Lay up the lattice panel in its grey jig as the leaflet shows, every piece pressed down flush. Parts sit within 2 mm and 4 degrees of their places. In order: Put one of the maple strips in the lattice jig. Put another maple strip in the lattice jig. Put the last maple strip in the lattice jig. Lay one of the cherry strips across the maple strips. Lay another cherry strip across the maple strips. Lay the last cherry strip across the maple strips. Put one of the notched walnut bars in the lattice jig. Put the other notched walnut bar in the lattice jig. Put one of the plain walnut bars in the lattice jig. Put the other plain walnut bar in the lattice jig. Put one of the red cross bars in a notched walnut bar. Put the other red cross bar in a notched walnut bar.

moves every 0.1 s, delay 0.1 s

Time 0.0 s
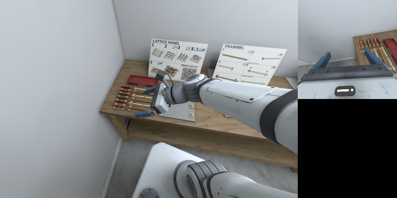C554 R485600316422560517523504597110e547514230

hold
B499500497
B498500490
B496500479
B493500465
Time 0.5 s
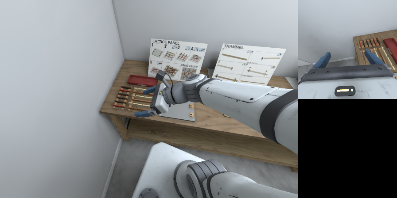C554 R485600316422560517523504597110e547514230

R501500500 B490501451
B488501439
B487501427
R501500501 B485502418
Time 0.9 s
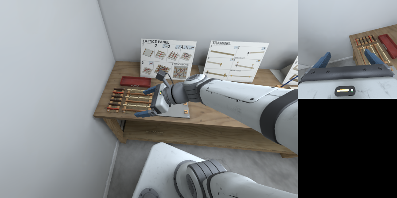C554 R486600316422560517523504597110e547514231

B484502408
B483503400
B482504395
R501500500500501500500 B481505390
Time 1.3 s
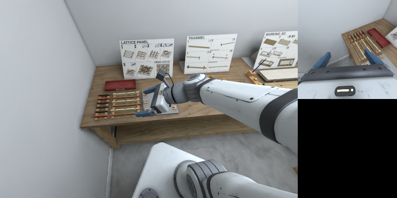C554 R486600316422560517523504597110e547514231

R499500500 B481506390
B482505392
B481508399
B480511411
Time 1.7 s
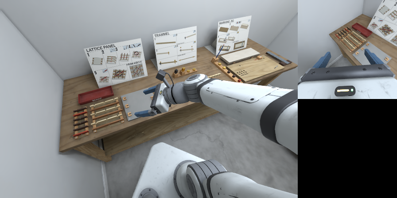C554 R485600316422560517524504597110e546514231

B485506423
R506499502 B486508427
B484513442
R491501497 B487509452
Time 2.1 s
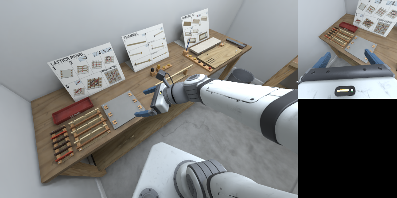C554 R485600316422560517524504597110e547514230

B490508457
B491511467
R493501498500499499500 B495511475
B498510481
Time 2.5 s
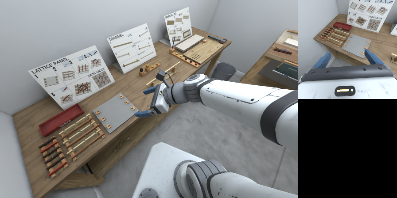C554 R486600316422560517524504597110e548514230

B500511488
B507511490
B517511486
B528510475
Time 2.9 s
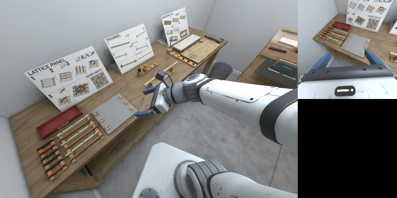C554 R486600316422561517523503597110e548514230

B538509461
R500500502 B545507448
B549506437
R501500501 B551504430
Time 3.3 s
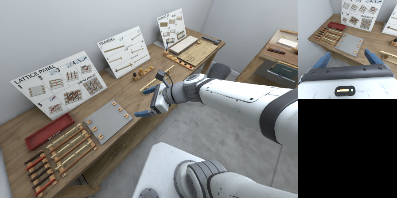C554 R485600316422560517524504597110e546514228

B551503427
R501500500 B547502427
R501500500 B541501431
B532500440
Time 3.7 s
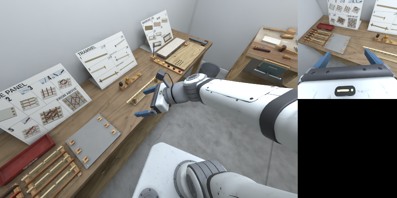C554 R486600316422560516523504597110e546514228

B522500452
B510499466
B504498483
R498500498 B502497499
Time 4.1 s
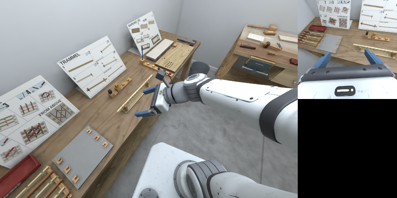C554 R486600316422560516523504597110e547514230

B502497513
B502497527
R500500499 B503497543
B504498556
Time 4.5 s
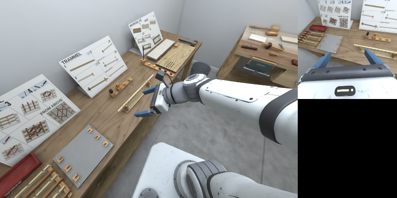C554 R485600316422560516523504597110e547514230

R499500500 B504497567
B503497577
B504497585
B505498594
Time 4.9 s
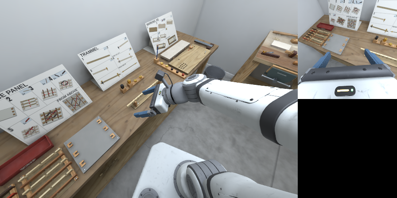C554 R485600315422560516523504597110e547514229

B505497602
R500500500 B505496609
B506497616
R499500501500499500500 B507497621
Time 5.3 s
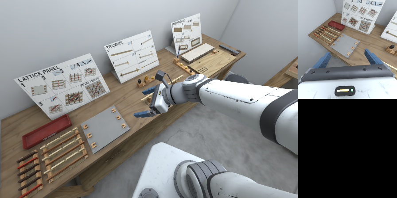C554 R485600315422560517523504597110e547514230

B505494623
B506496626
B508498626
B505493620
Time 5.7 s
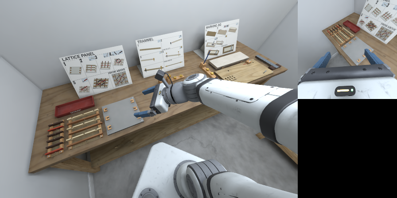C554 R485599315422560516523503597110e547514229

B503492612
B507498602
R496504508 B506495597
B504490587
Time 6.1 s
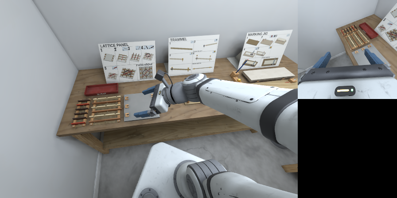C554 R485600315422561515523504597110e548514227

B508494583
R498502506 B508494580
B505489569
B505490561
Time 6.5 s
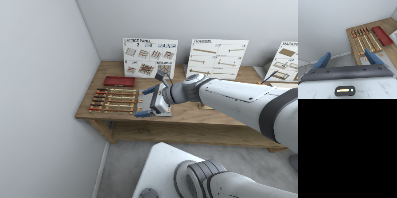C554 R485600315422561515523504597110e548514228

R501500500500501500500 B506492551
B505490541
B504489532
hold
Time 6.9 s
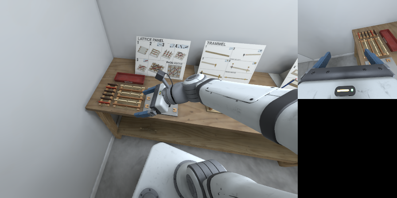C554 R485600315422560516523504597110e547514230

hold
R500500501
hold
hold
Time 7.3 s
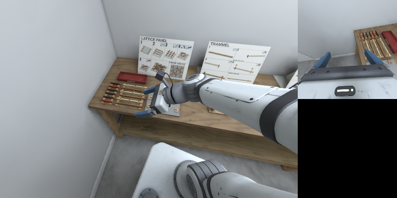C554 R485600316422560516523504597110e547514230

hold
hold
hold
hold
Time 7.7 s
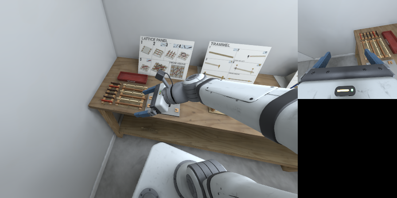C554 R485600316422560516523504597110e547514230

hold
B500500500
R500503500e500503500
R500509499e500510500
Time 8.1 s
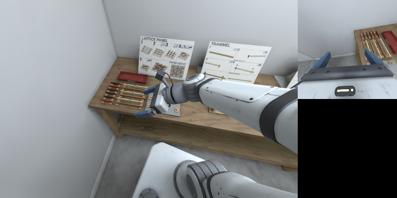C554 R485600316422560516523504597110e547514230

R500517501e500517500
R500523501e500520502
R500526499e499520503
R500524500e499520503
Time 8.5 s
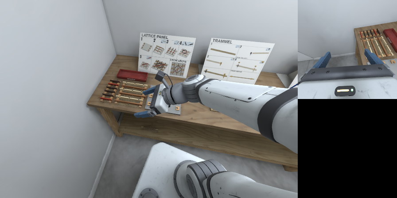C554 R485601316422560516523504597110e547513231

R500521501e500520501
R500519500e500521499
R500520499e500521499
R500519500e500521499
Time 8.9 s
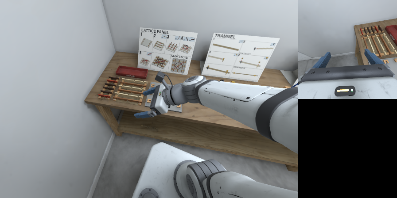C554 R485601316422560516523504597110e547513231

R500520500e500521500
R500521500e500521500
R500519500e500521499
R500514500e501521495
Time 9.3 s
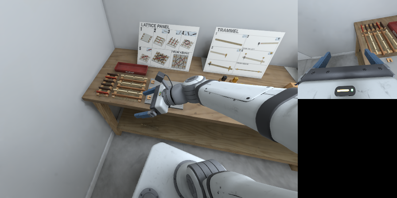C554 R485601316422560516523504597110e547513231

R500507500e501514496
hold
hold
hold
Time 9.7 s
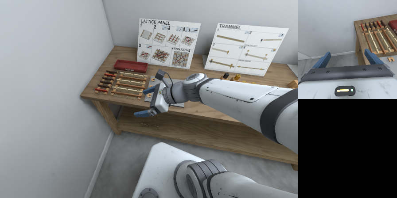C554 R485599316422560516523504597110e547514230

hold
R498502508500500500460
R495505518500500499460
R492508529500500498460
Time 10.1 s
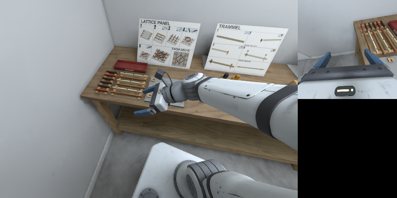C554 R485600318422561516523504597104e547514232

R490509536500499498460
R488511542500499498460
R487512547500500498460
R487512548500500497460
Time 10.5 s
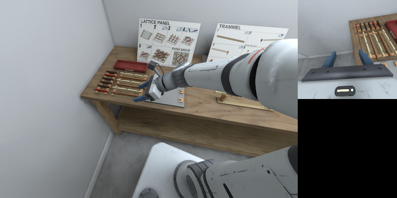C554 R480605334424563515522503597068e543512250

R487513548500499497460
R487513548500499497466
R487512548500500497500
R487512548501500496500
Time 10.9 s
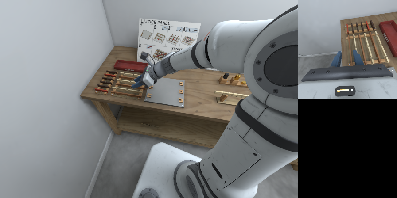C554 R474610355427567514521503598032e537515273

R487512548501499496500
R487512548500499497500
R487512548500500497500
R487513548500500497500
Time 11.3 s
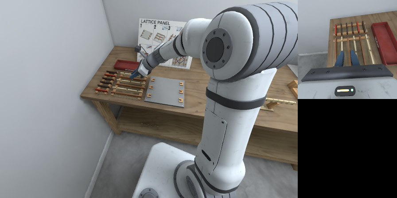C554 R468615377431571513520502598021e531523292

R487514547501500497500
R488517546501500497500
R488520543
R491523532500499499500
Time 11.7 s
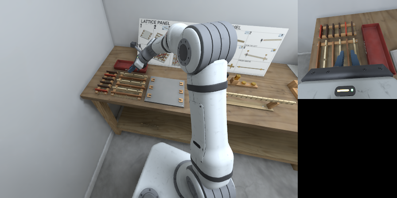C554 R462622397434574512519500598021e525534309

R495522518500499499500
R498516508
R499510502
hold
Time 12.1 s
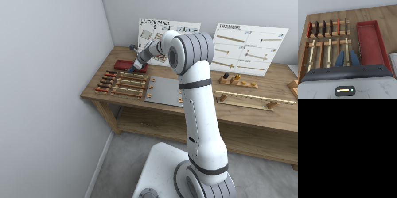C554 R460631404435575511518501598021e522544319

R500501499
hold
hold
hold
R500506499
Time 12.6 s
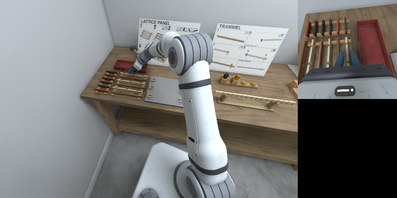C554 R460632404435575512518500598021e522544319

R500512499
R500516499
R500515499
R500511499
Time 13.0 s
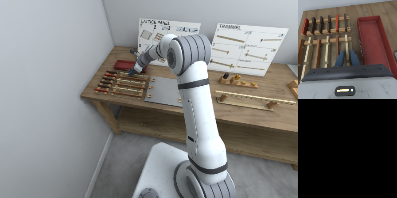C554 R460637404435575512518500598021e522546321

R500505500
hold
hold
hold
R500500500501500499479
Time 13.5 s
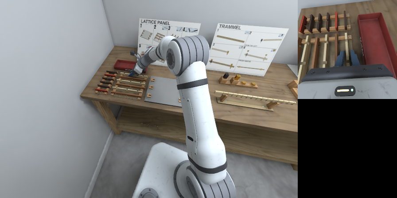C554 R460639404435575512518500598021e521547322

hold
R500500499500500500500
hold
hold
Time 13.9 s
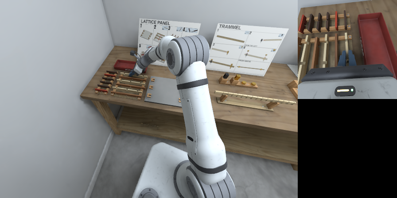C554 R460639404435575512518500598008e521547321

R500500500
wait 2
R500491500
R502481500
R510472497
R521470494
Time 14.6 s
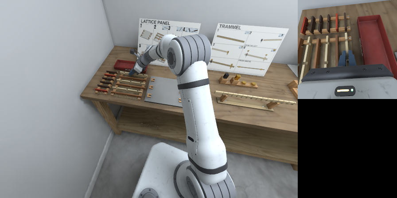C554 R460635404435575512518500598007e522545320

R536476490
R547485487
R551493486
R552497485
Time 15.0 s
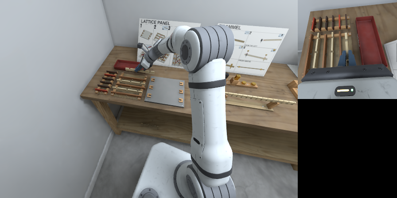C554 R475625400435575513518499598007e530537314

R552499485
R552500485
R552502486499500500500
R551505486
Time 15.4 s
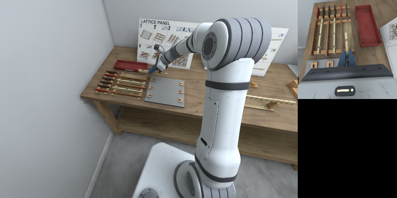C554 R497624394435575513518499598007e540532308

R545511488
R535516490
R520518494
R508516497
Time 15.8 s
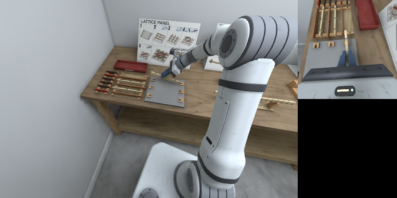C554 R517629389434575512518500598007e548531307

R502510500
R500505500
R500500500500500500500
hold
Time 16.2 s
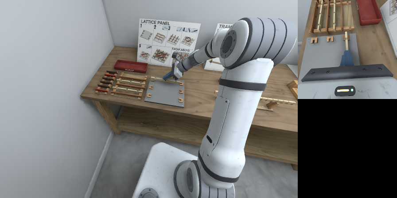C554 R519632388434574512518500598000e550532309

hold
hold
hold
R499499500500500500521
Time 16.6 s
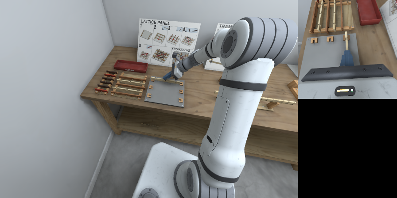C554 R519632388434574512518500598000e550532308

R499498500
R500498500
hold
hold
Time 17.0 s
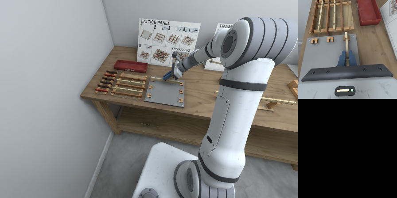C554 R519632388434574512518500598014e550532308

hold
hold
R498501500
R497503501
R494507501
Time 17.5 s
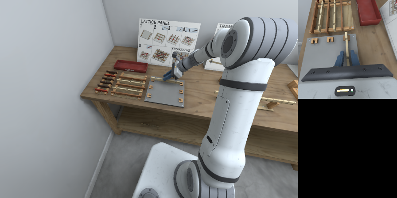C554 R519632388434574512518500598021e549532308

R493509501
R494507501
R496504501
R497502500500500501500
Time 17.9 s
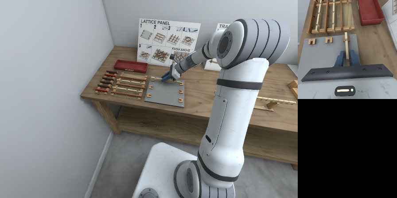C554 R516635389434574512518500598021e549533310

R498501500
hold
R500500500
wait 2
R500500500500500500479
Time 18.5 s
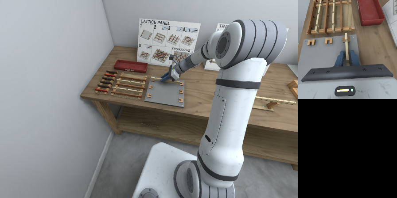C554 R515636389434574512518500598021e548534311

hold
hold
hold
hold
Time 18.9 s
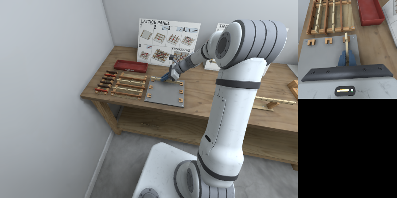C554 R515636389434574512518500598008e548534311

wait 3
R502497499500500499500
R504494499
R505493499499500498500
R505495499499500497500
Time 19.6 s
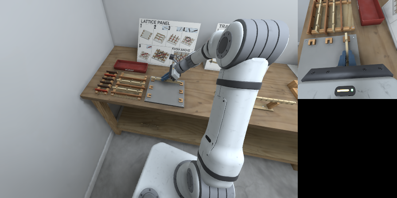C554 R516635389434574512518500598007e549533310

R504497499
R503499499
R502500499
hold
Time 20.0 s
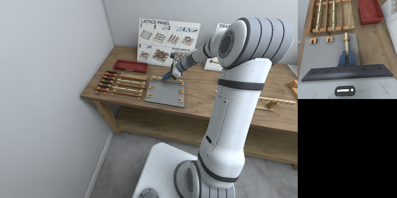C554 R518633388436576512518500598007e549532309

hold
hold
R501500500500500499500
R502502499500499498500
R501503499499499497500
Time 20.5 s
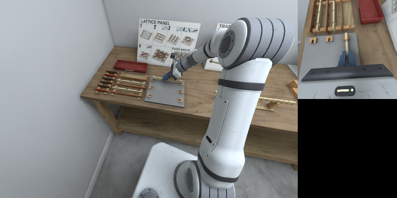C554 R518634388437577511518500598007e549532309

R500505500
R499505500500500498500
R499504500
R498503500500500500500
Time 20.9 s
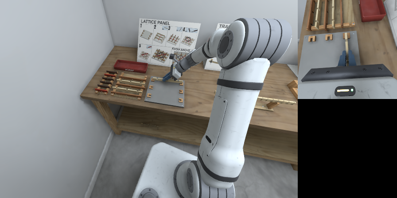C554 R518636388439579510518501598007e548533309

R499503500500500502500
R500504500500500503500
R500504499501500502500
R500504500
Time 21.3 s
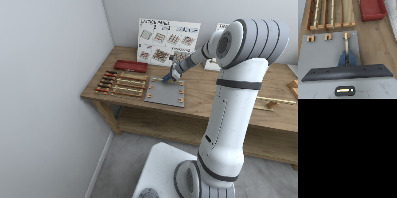C554 R518637388438578511518501598007e548533310

R500504499500500500500
hold
R501502499
R501501499
hold
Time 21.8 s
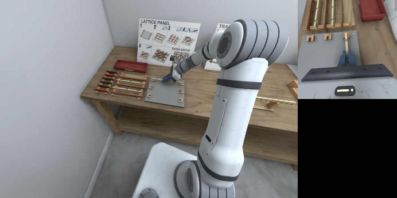C554 R518637388437576512518500598007e549533310

hold
R501501500499500500514
hold
hold
hold
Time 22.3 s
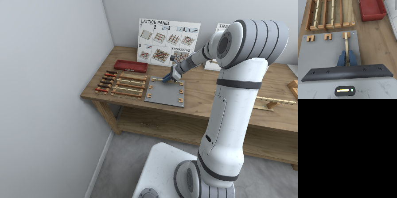C554 R518638388437577511518501598016e549534311

hold
hold
R500496500
R499488499
R494480499
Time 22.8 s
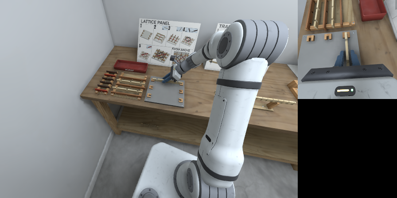C554 R518637388437577511518501598021e549534310

R482476500
R469478500
R457484500
R450491499
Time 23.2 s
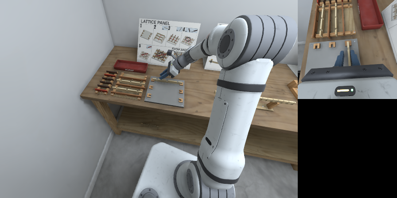C554 R511628388437577511518501598021e545530306

R447496499501500501500
R447499499
R448500499500500501500
R448501499
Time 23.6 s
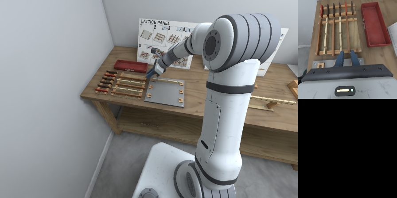C554 R488626387436576511518500598021e536529305

R448503499
R450508499500500501500
R455518500
R465525500
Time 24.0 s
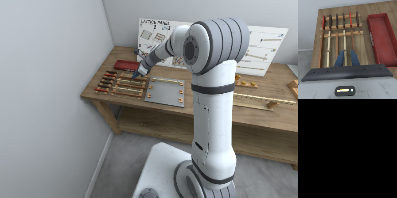C554 R466628387436576511518501598021e526532307

R482526499501500501500
R495520499
R500511500
R500505500
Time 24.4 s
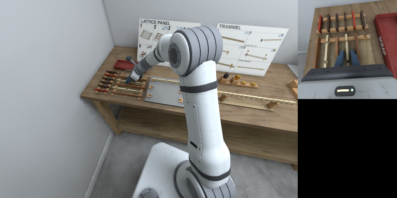C554 R456638386435575511518501598021e520537311

hold
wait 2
R500500500500500500479
hold
hold
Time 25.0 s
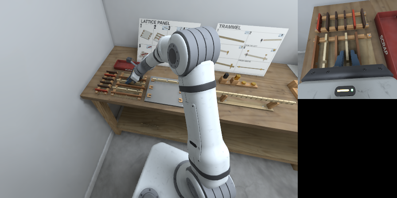C554 R456639387435575511518500598021e520538312

hold
hold
hold
hold
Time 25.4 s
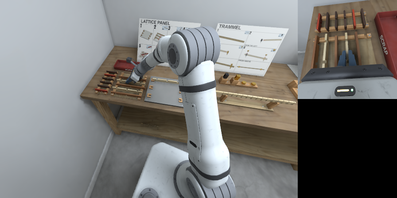C554 R456639387435575511518501598007e520538312

hold
R500490500
R502480499
R511472497
R521470494
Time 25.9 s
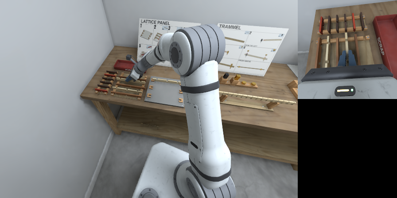C554 R457634386435575511518500598007e521536310

R535476491
R546485487
R552493486
R553497485
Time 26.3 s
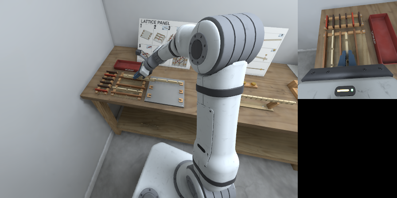C554 R474625382435575512518500598007e529529302

R552499485
R552501485499500499500
R552503485
R551505486
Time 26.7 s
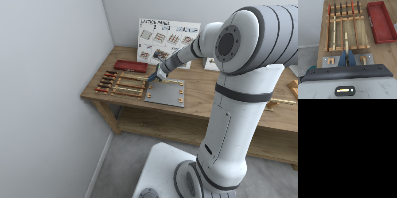C554 R497625376435575512518501598007e539524296

R545511488
R535517490
R520519494
R508516498
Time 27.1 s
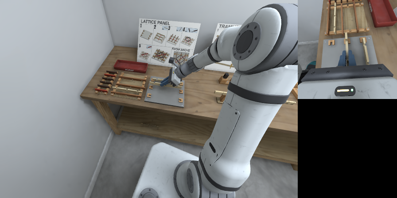C554 R514630371435575511518501598007e546524295

R502511500
R501505500
hold
hold
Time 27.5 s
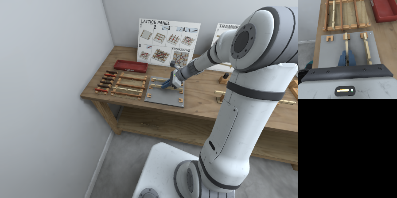C554 R515634371435576511518501598007e547525298

R499500500
hold
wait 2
R500500500500500499500
R500502500500500498500
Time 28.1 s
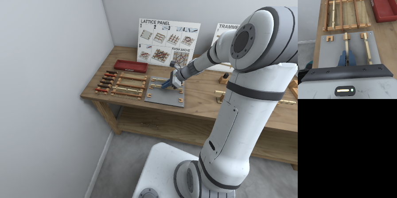C554 R515634371436576511518501598007e547525298

R500503500500500498500
R500505500500500498500
R499505500
R498504500
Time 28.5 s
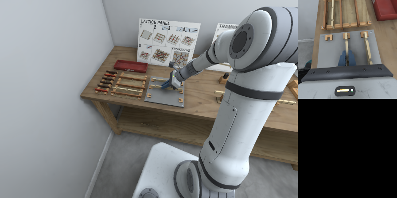C554 R515636371438578511518500598007e547525298

R498503500
R498503500500500501500
R498504500500500502500
R498506500500500502500
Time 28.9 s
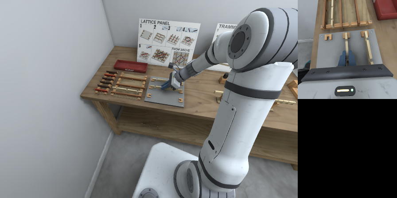C554 R515637371437577511518500598007e547526299

R498505500501500502500
R498505500
R499504500
R499502500
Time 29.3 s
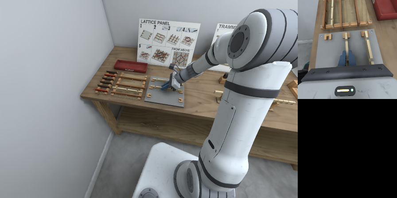C554 R515638371435575512518500598007e547526300

hold
R499501500
hold
hold
R500500500
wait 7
R500500500500500500514
hold
hold
hold
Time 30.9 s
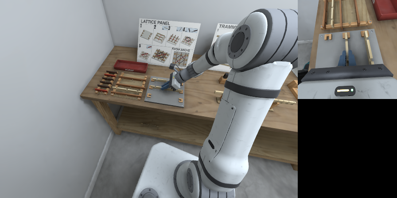C554 R515638371435575512518500598008e548526300

hold
hold
R500498500
R499490500
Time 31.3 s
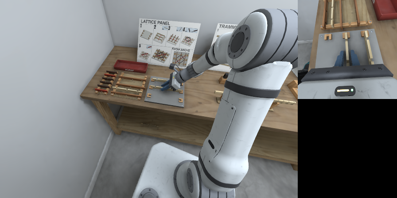C554 R515638371435575512518500598021e548526300

R496482500
R485477499
R472477499
R459482499500500499500
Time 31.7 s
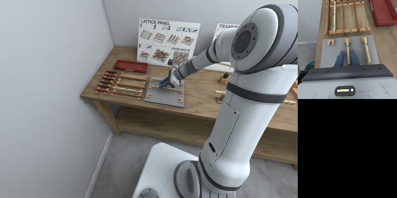C554 R510630371435575512518500598021e546524296

R451489499
R447495499
R447498499
R447500499500500500500
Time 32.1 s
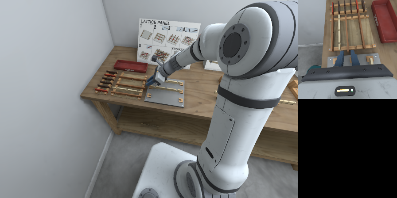C554 R489626370436576512518500598021e538522292

R447501499
R447503499500500500500
R449506499
R453516499
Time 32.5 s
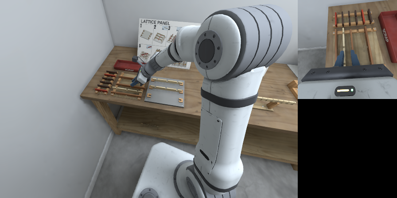C554 R466627369437577512518500598021e528524294

R461524499
R478526499500500500500
R493521500
R501513500
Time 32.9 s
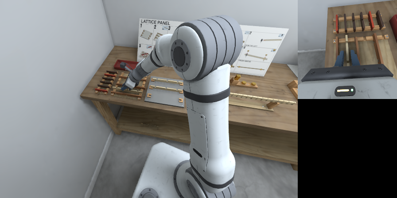C554 R452636369437577512518500598021e520529299

R501506500
hold
R500501500
hold
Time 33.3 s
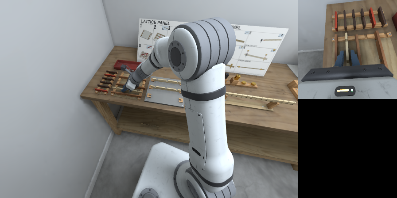C554 R452639369437577512518500598021e518531301

hold
R500499500500500500479
hold
hold
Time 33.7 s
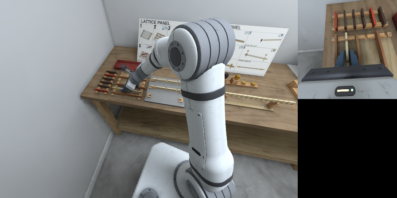C554 R452639369437577512518500598013e518531301

hold
hold
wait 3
R500491500
R502481499
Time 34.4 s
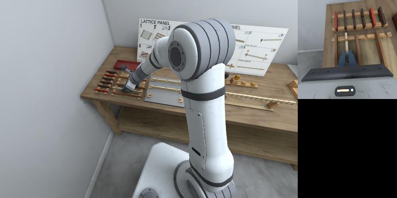C554 R452639369437577512518500598007e518531301

R511472497
R522470494
R536476490
R546485488
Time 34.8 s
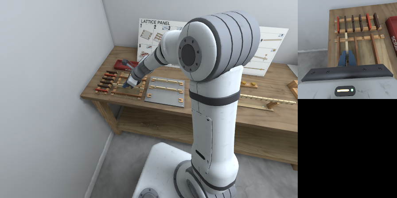C554 R457629368437577512518500598007e523526295

R551493487
R552498486500500499500
R553500485
R553500485
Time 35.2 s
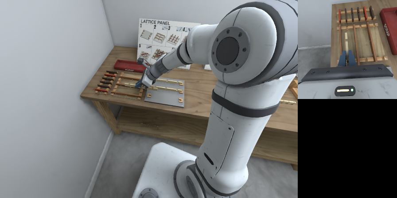C554 R478624362437577512519500598007e533520286

R553502486
R551506486
R545512488
R536517490
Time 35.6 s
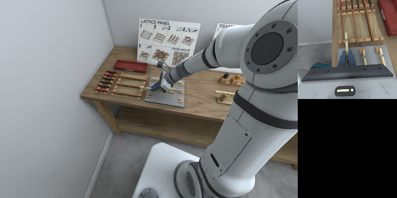C554 R501625356437577513519499598007e542517281

R521518494
R508516498
R501510500
R500505500
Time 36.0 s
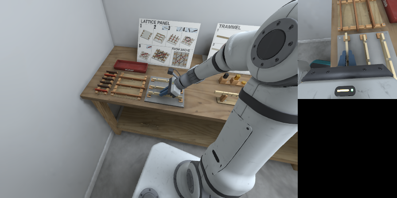C554 R511632354437577512519499598007e545519284

hold
R500501500
hold
hold
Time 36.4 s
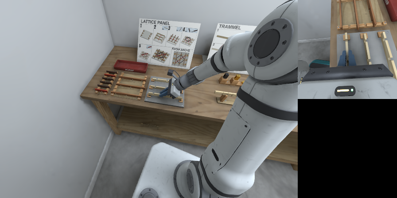C554 R512634354437577512518499598007e545519285

hold
R501500500
R502502500499500498500
R502503500499500497500
R500505500
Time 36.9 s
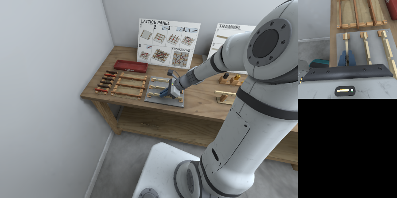C554 R512634354439578512518500598007e545519286

R499505499500500499500
R499504500
R498503500
R499503500500500501500
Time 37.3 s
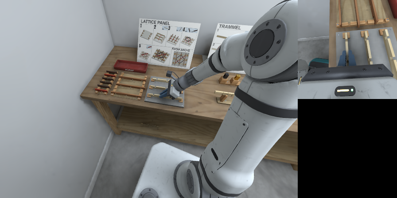C554 R512636354440579512518500598007e545520287

R500504500500500502500
R500505500500500503500
R500505500
R499505500
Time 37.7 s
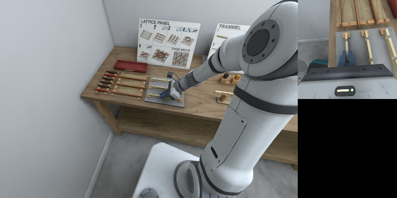C554 R512637354437577512518500598007e545520289

R500504500
R500502500
hold
R500501500
hold
hold
R500500500500500500500
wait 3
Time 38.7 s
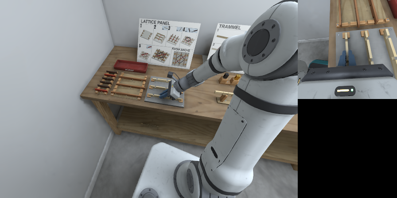C554 R512637354437577512518500598007e545520289

R500500500500500500514
hold
hold
hold
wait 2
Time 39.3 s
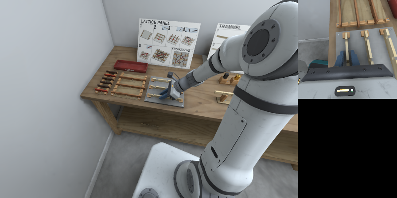C554 R512637354437577512518500598021e545520289

R500497500
R500489500
R496482503
R487477510
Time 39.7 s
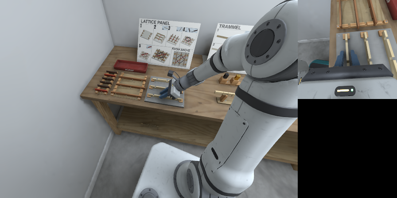C554 R512634354437577512518500598021e545520287

R476478518
R467484525
R461491529
R459496531
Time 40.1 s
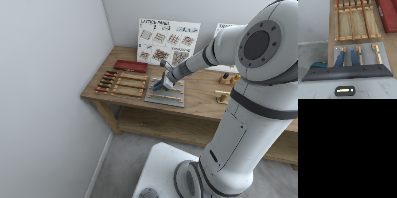C554 R500626362437577511518500598021e542519286

R459499530501500501500
R459500531
R459500531
R459500531500501502500
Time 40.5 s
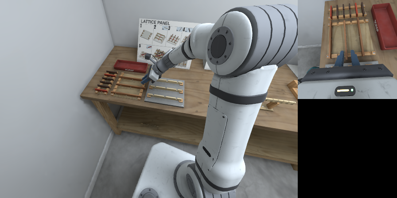C554 R482626376437577511518500598021e535524295

R459501531
R460504531
R461510530
R465519527501500501500
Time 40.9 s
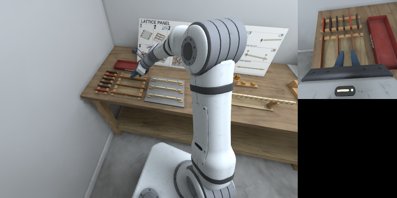C554 R464627389436576511518501598021e526532306

R473526521
R486526510
R497520503
R501511500
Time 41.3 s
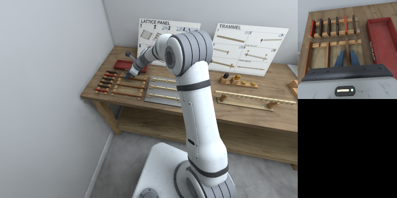C554 R454637396435575512518501598021e519542316

R501505500
hold
hold
hold
R500500500500500500479
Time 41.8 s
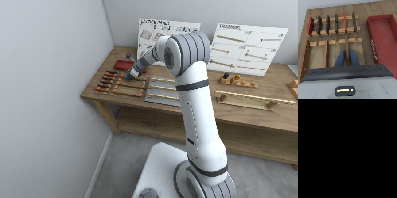C554 R455639396435575512518500598021e519543317

hold
hold
hold
hold
hold
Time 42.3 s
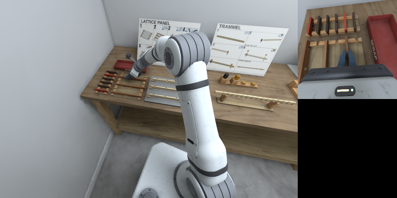C554 R455639396435575512518500598008e519543317

hold
hold
R500491500
R502482500500501500500
R510473498500505500500
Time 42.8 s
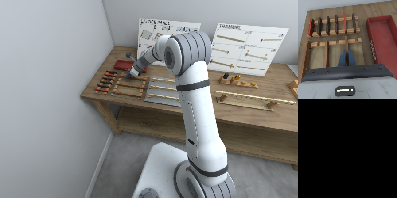C554 R455637396435575512519500598007e519542316

R519470496500510500500
R534475492500517500500
R545484490500523500500
R549492490500525499500
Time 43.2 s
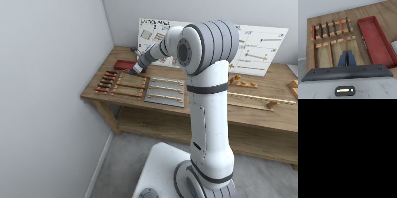C554 R466626394439575525538500593007e524533307

R547497490499525498500
R545499490499526498500
R544500491499526498500
R543500491500525499500
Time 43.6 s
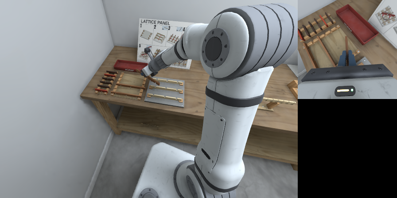C554 R486624389454576545570500571007e531524294

R542500491500525499500
R543500490500526499500
R543500491501526500500
R545500490502526501500
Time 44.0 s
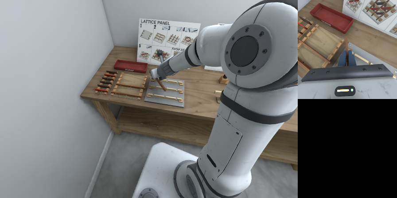C554 R505624385475576559592500540007e535519284

R548501489502526501500
R551502487502526500500
R553505486502525500500
R547509487500521499500
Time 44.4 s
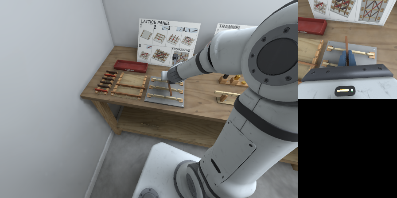C554 R527624380498574567600501502007e538516277

R538511490499516499500
R522514494499509499500
R509514498
R502509500500501500500
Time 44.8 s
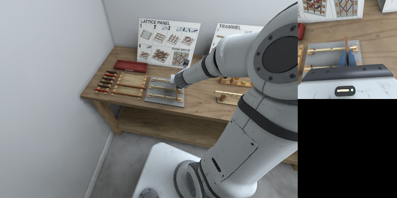C554 R540629376512575566598500482007e540516277

R500505500
hold
hold
hold
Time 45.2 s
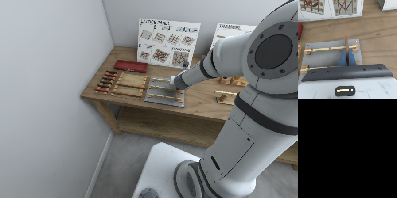C554 R541631377512575565598500482007e540517279

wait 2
R501500499
R502502499499500500500
R502503499
R501505499
R501505499
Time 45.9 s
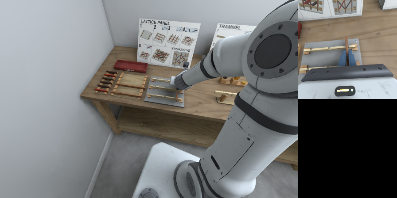C554 R541632376512575565598500482007e540517279

R500505500
R500505500
R500506500
R500506500
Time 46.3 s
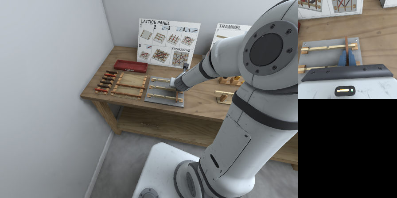C554 R541634376512575565598500482007e540518281

R500505500
R500505500
R500505500
R500505500
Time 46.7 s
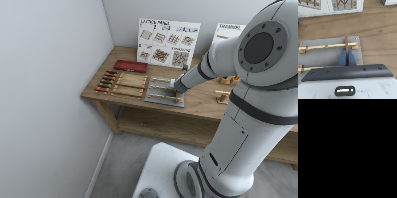C554 R541637376512575565598500482007e540518284

R500505500
R500506500
hold
R500505500
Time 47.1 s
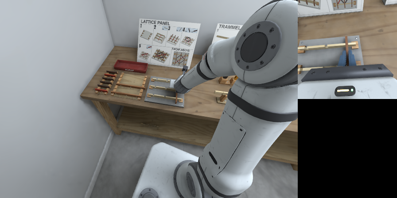C554 R541638377512575565598500482007e540519285

R500503500
R500502500
hold
hold
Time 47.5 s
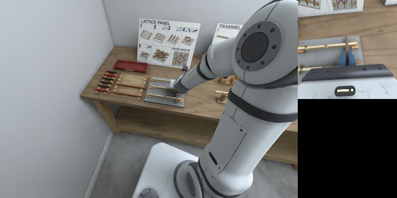C554 R541638376513574566598500482007e540519284

R500500500500500500500
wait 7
R500500500500500500514
hold
hold
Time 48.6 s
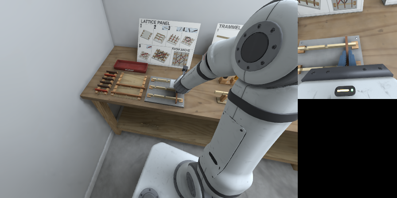C554 R541638376513574566598500481007e540519284

hold
hold
R500495500
R499487500499500500500
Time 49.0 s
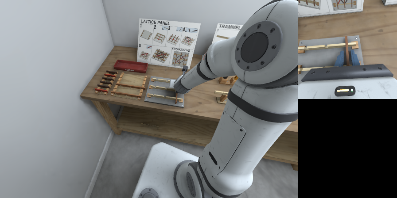C554 R541638376513574566598500481021e540519284

R490479500499495500500
R475474502501488501500
R459478503500482500500
R447486503498477499500
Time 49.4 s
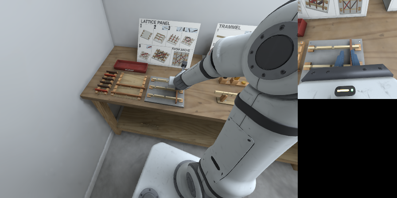C554 R536630377507575566599500490021e540516277

R442493504497473498500
R444498503496472498500
R447499502497472499500
R450499501497472499500
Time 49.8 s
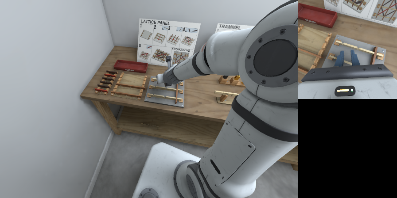C554 R513626378484577562596498527021e537516277

R451499501498472500500
R452500501499472500500
R452500501500472501500
R452500501500472502500
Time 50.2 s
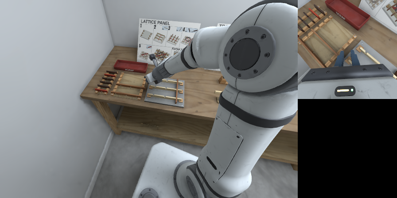C554 R491626378462579548577498564021e533519283

R450501501501473503500
R447504500501473503500
R446512500501473502500
R449523500500474501500
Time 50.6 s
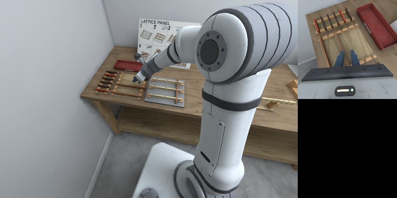C554 R469626378443577529545499589021e527524293

R463528500499481500500
R483526500499491500500
R497518500
R501510500
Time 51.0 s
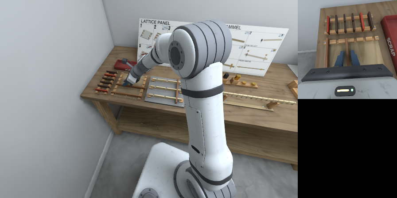C554 R453636378437577512519499598021e519533305

R501505500
hold
hold
R500500500500500500479
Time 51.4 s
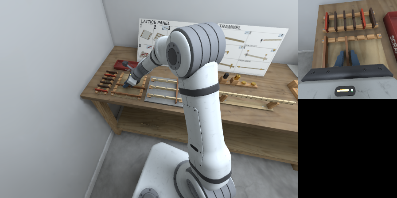C554 R453639378437577512519499598021e518534306

hold
hold
hold
hold
hold
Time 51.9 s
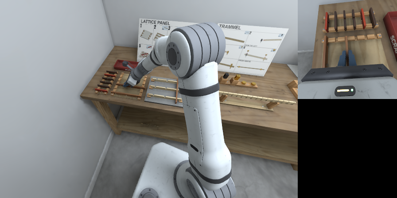C554 R453639378437577512518499598008e518534306

hold
hold
R501490500
R502480500500501500500
R511472501501507500500
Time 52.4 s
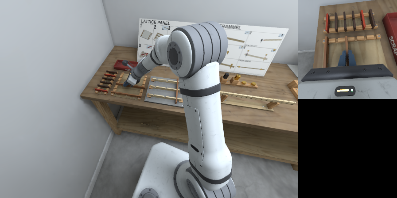C554 R454637378437577512519500598007e519534306

R522470501501514500500
R534476502500521501500
R541485502500526501500
R542493503500528500500
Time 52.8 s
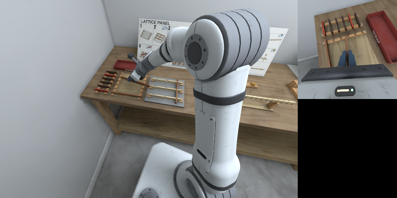C554 R465626379441576528542499591007e525526296

R541496502500528500500
R540499502500528500500
R540500502501529500500
R540500501501529500500
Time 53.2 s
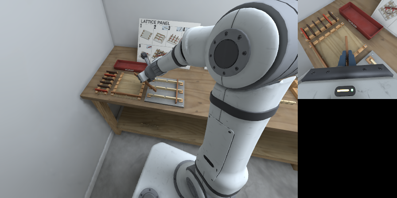C554 R483625380457576550576500565007e530520286

R540500500500528500500
R541500501500528501500
R542501501501528500500
R545503499500528500500
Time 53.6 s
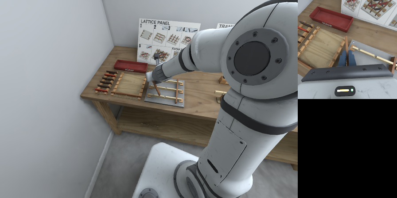C554 R501624380481575564596501527007e533517279

R546504498499528500500
R543508498498524499500
R536511498498519499500
R522514499498511499500
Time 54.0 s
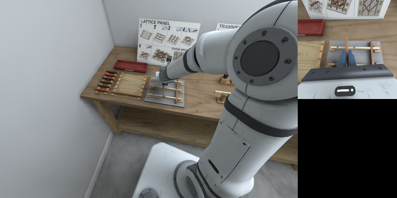C554 R520627380506576565599501490007e534517278

R510514499499505500500
R503510500499502500500
R500505500
hold
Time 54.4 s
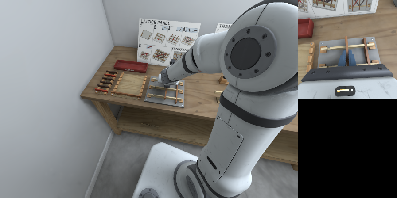C554 R524632379512577562598500482007e534518282

hold
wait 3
R500500500
R500502500
R500503500
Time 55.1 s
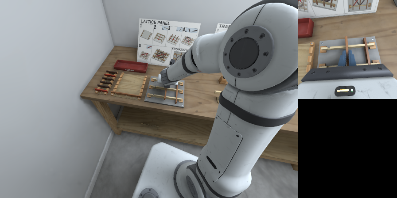C554 R524632379512577563598500482007e534519283

R500504500
R500505500
R500505500
R500504500
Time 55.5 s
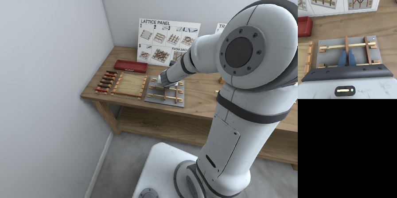C554 R524634379512577562598500482007e534519284

R500504500
R500505500
R500505500
R500505500
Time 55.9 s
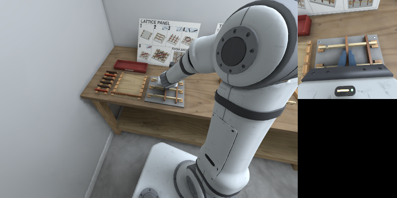C554 R524636380512577562598500482007e533520286

R500505500
R500505500
R500504500
R500505499
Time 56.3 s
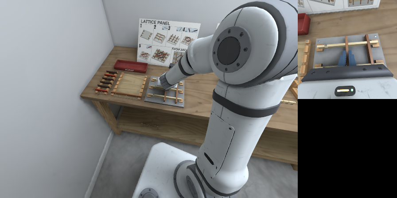C554 R524638380512577563598500482007e533520288

hold
R500504499
R500502499
R500501499
hold
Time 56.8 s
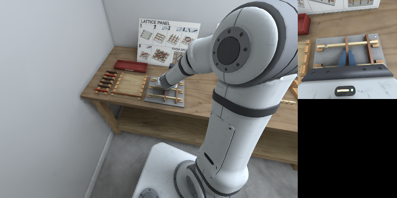C554 R524638380512577563598500482007e533520287

hold
R500501500499500500514
hold
hold
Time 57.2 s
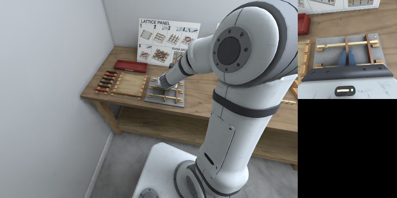C554 R524638380512577563598500482007e533520287

hold
hold
hold
R500498500
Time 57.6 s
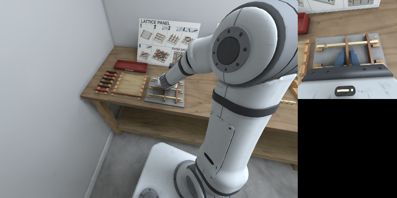C554 R524638379512577562598500482021e533521287

R500491500
R497483499501499500500
R485476497502493500500
R471475495502485500500
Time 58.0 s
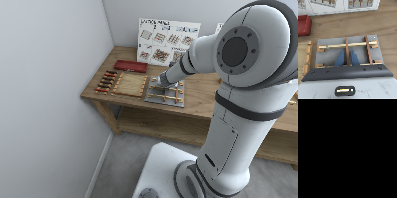C554 R524635379511577563598500482021e533519284

R460481493502478500500
R452489491500474500500
R451495490499473499500
R453498490499473499500
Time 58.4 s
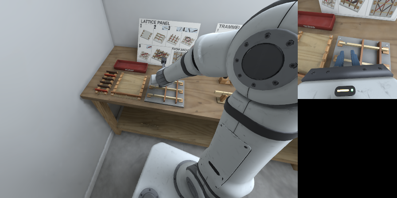C554 R507627376492576565599500512021e534517277

R456500490498473500500
R457500490498473500500
R458500490499473499500
R458500489500473499500
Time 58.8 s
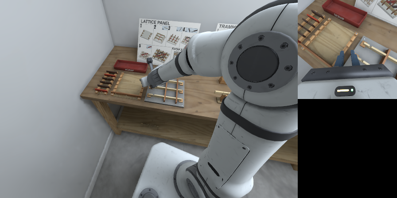C554 R488626372468577555586499550021e532517277

R458501489500473500500
R458501489499473501500
R456502488499473500500
R455505487500473500500
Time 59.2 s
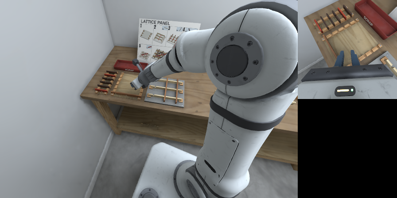C554 R469626367450577538559499580021e528519282

R455516487500473500500
R459525488499475499500
R474527493499484499500
R491522497
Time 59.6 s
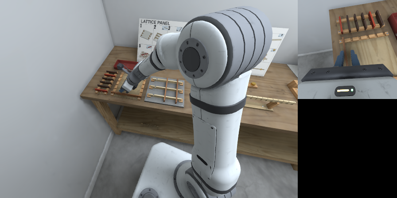C554 R450633361440578516523499597021e519525292

R500513499
R501507500
hold
hold
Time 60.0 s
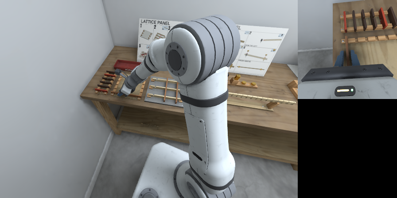C554 R448639360439578512519499598021e516528296

hold
R500500500500500500479
hold
hold
hold
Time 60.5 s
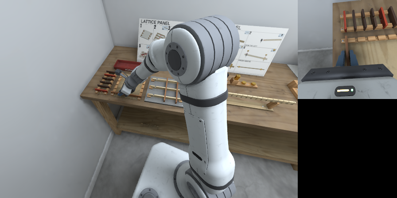C554 R448640360439578512519499598011e516528296

hold
hold
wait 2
R500490500
R501480500500501501500
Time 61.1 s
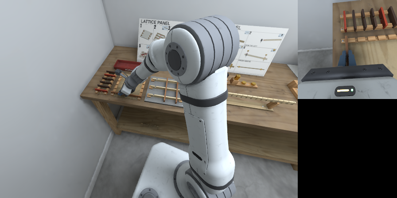C554 R448639360439578512519499598007e516528296

R509473503500507501500
R517472508501514502500
R526477513501521503500
R533485515501526502500
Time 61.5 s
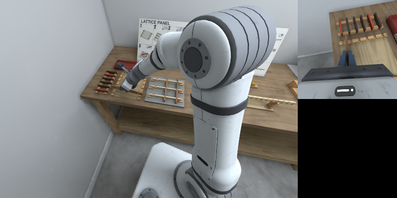C554 R453628363440577522533499594007e521524290

R536492516501528502500
R535495515501528501500
R535498514501528500500
R534500513500528500500
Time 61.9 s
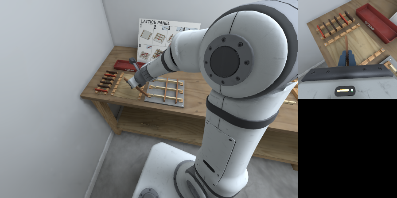C554 R468625370452575546568499573007e527519282

R534500513500529500500
R534500513500529500500
R534500512499528500500
R536501512499528500500
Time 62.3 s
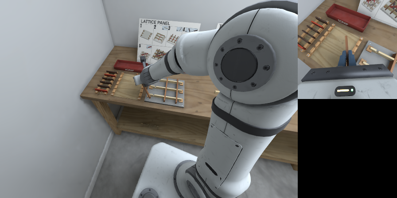C554 R483625376475575561593500537007e528518279

R538503512498528499500
R539504512498527499500
R536507511497524500500
R530510509497519500500
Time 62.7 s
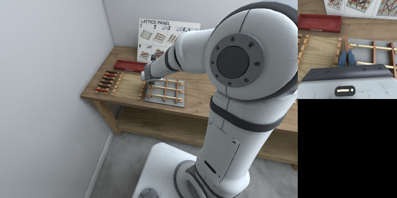C554 R500626381501577564600501497007e528519281

R519512505498512500500
R508512502499505499500
R503509500
R500505500500500500500
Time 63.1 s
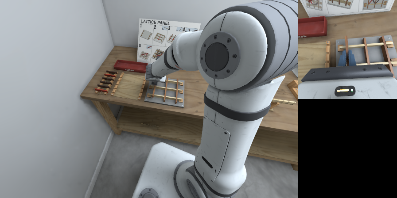C554 R507631383511579561598500482007e527521286

R500502500
hold
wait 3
R500500500
R500502500
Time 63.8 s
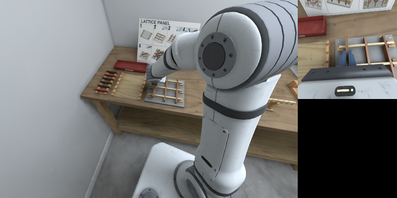C554 R507632383511579561598500482007e527521287

R500503501
R500504501
R500504500
R500505499
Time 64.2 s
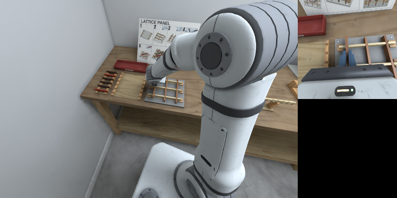C554 R507634383511579561598500482007e526522288

R500505500
R500505500
R500505500
R500505500
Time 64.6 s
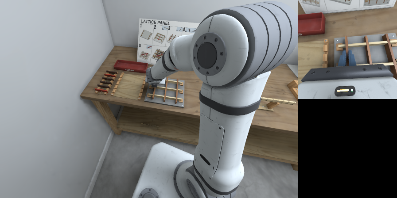C554 R507636383511579561598500482007e526522289

R500505500
R500505500
R500505500
R500505500
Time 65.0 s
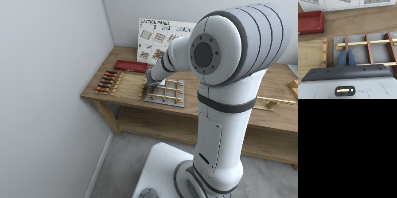C554 R507638383511579561598500482007e525523290

R500505500
hold
R500504500499500500500
R500502500
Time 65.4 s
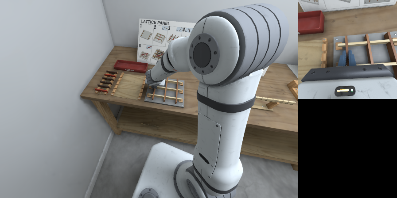C554 R507638383511578561598500482007e525523291

R500501500
hold
hold
hold
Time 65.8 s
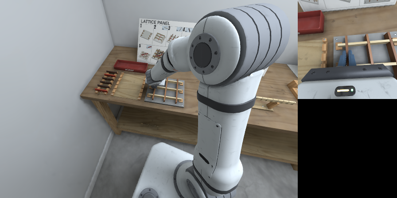C554 R507638383511579561598500482007e525523291

R500501500499500500514
hold
hold
hold
hold
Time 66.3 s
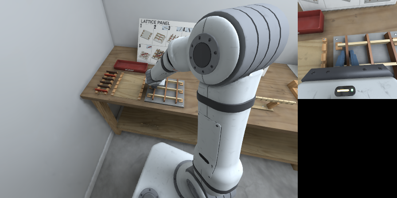C554 R507638383511579560598500482021e525523291

hold
R500496500
R500487500
R493479502502497500500
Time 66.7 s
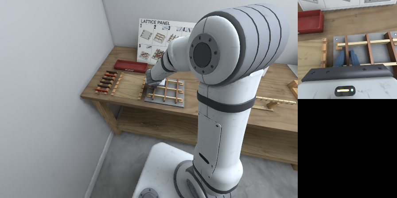C554 R507638383511579560598500482021e525523290

R478474505505490501500
R463476507506483501500
R451483509505477501500
R445491510504474501500
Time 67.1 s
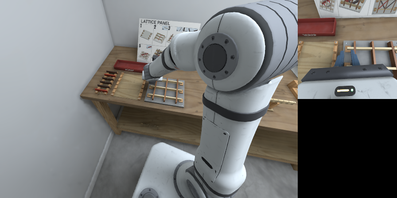C554 R498628385502576566600501496021e526521285

R444496509503473502500
R447498507502472502500
R449499506501472501500
R450500506501472500500
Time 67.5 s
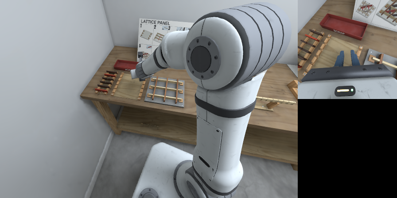C554 R475625388474572564594502535021e522523289

R451500505500472500500
R451500505500472500500
R451500505500472500500
R450501505499472499500
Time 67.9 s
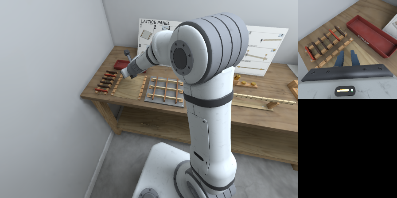C554 R453625390450572549571502570021e517528297

R449503505499472498500
R448510505500472498500
R449521504500474499500
R460528503500480500500
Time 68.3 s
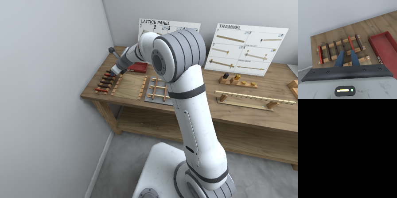C554 R431627392437574524536501593021e509539308

R480527502501489501500
R494519500
R500510500
R500505500500500500500
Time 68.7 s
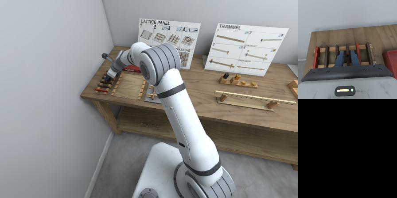C554 R420637393433573512518500598021e502551316

hold
hold
R500500500500500500479
hold
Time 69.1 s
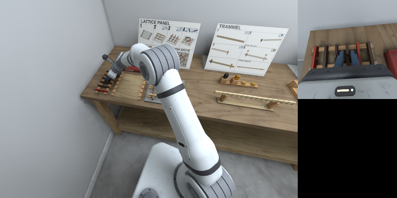C554 R420639393433573512518500598021e502551317

hold
hold
hold
hold
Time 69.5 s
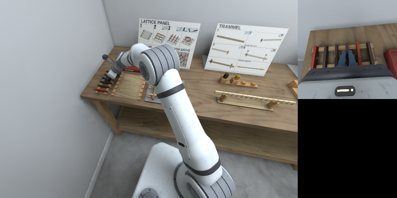C554 R420639393433573512518500598007e502552317

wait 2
R500490500
R502480499
R511472498500502500500
R522471497500505500500
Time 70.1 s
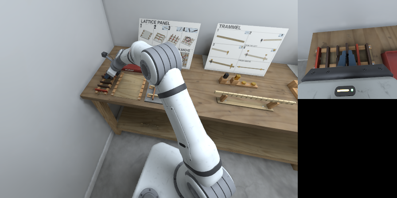C554 R421633393433573512518500598007e503550316

R537476495500507500500
R548485493499508500500
R553493492499509500500
R554498493500511499500
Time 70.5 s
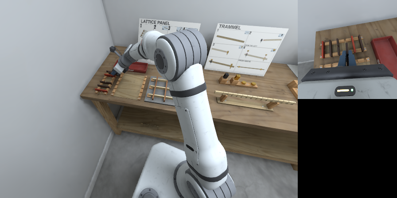C554 R438624391434573519529500596007e512538308

R555499492500512499500
R555500492500512499500
R555500493500512500500
R555500493500513500500
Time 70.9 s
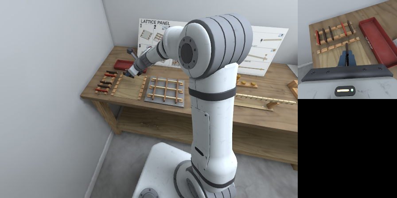C554 R462624388439573531546500589007e523529300

R555500492499513499500
R554500492499513499500
R554500493500512500500
R555500492500512500500
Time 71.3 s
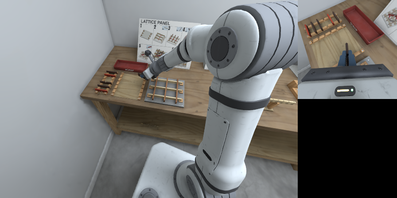C554 R486624384446573542562501578007e533522292

R556500492500512499500
R555500492500512499500
R555501492500511500500
R554503492500510500500
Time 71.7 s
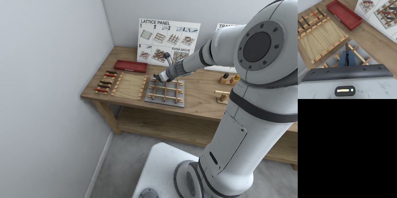C554 R510624381455573551575500566007e540519284

R548507493500508499500
R540510494500506499500
R525513496499504500500
R511513498
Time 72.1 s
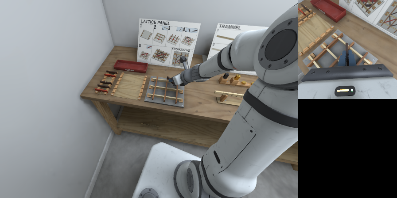C554 R530628378461573556582500558007e546518282

R502510500
R500505500
hold
hold
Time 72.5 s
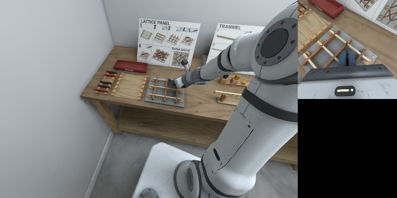C554 R531631378461574555582501557007e547519284

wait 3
R499500501
R499502501501501500500
R499503501
R499504500
R500505500
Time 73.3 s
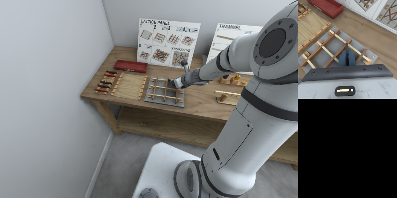C554 R531632378461573556583500556007e547519285

R500505500
R500504500
R500504500
R500505500
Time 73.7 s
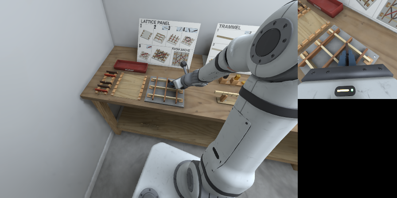C554 R531634378462573556583500556007e547520287

R500505500
R500505500
R500505500
R500505500
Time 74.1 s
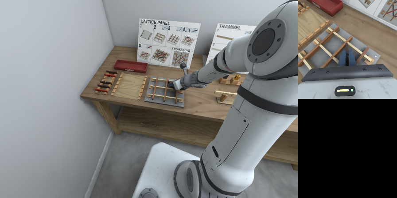C554 R531636378462573556583500556007e548520289

R500505500
R500504500
hold
R500503500499500500500
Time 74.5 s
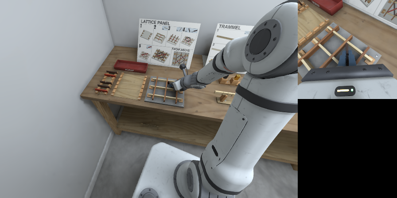C554 R531637379461573557583500556007e548521290

R500502500
R500501500
hold
hold
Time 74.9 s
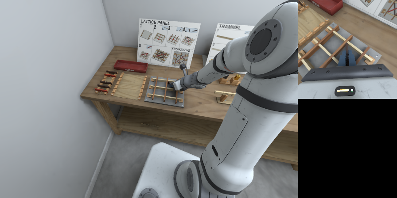C554 R531637378461573556583500556007e548521290

R500501499500500499514
hold
R500501500499500500500
hold
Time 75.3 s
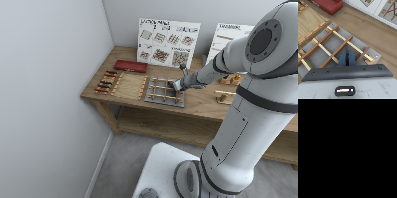C554 R531637378462573556583500556007e548521289

hold
hold
R500494499
R499486500
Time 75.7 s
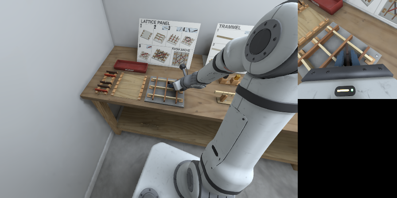C554 R531637378461574556583500556021e548521290

R492479501500499500500
R479475502500497500500
R465478503500494500500
R453485503500492500500
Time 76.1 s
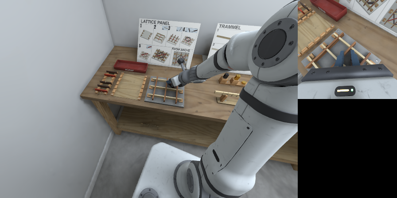C554 R525628379460574554581500559021e546519284

R447492504500491500500
R445497504500490500500
R445499503500489501500
R445500503500488501500
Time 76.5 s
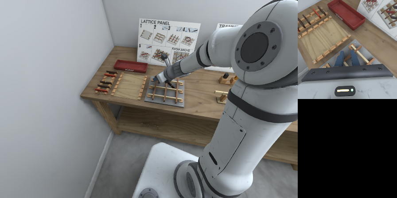C554 R502625380453574548572500570021e539519284

R445500503501487500500
R445500503500487500500
R445500503500487501500
R446500503500487501500
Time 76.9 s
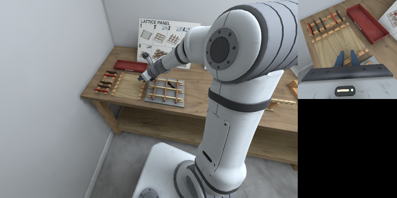C554 R477625381444574538557500582021e532522290

R446500503500488501500
R446500503500488500500
R446500503500488500500
R446500503500488501500
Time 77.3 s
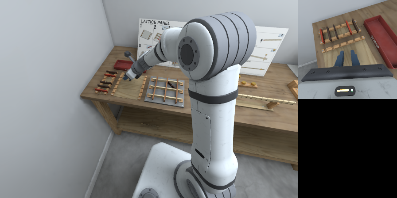C554 R454626382438574527541500591021e522527297

R446501503500489501500
R446503504501490501500
R449510503501491501500
R454520502500491500500
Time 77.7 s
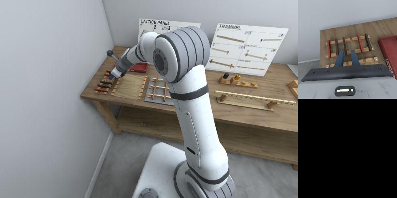C554 R430627384434573517525500597021e511536305

R467525502500494500500
R485525501500497501500
R497517500
R501510500
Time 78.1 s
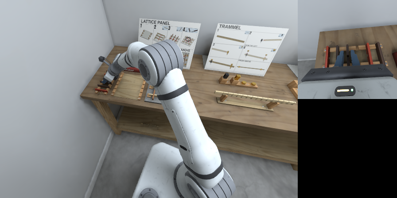C554 R418637384433573511517501598021e502546311

hold
hold
hold
R500500500
R500500500500500500479
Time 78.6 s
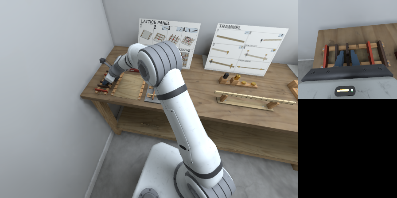C554 R418639384433573512518500598021e501547312

hold
hold
hold
hold
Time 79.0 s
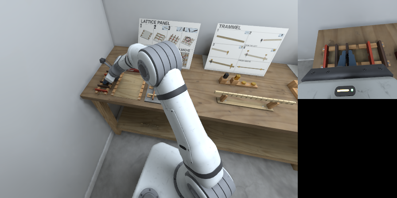C554 R418639384433573512518500598008e501547312

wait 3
R500491500
R501481500
R509473498500502500500
R520471496500505500500
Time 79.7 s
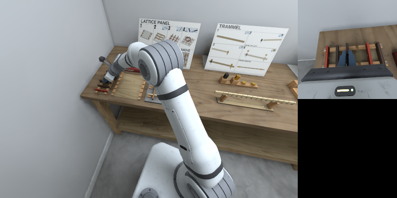C554 R419635384433573512518500598007e502545311

R533476492500508500500
R544484490500510500500
R549492489500511499500
R550497489500512499500
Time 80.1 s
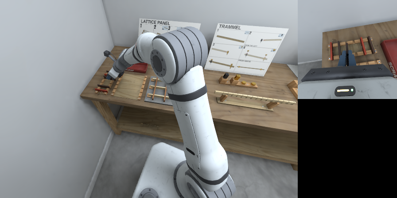C554 R432625381434573519528500596007e511534303

R551499489500513500500
R552500489500514500500
R551500489499515499500
R551500489499515499500
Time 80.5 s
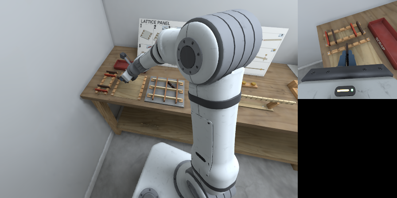C554 R454624377439573532547500588007e522525292

R551500489500514500500
R551500488500514500500
R551500488500514499500
R552501489500514499500
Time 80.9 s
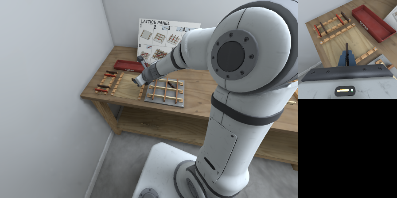C554 R477624372447573544565501576007e531519282

R552502489500513500500
R550503489500511500500
R544506489500509499500
R537509491500507499500
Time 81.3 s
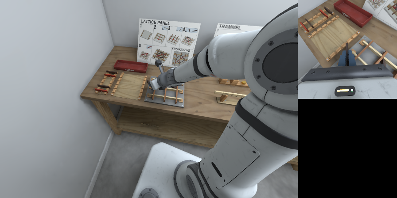C554 R499625367457573553578501562007e538515273

R523512495499504500500
R510512498499502500500
R503509500
R501505500
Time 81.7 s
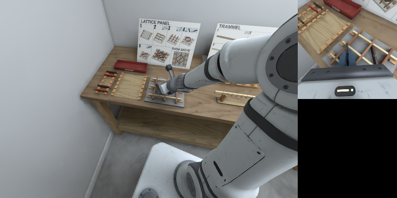C554 R510629364461573556582501557007e540515273

hold
R499500500
hold
hold
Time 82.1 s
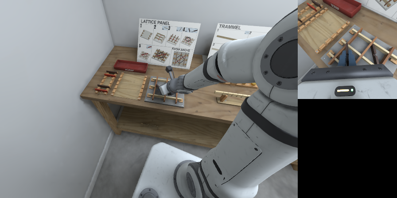C554 R511631364461574556582501557007e540515274

hold
R500500500
R500502500
R500503499
R500504499
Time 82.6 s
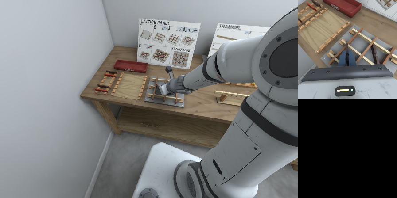C554 R511631364461574556583501556007e540516274

R500505500
R500506500
R500506500
R500506500
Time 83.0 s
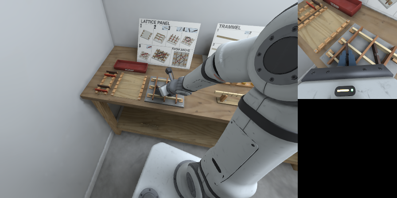C554 R511633364461573556583501556007e540516276

R500505500
R500505500
R500505500
R500505500
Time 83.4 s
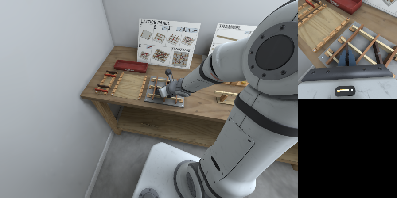C554 R511636364461574556583501556007e540517278

R500505499
R500505500501500500500
R500504500
hold
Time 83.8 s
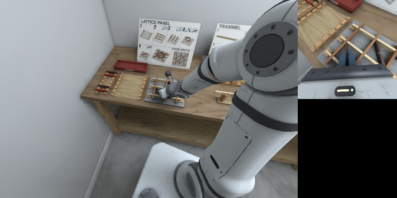C554 R511637364461573556583500556007e539517281

hold
R500501500
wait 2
R500500500499500500514
hold
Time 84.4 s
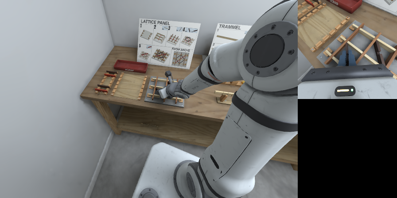C554 R511637364461573557583500556007e539517280

hold
hold
R500499500
R500491500
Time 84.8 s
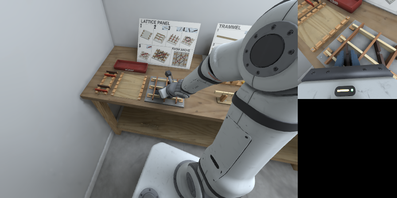C554 R511637364461573556583501556021e539517280

R498482501
R488476507501497500500
R475476514500494500500
R463483520500492500500
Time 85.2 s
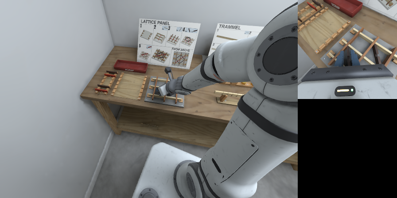C554 R508631366460573556582500558021e539516276

R456490524500491500500
R453495526500489500500
R453498526500488501500
R453499526501487501500
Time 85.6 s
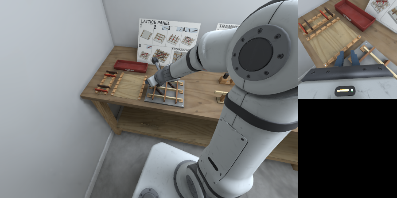C554 R490626375453573549573500569021e535518282

R453500526501486501500
R452500526500486501500
R453500526500486501500
R453500525501486501500
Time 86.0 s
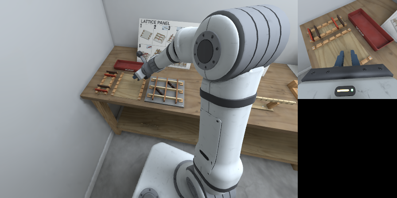C554 R469625386444573539557500582021e527525295

R453500525501486501500
R453500525500486501500
R453500525500487501500
R453502526501488501500
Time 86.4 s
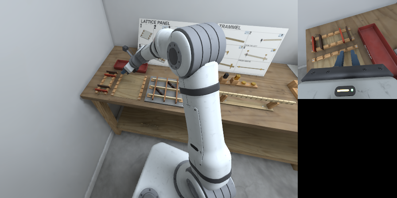C554 R449625397436572526539500592021e518536309

R454506525501489501500
R458516523500490501500
R465524519500491501500
R479526512
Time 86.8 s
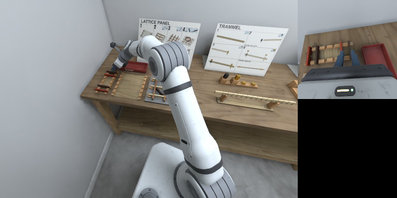C554 R429629408433572515523500597021e507553321

R493522505501498501500
R500513500
R501507500500500501500
R500503500
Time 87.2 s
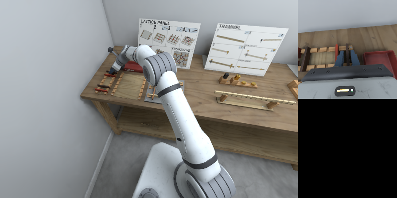C554 R423638411431572512517500598021e503563327

hold
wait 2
R500499500500500500479
hold
hold
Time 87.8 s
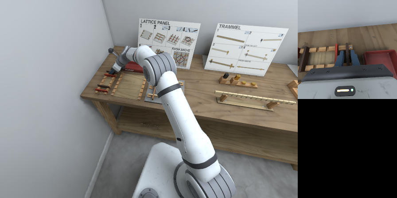C554 R423639411431571512518500598021e503564327

hold
hold
hold
hold
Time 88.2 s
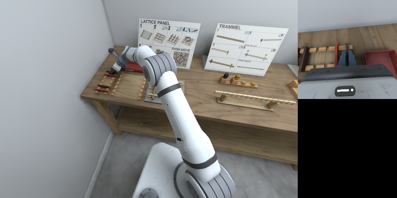C554 R423639411431571512518500598007e503564327

hold
R500491500
R502481500500501500500
R510473497500507500500
R519471495500514500500
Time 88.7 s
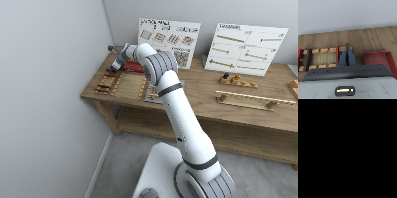C554 R424634411431571513519500598007e504562326

R529475492501521501500
R536484491501525502500
R538491490501527502500
R537495491501527502500
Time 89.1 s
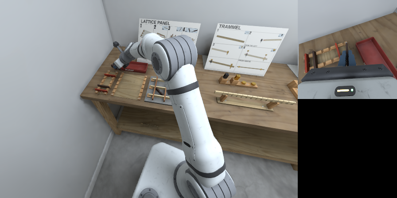C554 R438625408437569536550500587007e510544315

R535498491502527502500
R535499492502527502500
R535500491501528501500
R535500490500528500500
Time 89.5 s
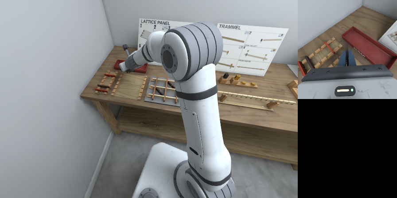C554 R454623404455566560581501559007e515533303

R534501490500527500500
R535501490499527499500
R534501490498528499500
R534502489497528499500
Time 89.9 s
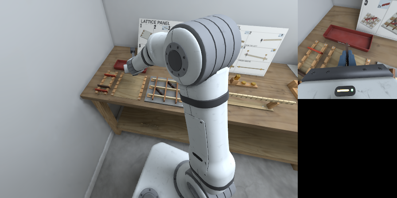C554 R469624400484568572598501521007e516528295

R533501489497527499500
R533501488497527499500
R533500488497528500500
R534500488498528500500
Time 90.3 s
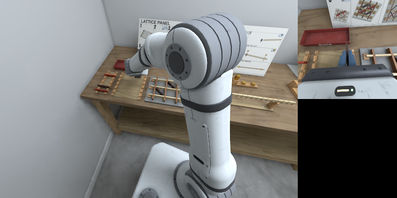C554 R485624394514571569598500480007e516526292

R535500487499527500500
R537500486500527500500
R540500485501528500500
R541502484500528499500
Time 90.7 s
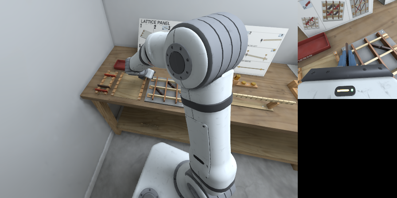C554 R501625388540572556582500442007e516526292

R538506485500524499500
R531509487500518500500
R520512492500511500500
R509513497500505500500
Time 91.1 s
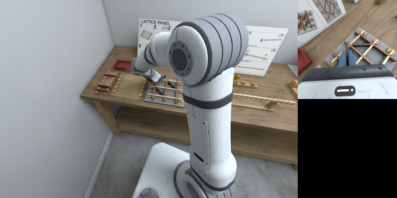C554 R516627381556572540559499419007e518527294

R502509500500502500500
R500504500
hold
hold
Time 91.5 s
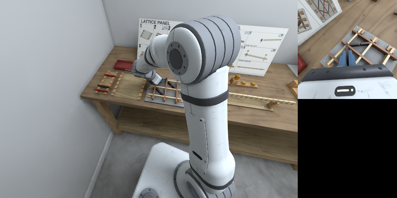C554 R517631381558572539557499418007e517528297

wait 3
R500501500
R500502500
R500503500
R500504499
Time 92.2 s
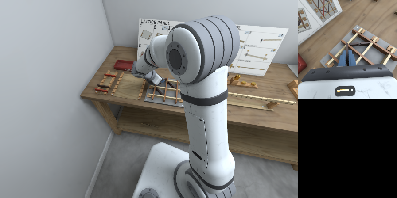C554 R517632381558572539557499418007e517529297

R500505499
R499505500
R500505500
R500505500
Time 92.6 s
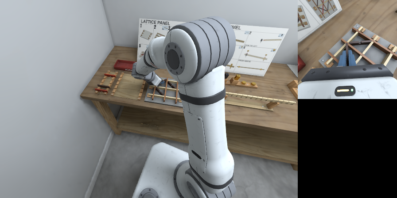C554 R517634381558572539557499418007e516529298

R500505500
R500505500
R500505500
R500505500
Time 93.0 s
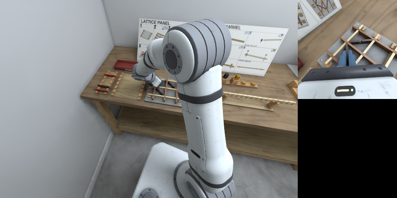C554 R517636381558572539557499418007e516530299

R500506500
R500506500
R500504500
hold
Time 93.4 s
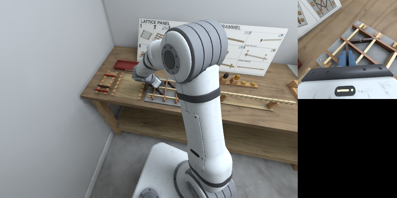C554 R517638381558572539557499418007e515531300

hold
R500502500
R500501500
hold
hold
R500501500500500500514
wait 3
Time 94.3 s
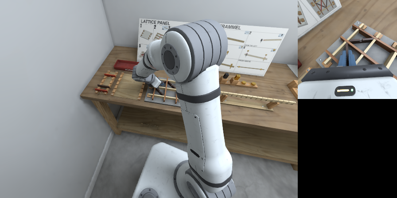C554 R517638381558572539557499418007e515531300

hold
hold
R500495500
R500487499
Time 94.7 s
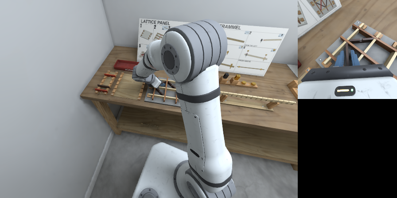C554 R517638381558572539557499418021e515531300

R493479500500496500500
R480475501500489500500
R468477502500482500500
R460485502500476500500
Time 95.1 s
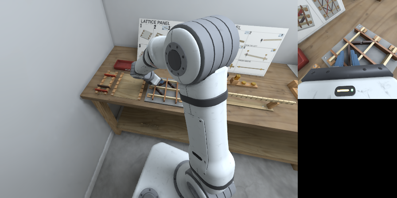C554 R513630381555572543563499422021e516528295

R457492502499474500500
R457496501499474500500
R459498501500473501500
R461500501500473501500
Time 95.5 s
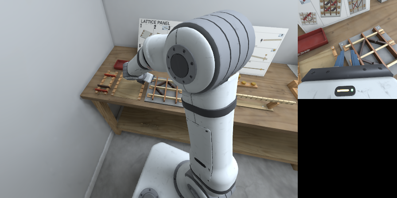C554 R495626382536572560587498450021e515525288

R463500501500474500500
R463500500500473500500
R463500499500473501500
R464500499500474501500
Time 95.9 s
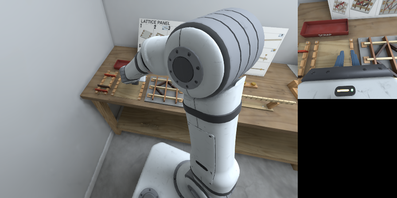C554 R478625382509572569599498489021e516523285

R464500499501473500500
R464499499501473501500
R465499498500474501500
R464500498500474501500
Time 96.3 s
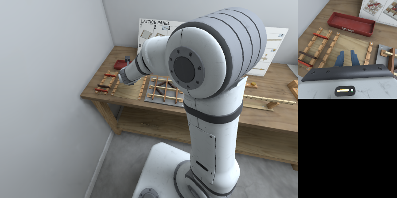C554 R462625381481571567596499529021e516523286

R464500497500473501500
R464500497500473500500
R463499497500473500500
R461500496500474500500
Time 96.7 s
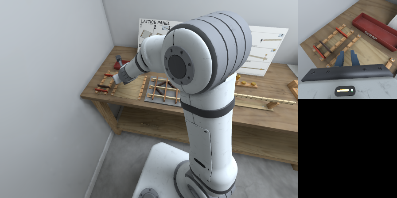C554 R447626379455571554577499564021e514525289

R460501496499474500500
R459503495499473500500
R460511495499473499500
R461521495499474499500
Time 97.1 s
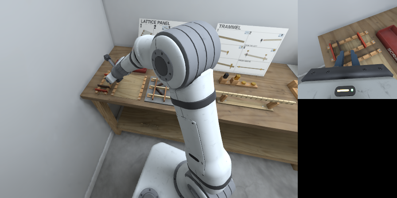C554 R429626377438572532545499589021e509531297

R470526496499480499500
R485524498499490500500
R497516499
R500509500
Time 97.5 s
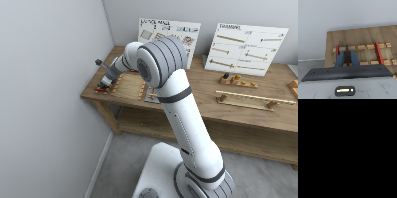C554 R417636375433573512518500598021e501542306

R500504500
R500501500500500500500
hold
hold
R500500500500500500479
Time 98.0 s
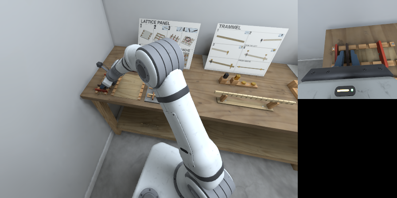C554 R417639376433573512518500598021e501543307

hold
hold
hold
hold
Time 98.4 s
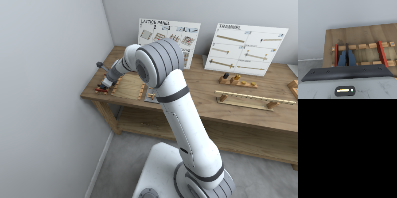C554 R417639376433573512518500598007e501543307

hold
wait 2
R501491500
R502481500500501500500
R511472499500507500500
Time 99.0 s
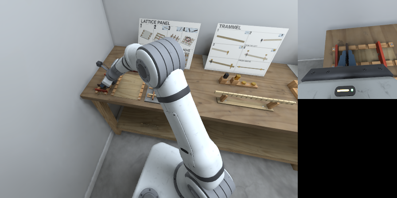C554 R417636376433573512518500598007e501542307

R523469498501513501500
R537475497501520501500
R546485497500525501500
R548493497500527500500
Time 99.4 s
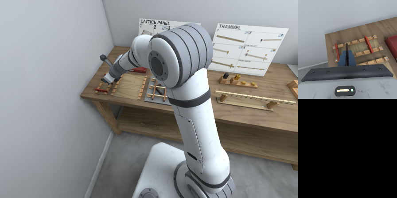C554 R429625375437572528540500591007e509532298

R547497496500528499500
R545500496500528499500
R544501496500528500500
R543501496500528500500
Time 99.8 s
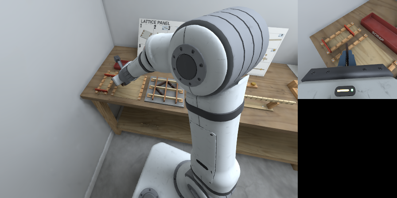C554 R449624374453572551574500567007e517523286

R542501496500528500500
R542502496500528499500
R542502495499528499500
R541502494499528499500
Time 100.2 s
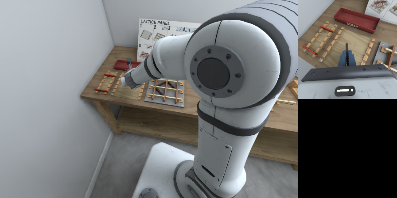C554 R468624372478573565595500531007e521519279

R541500494500528499500
R541500494499528499500
R542500494499528500500
R543501493499528500500
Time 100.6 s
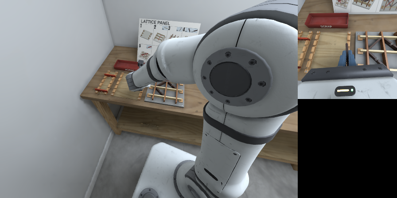C554 R486624369507573567599500490007e523518276

R543501493500528500500
R545500492500528499500
R547500491500528499500
R549501490500528500500
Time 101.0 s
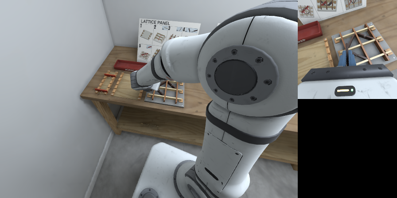C554 R506624366534574559587500450007e524518276

R551503490499527500500
R547506491499523499500
R539509492500518499500
R524512495500511500500
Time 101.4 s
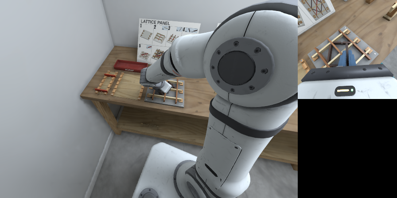C554 R527626361553574542563499422007e527518278

R511512498500505500500
R503509500
R500505500
hold
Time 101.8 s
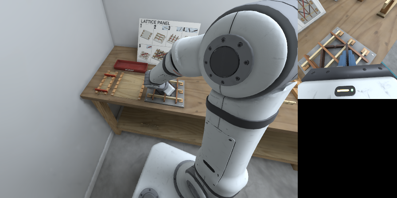C554 R532631360556574538557499418007e527519282

hold
hold
hold
R500500500
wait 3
R500501499500501500500
R500503499
R499505500
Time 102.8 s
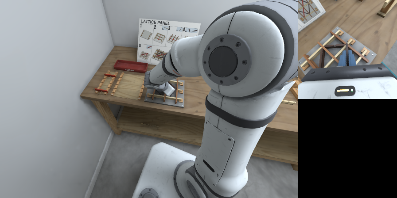C554 R531631360556574538557499417007e526519282

R500506500
R500505500
R500505500
R500505500
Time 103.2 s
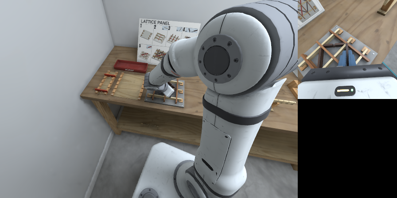C554 R531633360556574537556499417007e526520284

R500505500
R500505500
R500505500
R500505500
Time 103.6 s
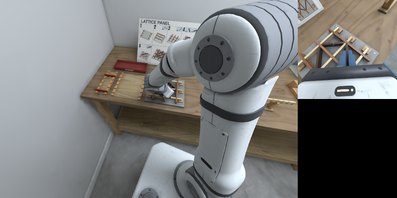C554 R531636360556574537556499417007e525521286

R500505500
R500505500
R500504500
hold
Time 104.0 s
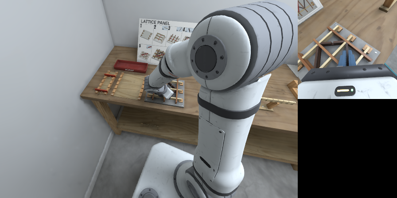C554 R531638360556574538556499417007e524522287

hold
R500502500
R500501500
hold
hold
R500500500
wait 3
R500500500500500500514
hold
hold
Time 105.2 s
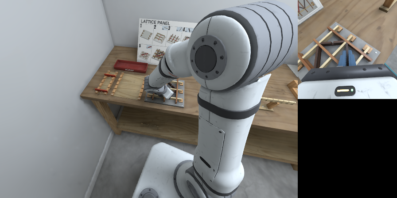C554 R531637360556574538556499417007e524522287

hold
hold
hold
R500497500
R500489500
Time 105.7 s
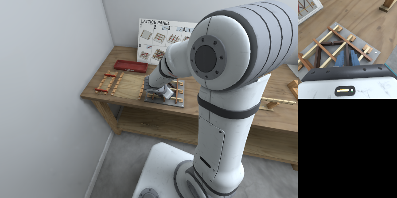C554 R531637360556574538556499417021e524522287

R495480502500497500500
R484474507500491500500
R471474514500484500500
R458481520500478500500
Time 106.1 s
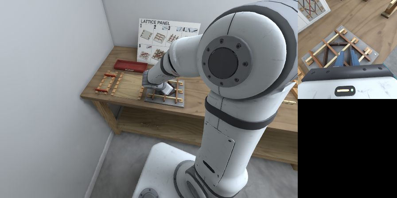C554 R526628362552574543564499423021e526519282

R451489523501474500500
R451496522501473500500
R453498521501473501500
R455500520500473501500
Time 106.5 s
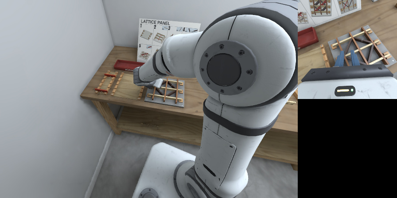C554 R506624372533573560588500452021e524519279

R457500519501473500500
R458500517502473501500
R459501516502473501500
R460501516502472501500
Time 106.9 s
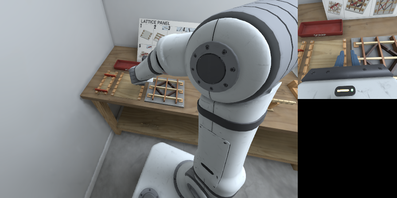C554 R487624380506572569600501491021e522520281

R460500516502472501500
R460500515501473501500
R460500514500473501500
R459500514500473500500
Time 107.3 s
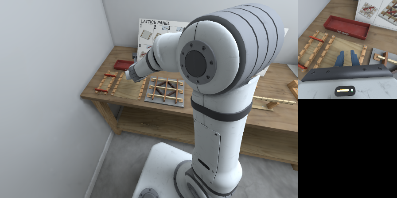C554 R469624386477571567595501531021e520522286

R459500514501473500500
R458500515500473500500
R458499515499473500500
R458500514499473500500
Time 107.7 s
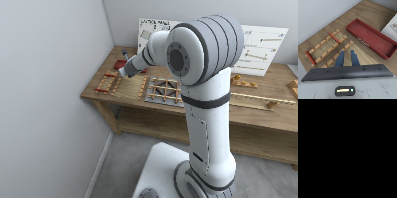C554 R451624392453570553575500566021e517527295

R456501514500472499500
R454504516499472499500
R454510516499473499500
R455521515500474500500
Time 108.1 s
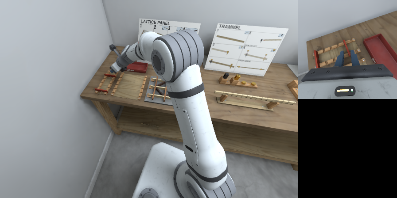C554 R431625399437572529542500591021e510538308

R462527512500479501500
R480527507500489501500
R495520502500496500500
R501511500
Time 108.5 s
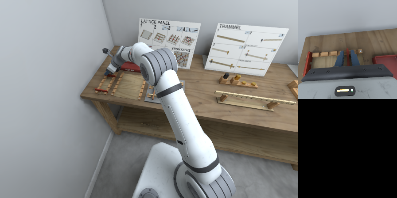C554 R419635402431572513518500598021e502556321

R500506500
hold
R500500500
hold
hold
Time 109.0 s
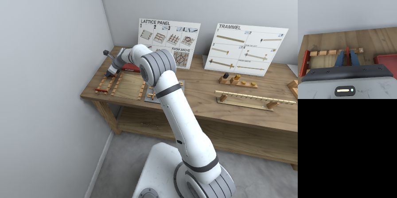C554 R419637403431572512518500598021e501558322

R500500500500500500479
hold
hold
hold
hold
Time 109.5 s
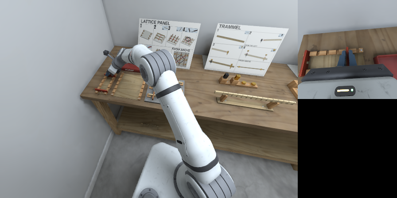C554 R419637403431572512518500598008e501558322

hold
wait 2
R500490500
R502480499500501500500
R512472498500507500500
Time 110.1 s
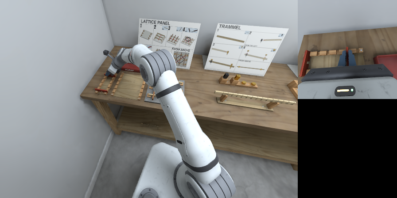C554 R419636403431572512518500598007e501558322

R524470497500513501500
R538475494500520501500
R548485493500525501500
R550492493501527501500
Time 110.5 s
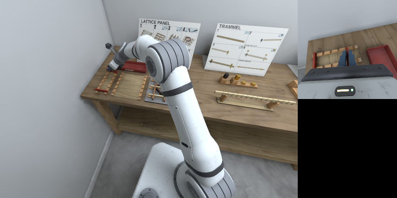C554 R428624401434571525536500593007e508544313

R549497493501528501500
R547500493501528501500
R545500493501528501500
R544500493500528501500
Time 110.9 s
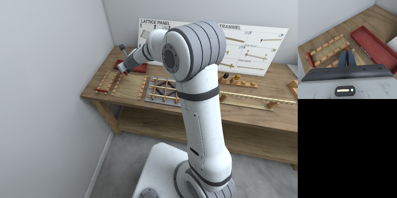C554 R450622398448569551570501571007e516531301

R544500493500528500500
R544501493500528499500
R543502492499528499500
R543502492498528499500
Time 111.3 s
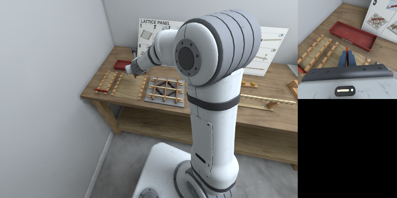C554 R470622396473568568593501536007e520525292

R543501492499528499500
R542501491498528499500
R542500491497528500500
R543500490498528500500
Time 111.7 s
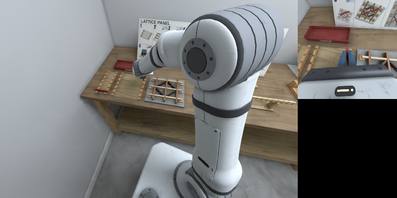C554 R489623392503570571600501495007e522523288

R545501490499528500500
R546500489499528500500
R548500488499528500500
R551501487500528499500
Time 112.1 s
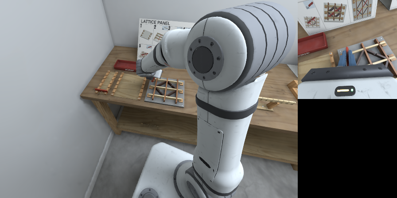C554 R509623387531572562589500455007e523522287

R553503486500528499500
R548507488500524500500
R539510490500518500500
R524513494500511500500
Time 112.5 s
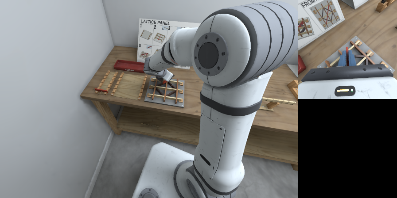C554 R530624381553572545565500424007e527522289

R510514498500505500500
R502510500
R500504500
R500501500
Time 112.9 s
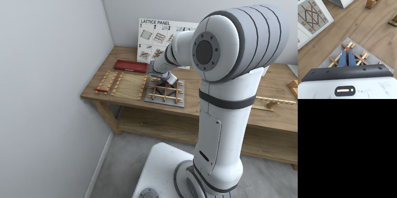C554 R537630379557572539556500417007e527524293

hold
hold
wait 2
R499501500
R499502500
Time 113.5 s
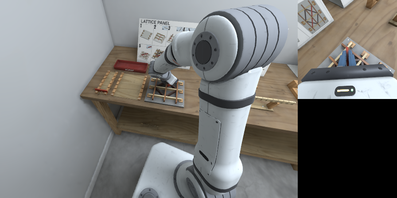C554 R537630379557572539556500417007e527524293

R499503500
R500504500
R500505500
R500505500
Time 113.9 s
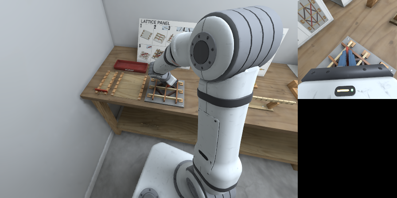C554 R537632379557572539556500417007e526525294

R500505500
R500505500
R500505500
R500505500
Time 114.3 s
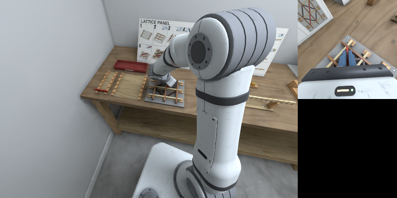C554 R537634379557572539556500417007e526525295

R500505500
R500505500
R500505500
R500505500
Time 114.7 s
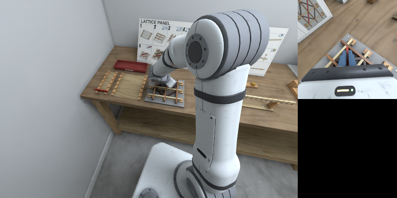C554 R537636379557572539556500417007e525526297

R500504500
R500505500
R500504500
R500502500
hold
R500501500
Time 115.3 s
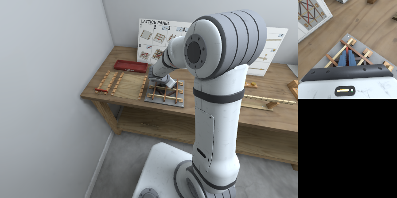C554 R537636379557572539556500417007e525527297

hold
hold
R500501500499500500510
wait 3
R500495500
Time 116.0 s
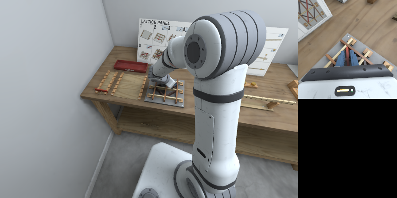C554 R537637379557572538556499417017e525527297

R500487500
R492479499500496500500
R479474499500490500500
R464476499500483500500
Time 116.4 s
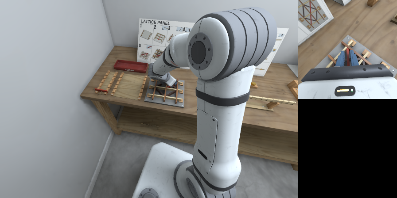C554 R535632379556572540558499419017e526525294

R451484499500477500500
R445492499500474500500
R446497499500473500500
R449500499500473501500
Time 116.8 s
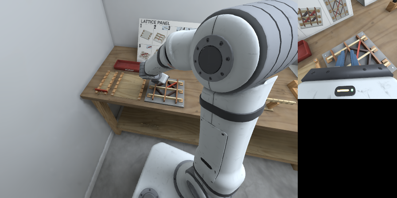C554 R516624379541572555581499441017e524521285

R451500499499473501500
R452500498499473500500
R453501498500473500500
R454501497500473501500
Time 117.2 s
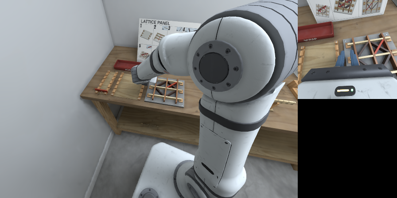C554 R494624378516573567597499478017e522520281

R455500497500473501500
R456500497500472501500
R455501496500472500500
R455501495500473500500
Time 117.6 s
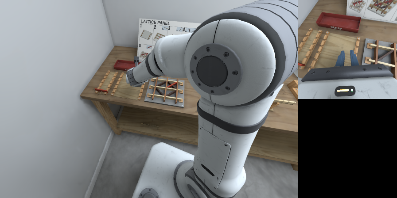C554 R475624376488572568598499519017e521520280

R455500495500473501500
R456500495500473501500
R455500495500473501500
R453499494500473501500
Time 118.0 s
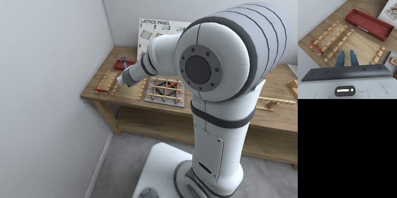C554 R455624374462572558583499556017e518522283

R452499494500473501500
R450500494500473501500
R447502493500473501500
R447510492500473500500
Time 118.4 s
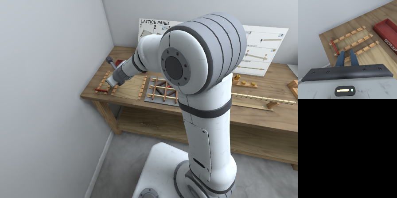C554 R434624371441572538554499584017e512526290

R450522492499474499500
R463528495499481498500
R482526498499491499500
R496517499500497500500
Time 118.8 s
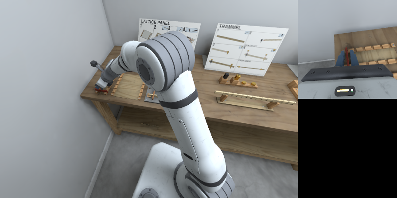C554 R414632367433573514521500598017e502537300

R501510500
R500504501
R500501501
hold
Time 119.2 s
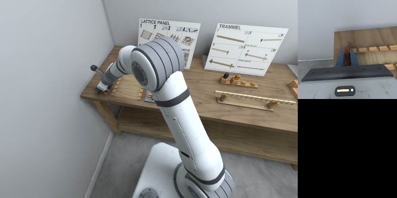C554 R412637367433573513518499598017e499540302

hold
R500500500500500500483
hold
hold
hold
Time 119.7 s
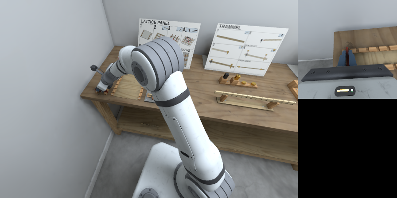C554 R412637367433573513518499598008e499540302

hold
hold
R500491500
R502481500500501500500
R510472500500507502500
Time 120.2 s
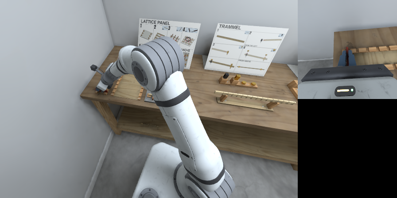C554 R412636367433573513518500598007e500539302

R520470501501514503500
R533475502501520502500
R542484503500525501500
R544492503500527501500
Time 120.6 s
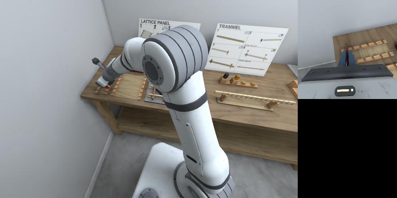C554 R421625368435571526536500593007e507530294

R542497502500528500500
R541500501500528499500
R540500501500528499500
R539501501500528500500
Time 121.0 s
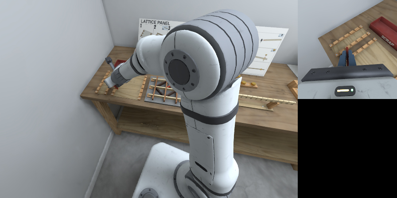C554 R439622369450571550571500571007e515523284

R539502501499528499500
R538502500498527499500
R538502499498527499500
R538501499499528499500
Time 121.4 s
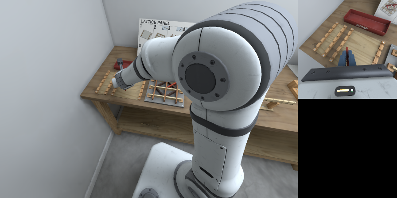C554 R457622369474572565593501536007e518520279

R538501499499528499500
R537500499499528499500
R538500498499528499500
R538500498499528500500
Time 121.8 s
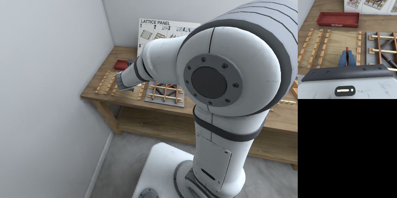C554 R473623369503573568600500495007e518519277

R539500498499528500500
R541500497500528499500
R543501496500528499500
R545502496500527500500
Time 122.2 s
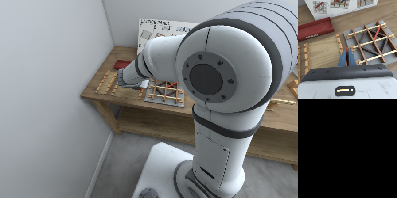C554 R491623368531574560589500455007e518520278

R546503496500527500500
R543505495500523500500
R536508496500518499500
R523511497500511499500
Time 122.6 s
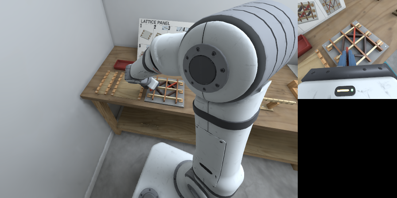C554 R510624366551574544565500424007e520521282

R510513499500505500500
R503509499500502500500
R501504500
hold
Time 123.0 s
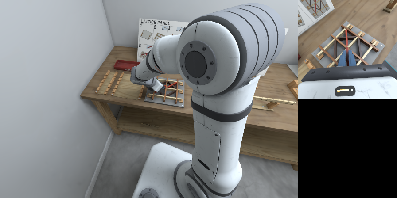C554 R517629365556574538557500417007e520522286

hold
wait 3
R500501500
R500502500
R500503500
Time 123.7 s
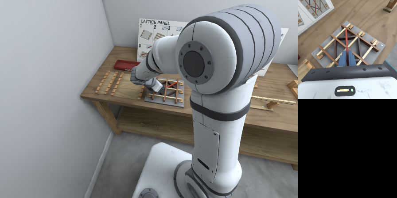C554 R517630365556574538557499418007e520522286

R500504500
R500505500
R500505500
R500505500
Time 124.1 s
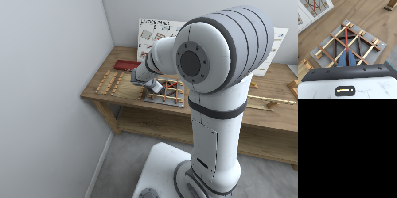C554 R517631365556574538556499417007e519523287

R500506500
R501507500
R501506501
R500505500
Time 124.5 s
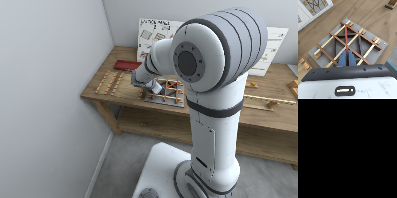C554 R517633365556574538556499417007e518524288

R500506500
R500506500
R500504500
R500504500
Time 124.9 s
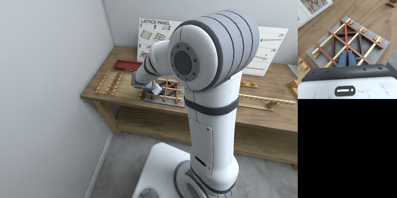C554 R517636365556574538557499418007e517525290

R500506500
R500506500
hold
R500505500
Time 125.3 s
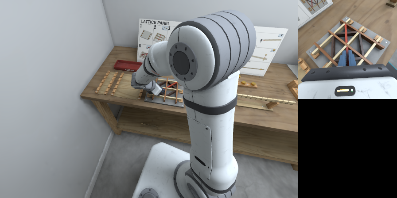C554 R516636365556573538556500417007e517525291

R500504500
R500503500
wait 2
R501502500
R501500501
R502500501
R502502501
R501504501
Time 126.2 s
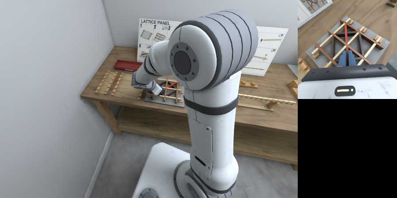C554 R517636365556574538556499417007e517525290

R501506501
hold
R501507501
R501506501
R501504500
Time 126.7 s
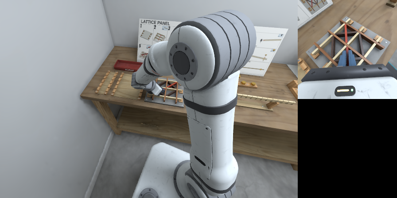C554 R517636366556573538556500417007e517525291

R500503500
hold
hold
R500500500500500500500
hold
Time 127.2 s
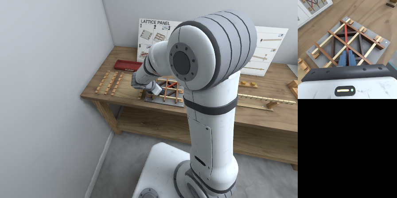C554 R517636365556573538556500417007e517525290

hold
hold
R500500500500500500510
hold
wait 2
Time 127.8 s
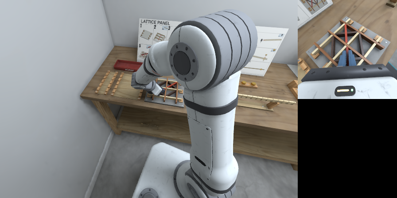C554 R517636365556573538556500417010e517525290

hold
hold
R500498500
R500494500499500500500
R500489500499500501500
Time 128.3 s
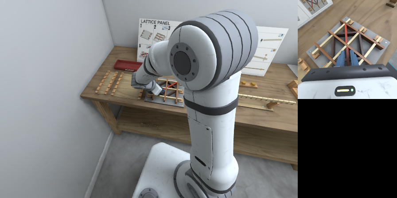C554 R517636365556573538556499417017e517525290

R501484500
R501483500
hold
hold
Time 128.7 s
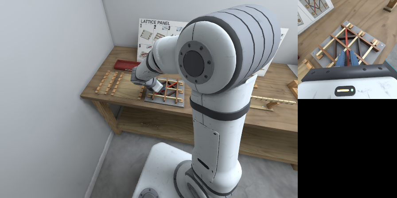C554 R517629365556574538557500417017e520523287

R500500500
hold
R498496499500500500540
R494488497500500500540
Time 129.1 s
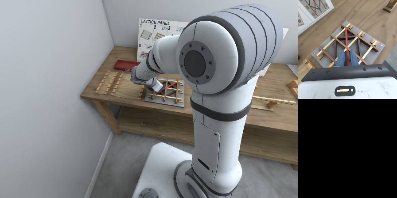C554 R517629365556574537556499417017e520522286

R491478494500500500540
R487470491500500500539
R485465489
R484464489
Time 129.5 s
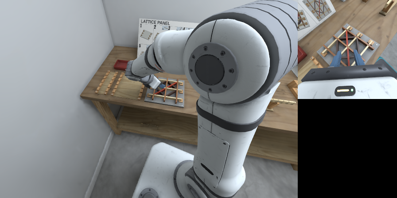C554 R512619362556574538557499418044e521520281

R485466490
R488473493
R492481495
R495488497
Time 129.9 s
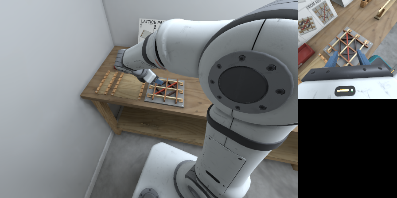C554 R506605358556574538557499418060e524517274

R497493498
hold
hold
hold
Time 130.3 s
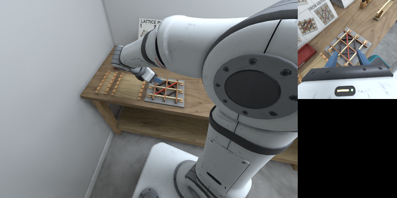C554 R505603358556574537557499418060e524517272

hold
hold
hold
hold
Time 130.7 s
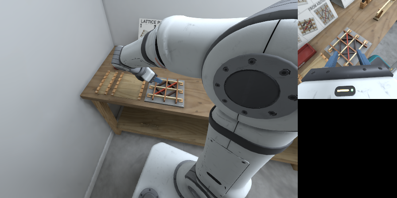C554 R505603358556574537557499418060e524517272

hold
hold
hold
hold
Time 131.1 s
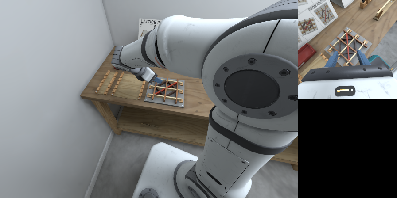C554 R505603358556574537557499418060e524517272

done
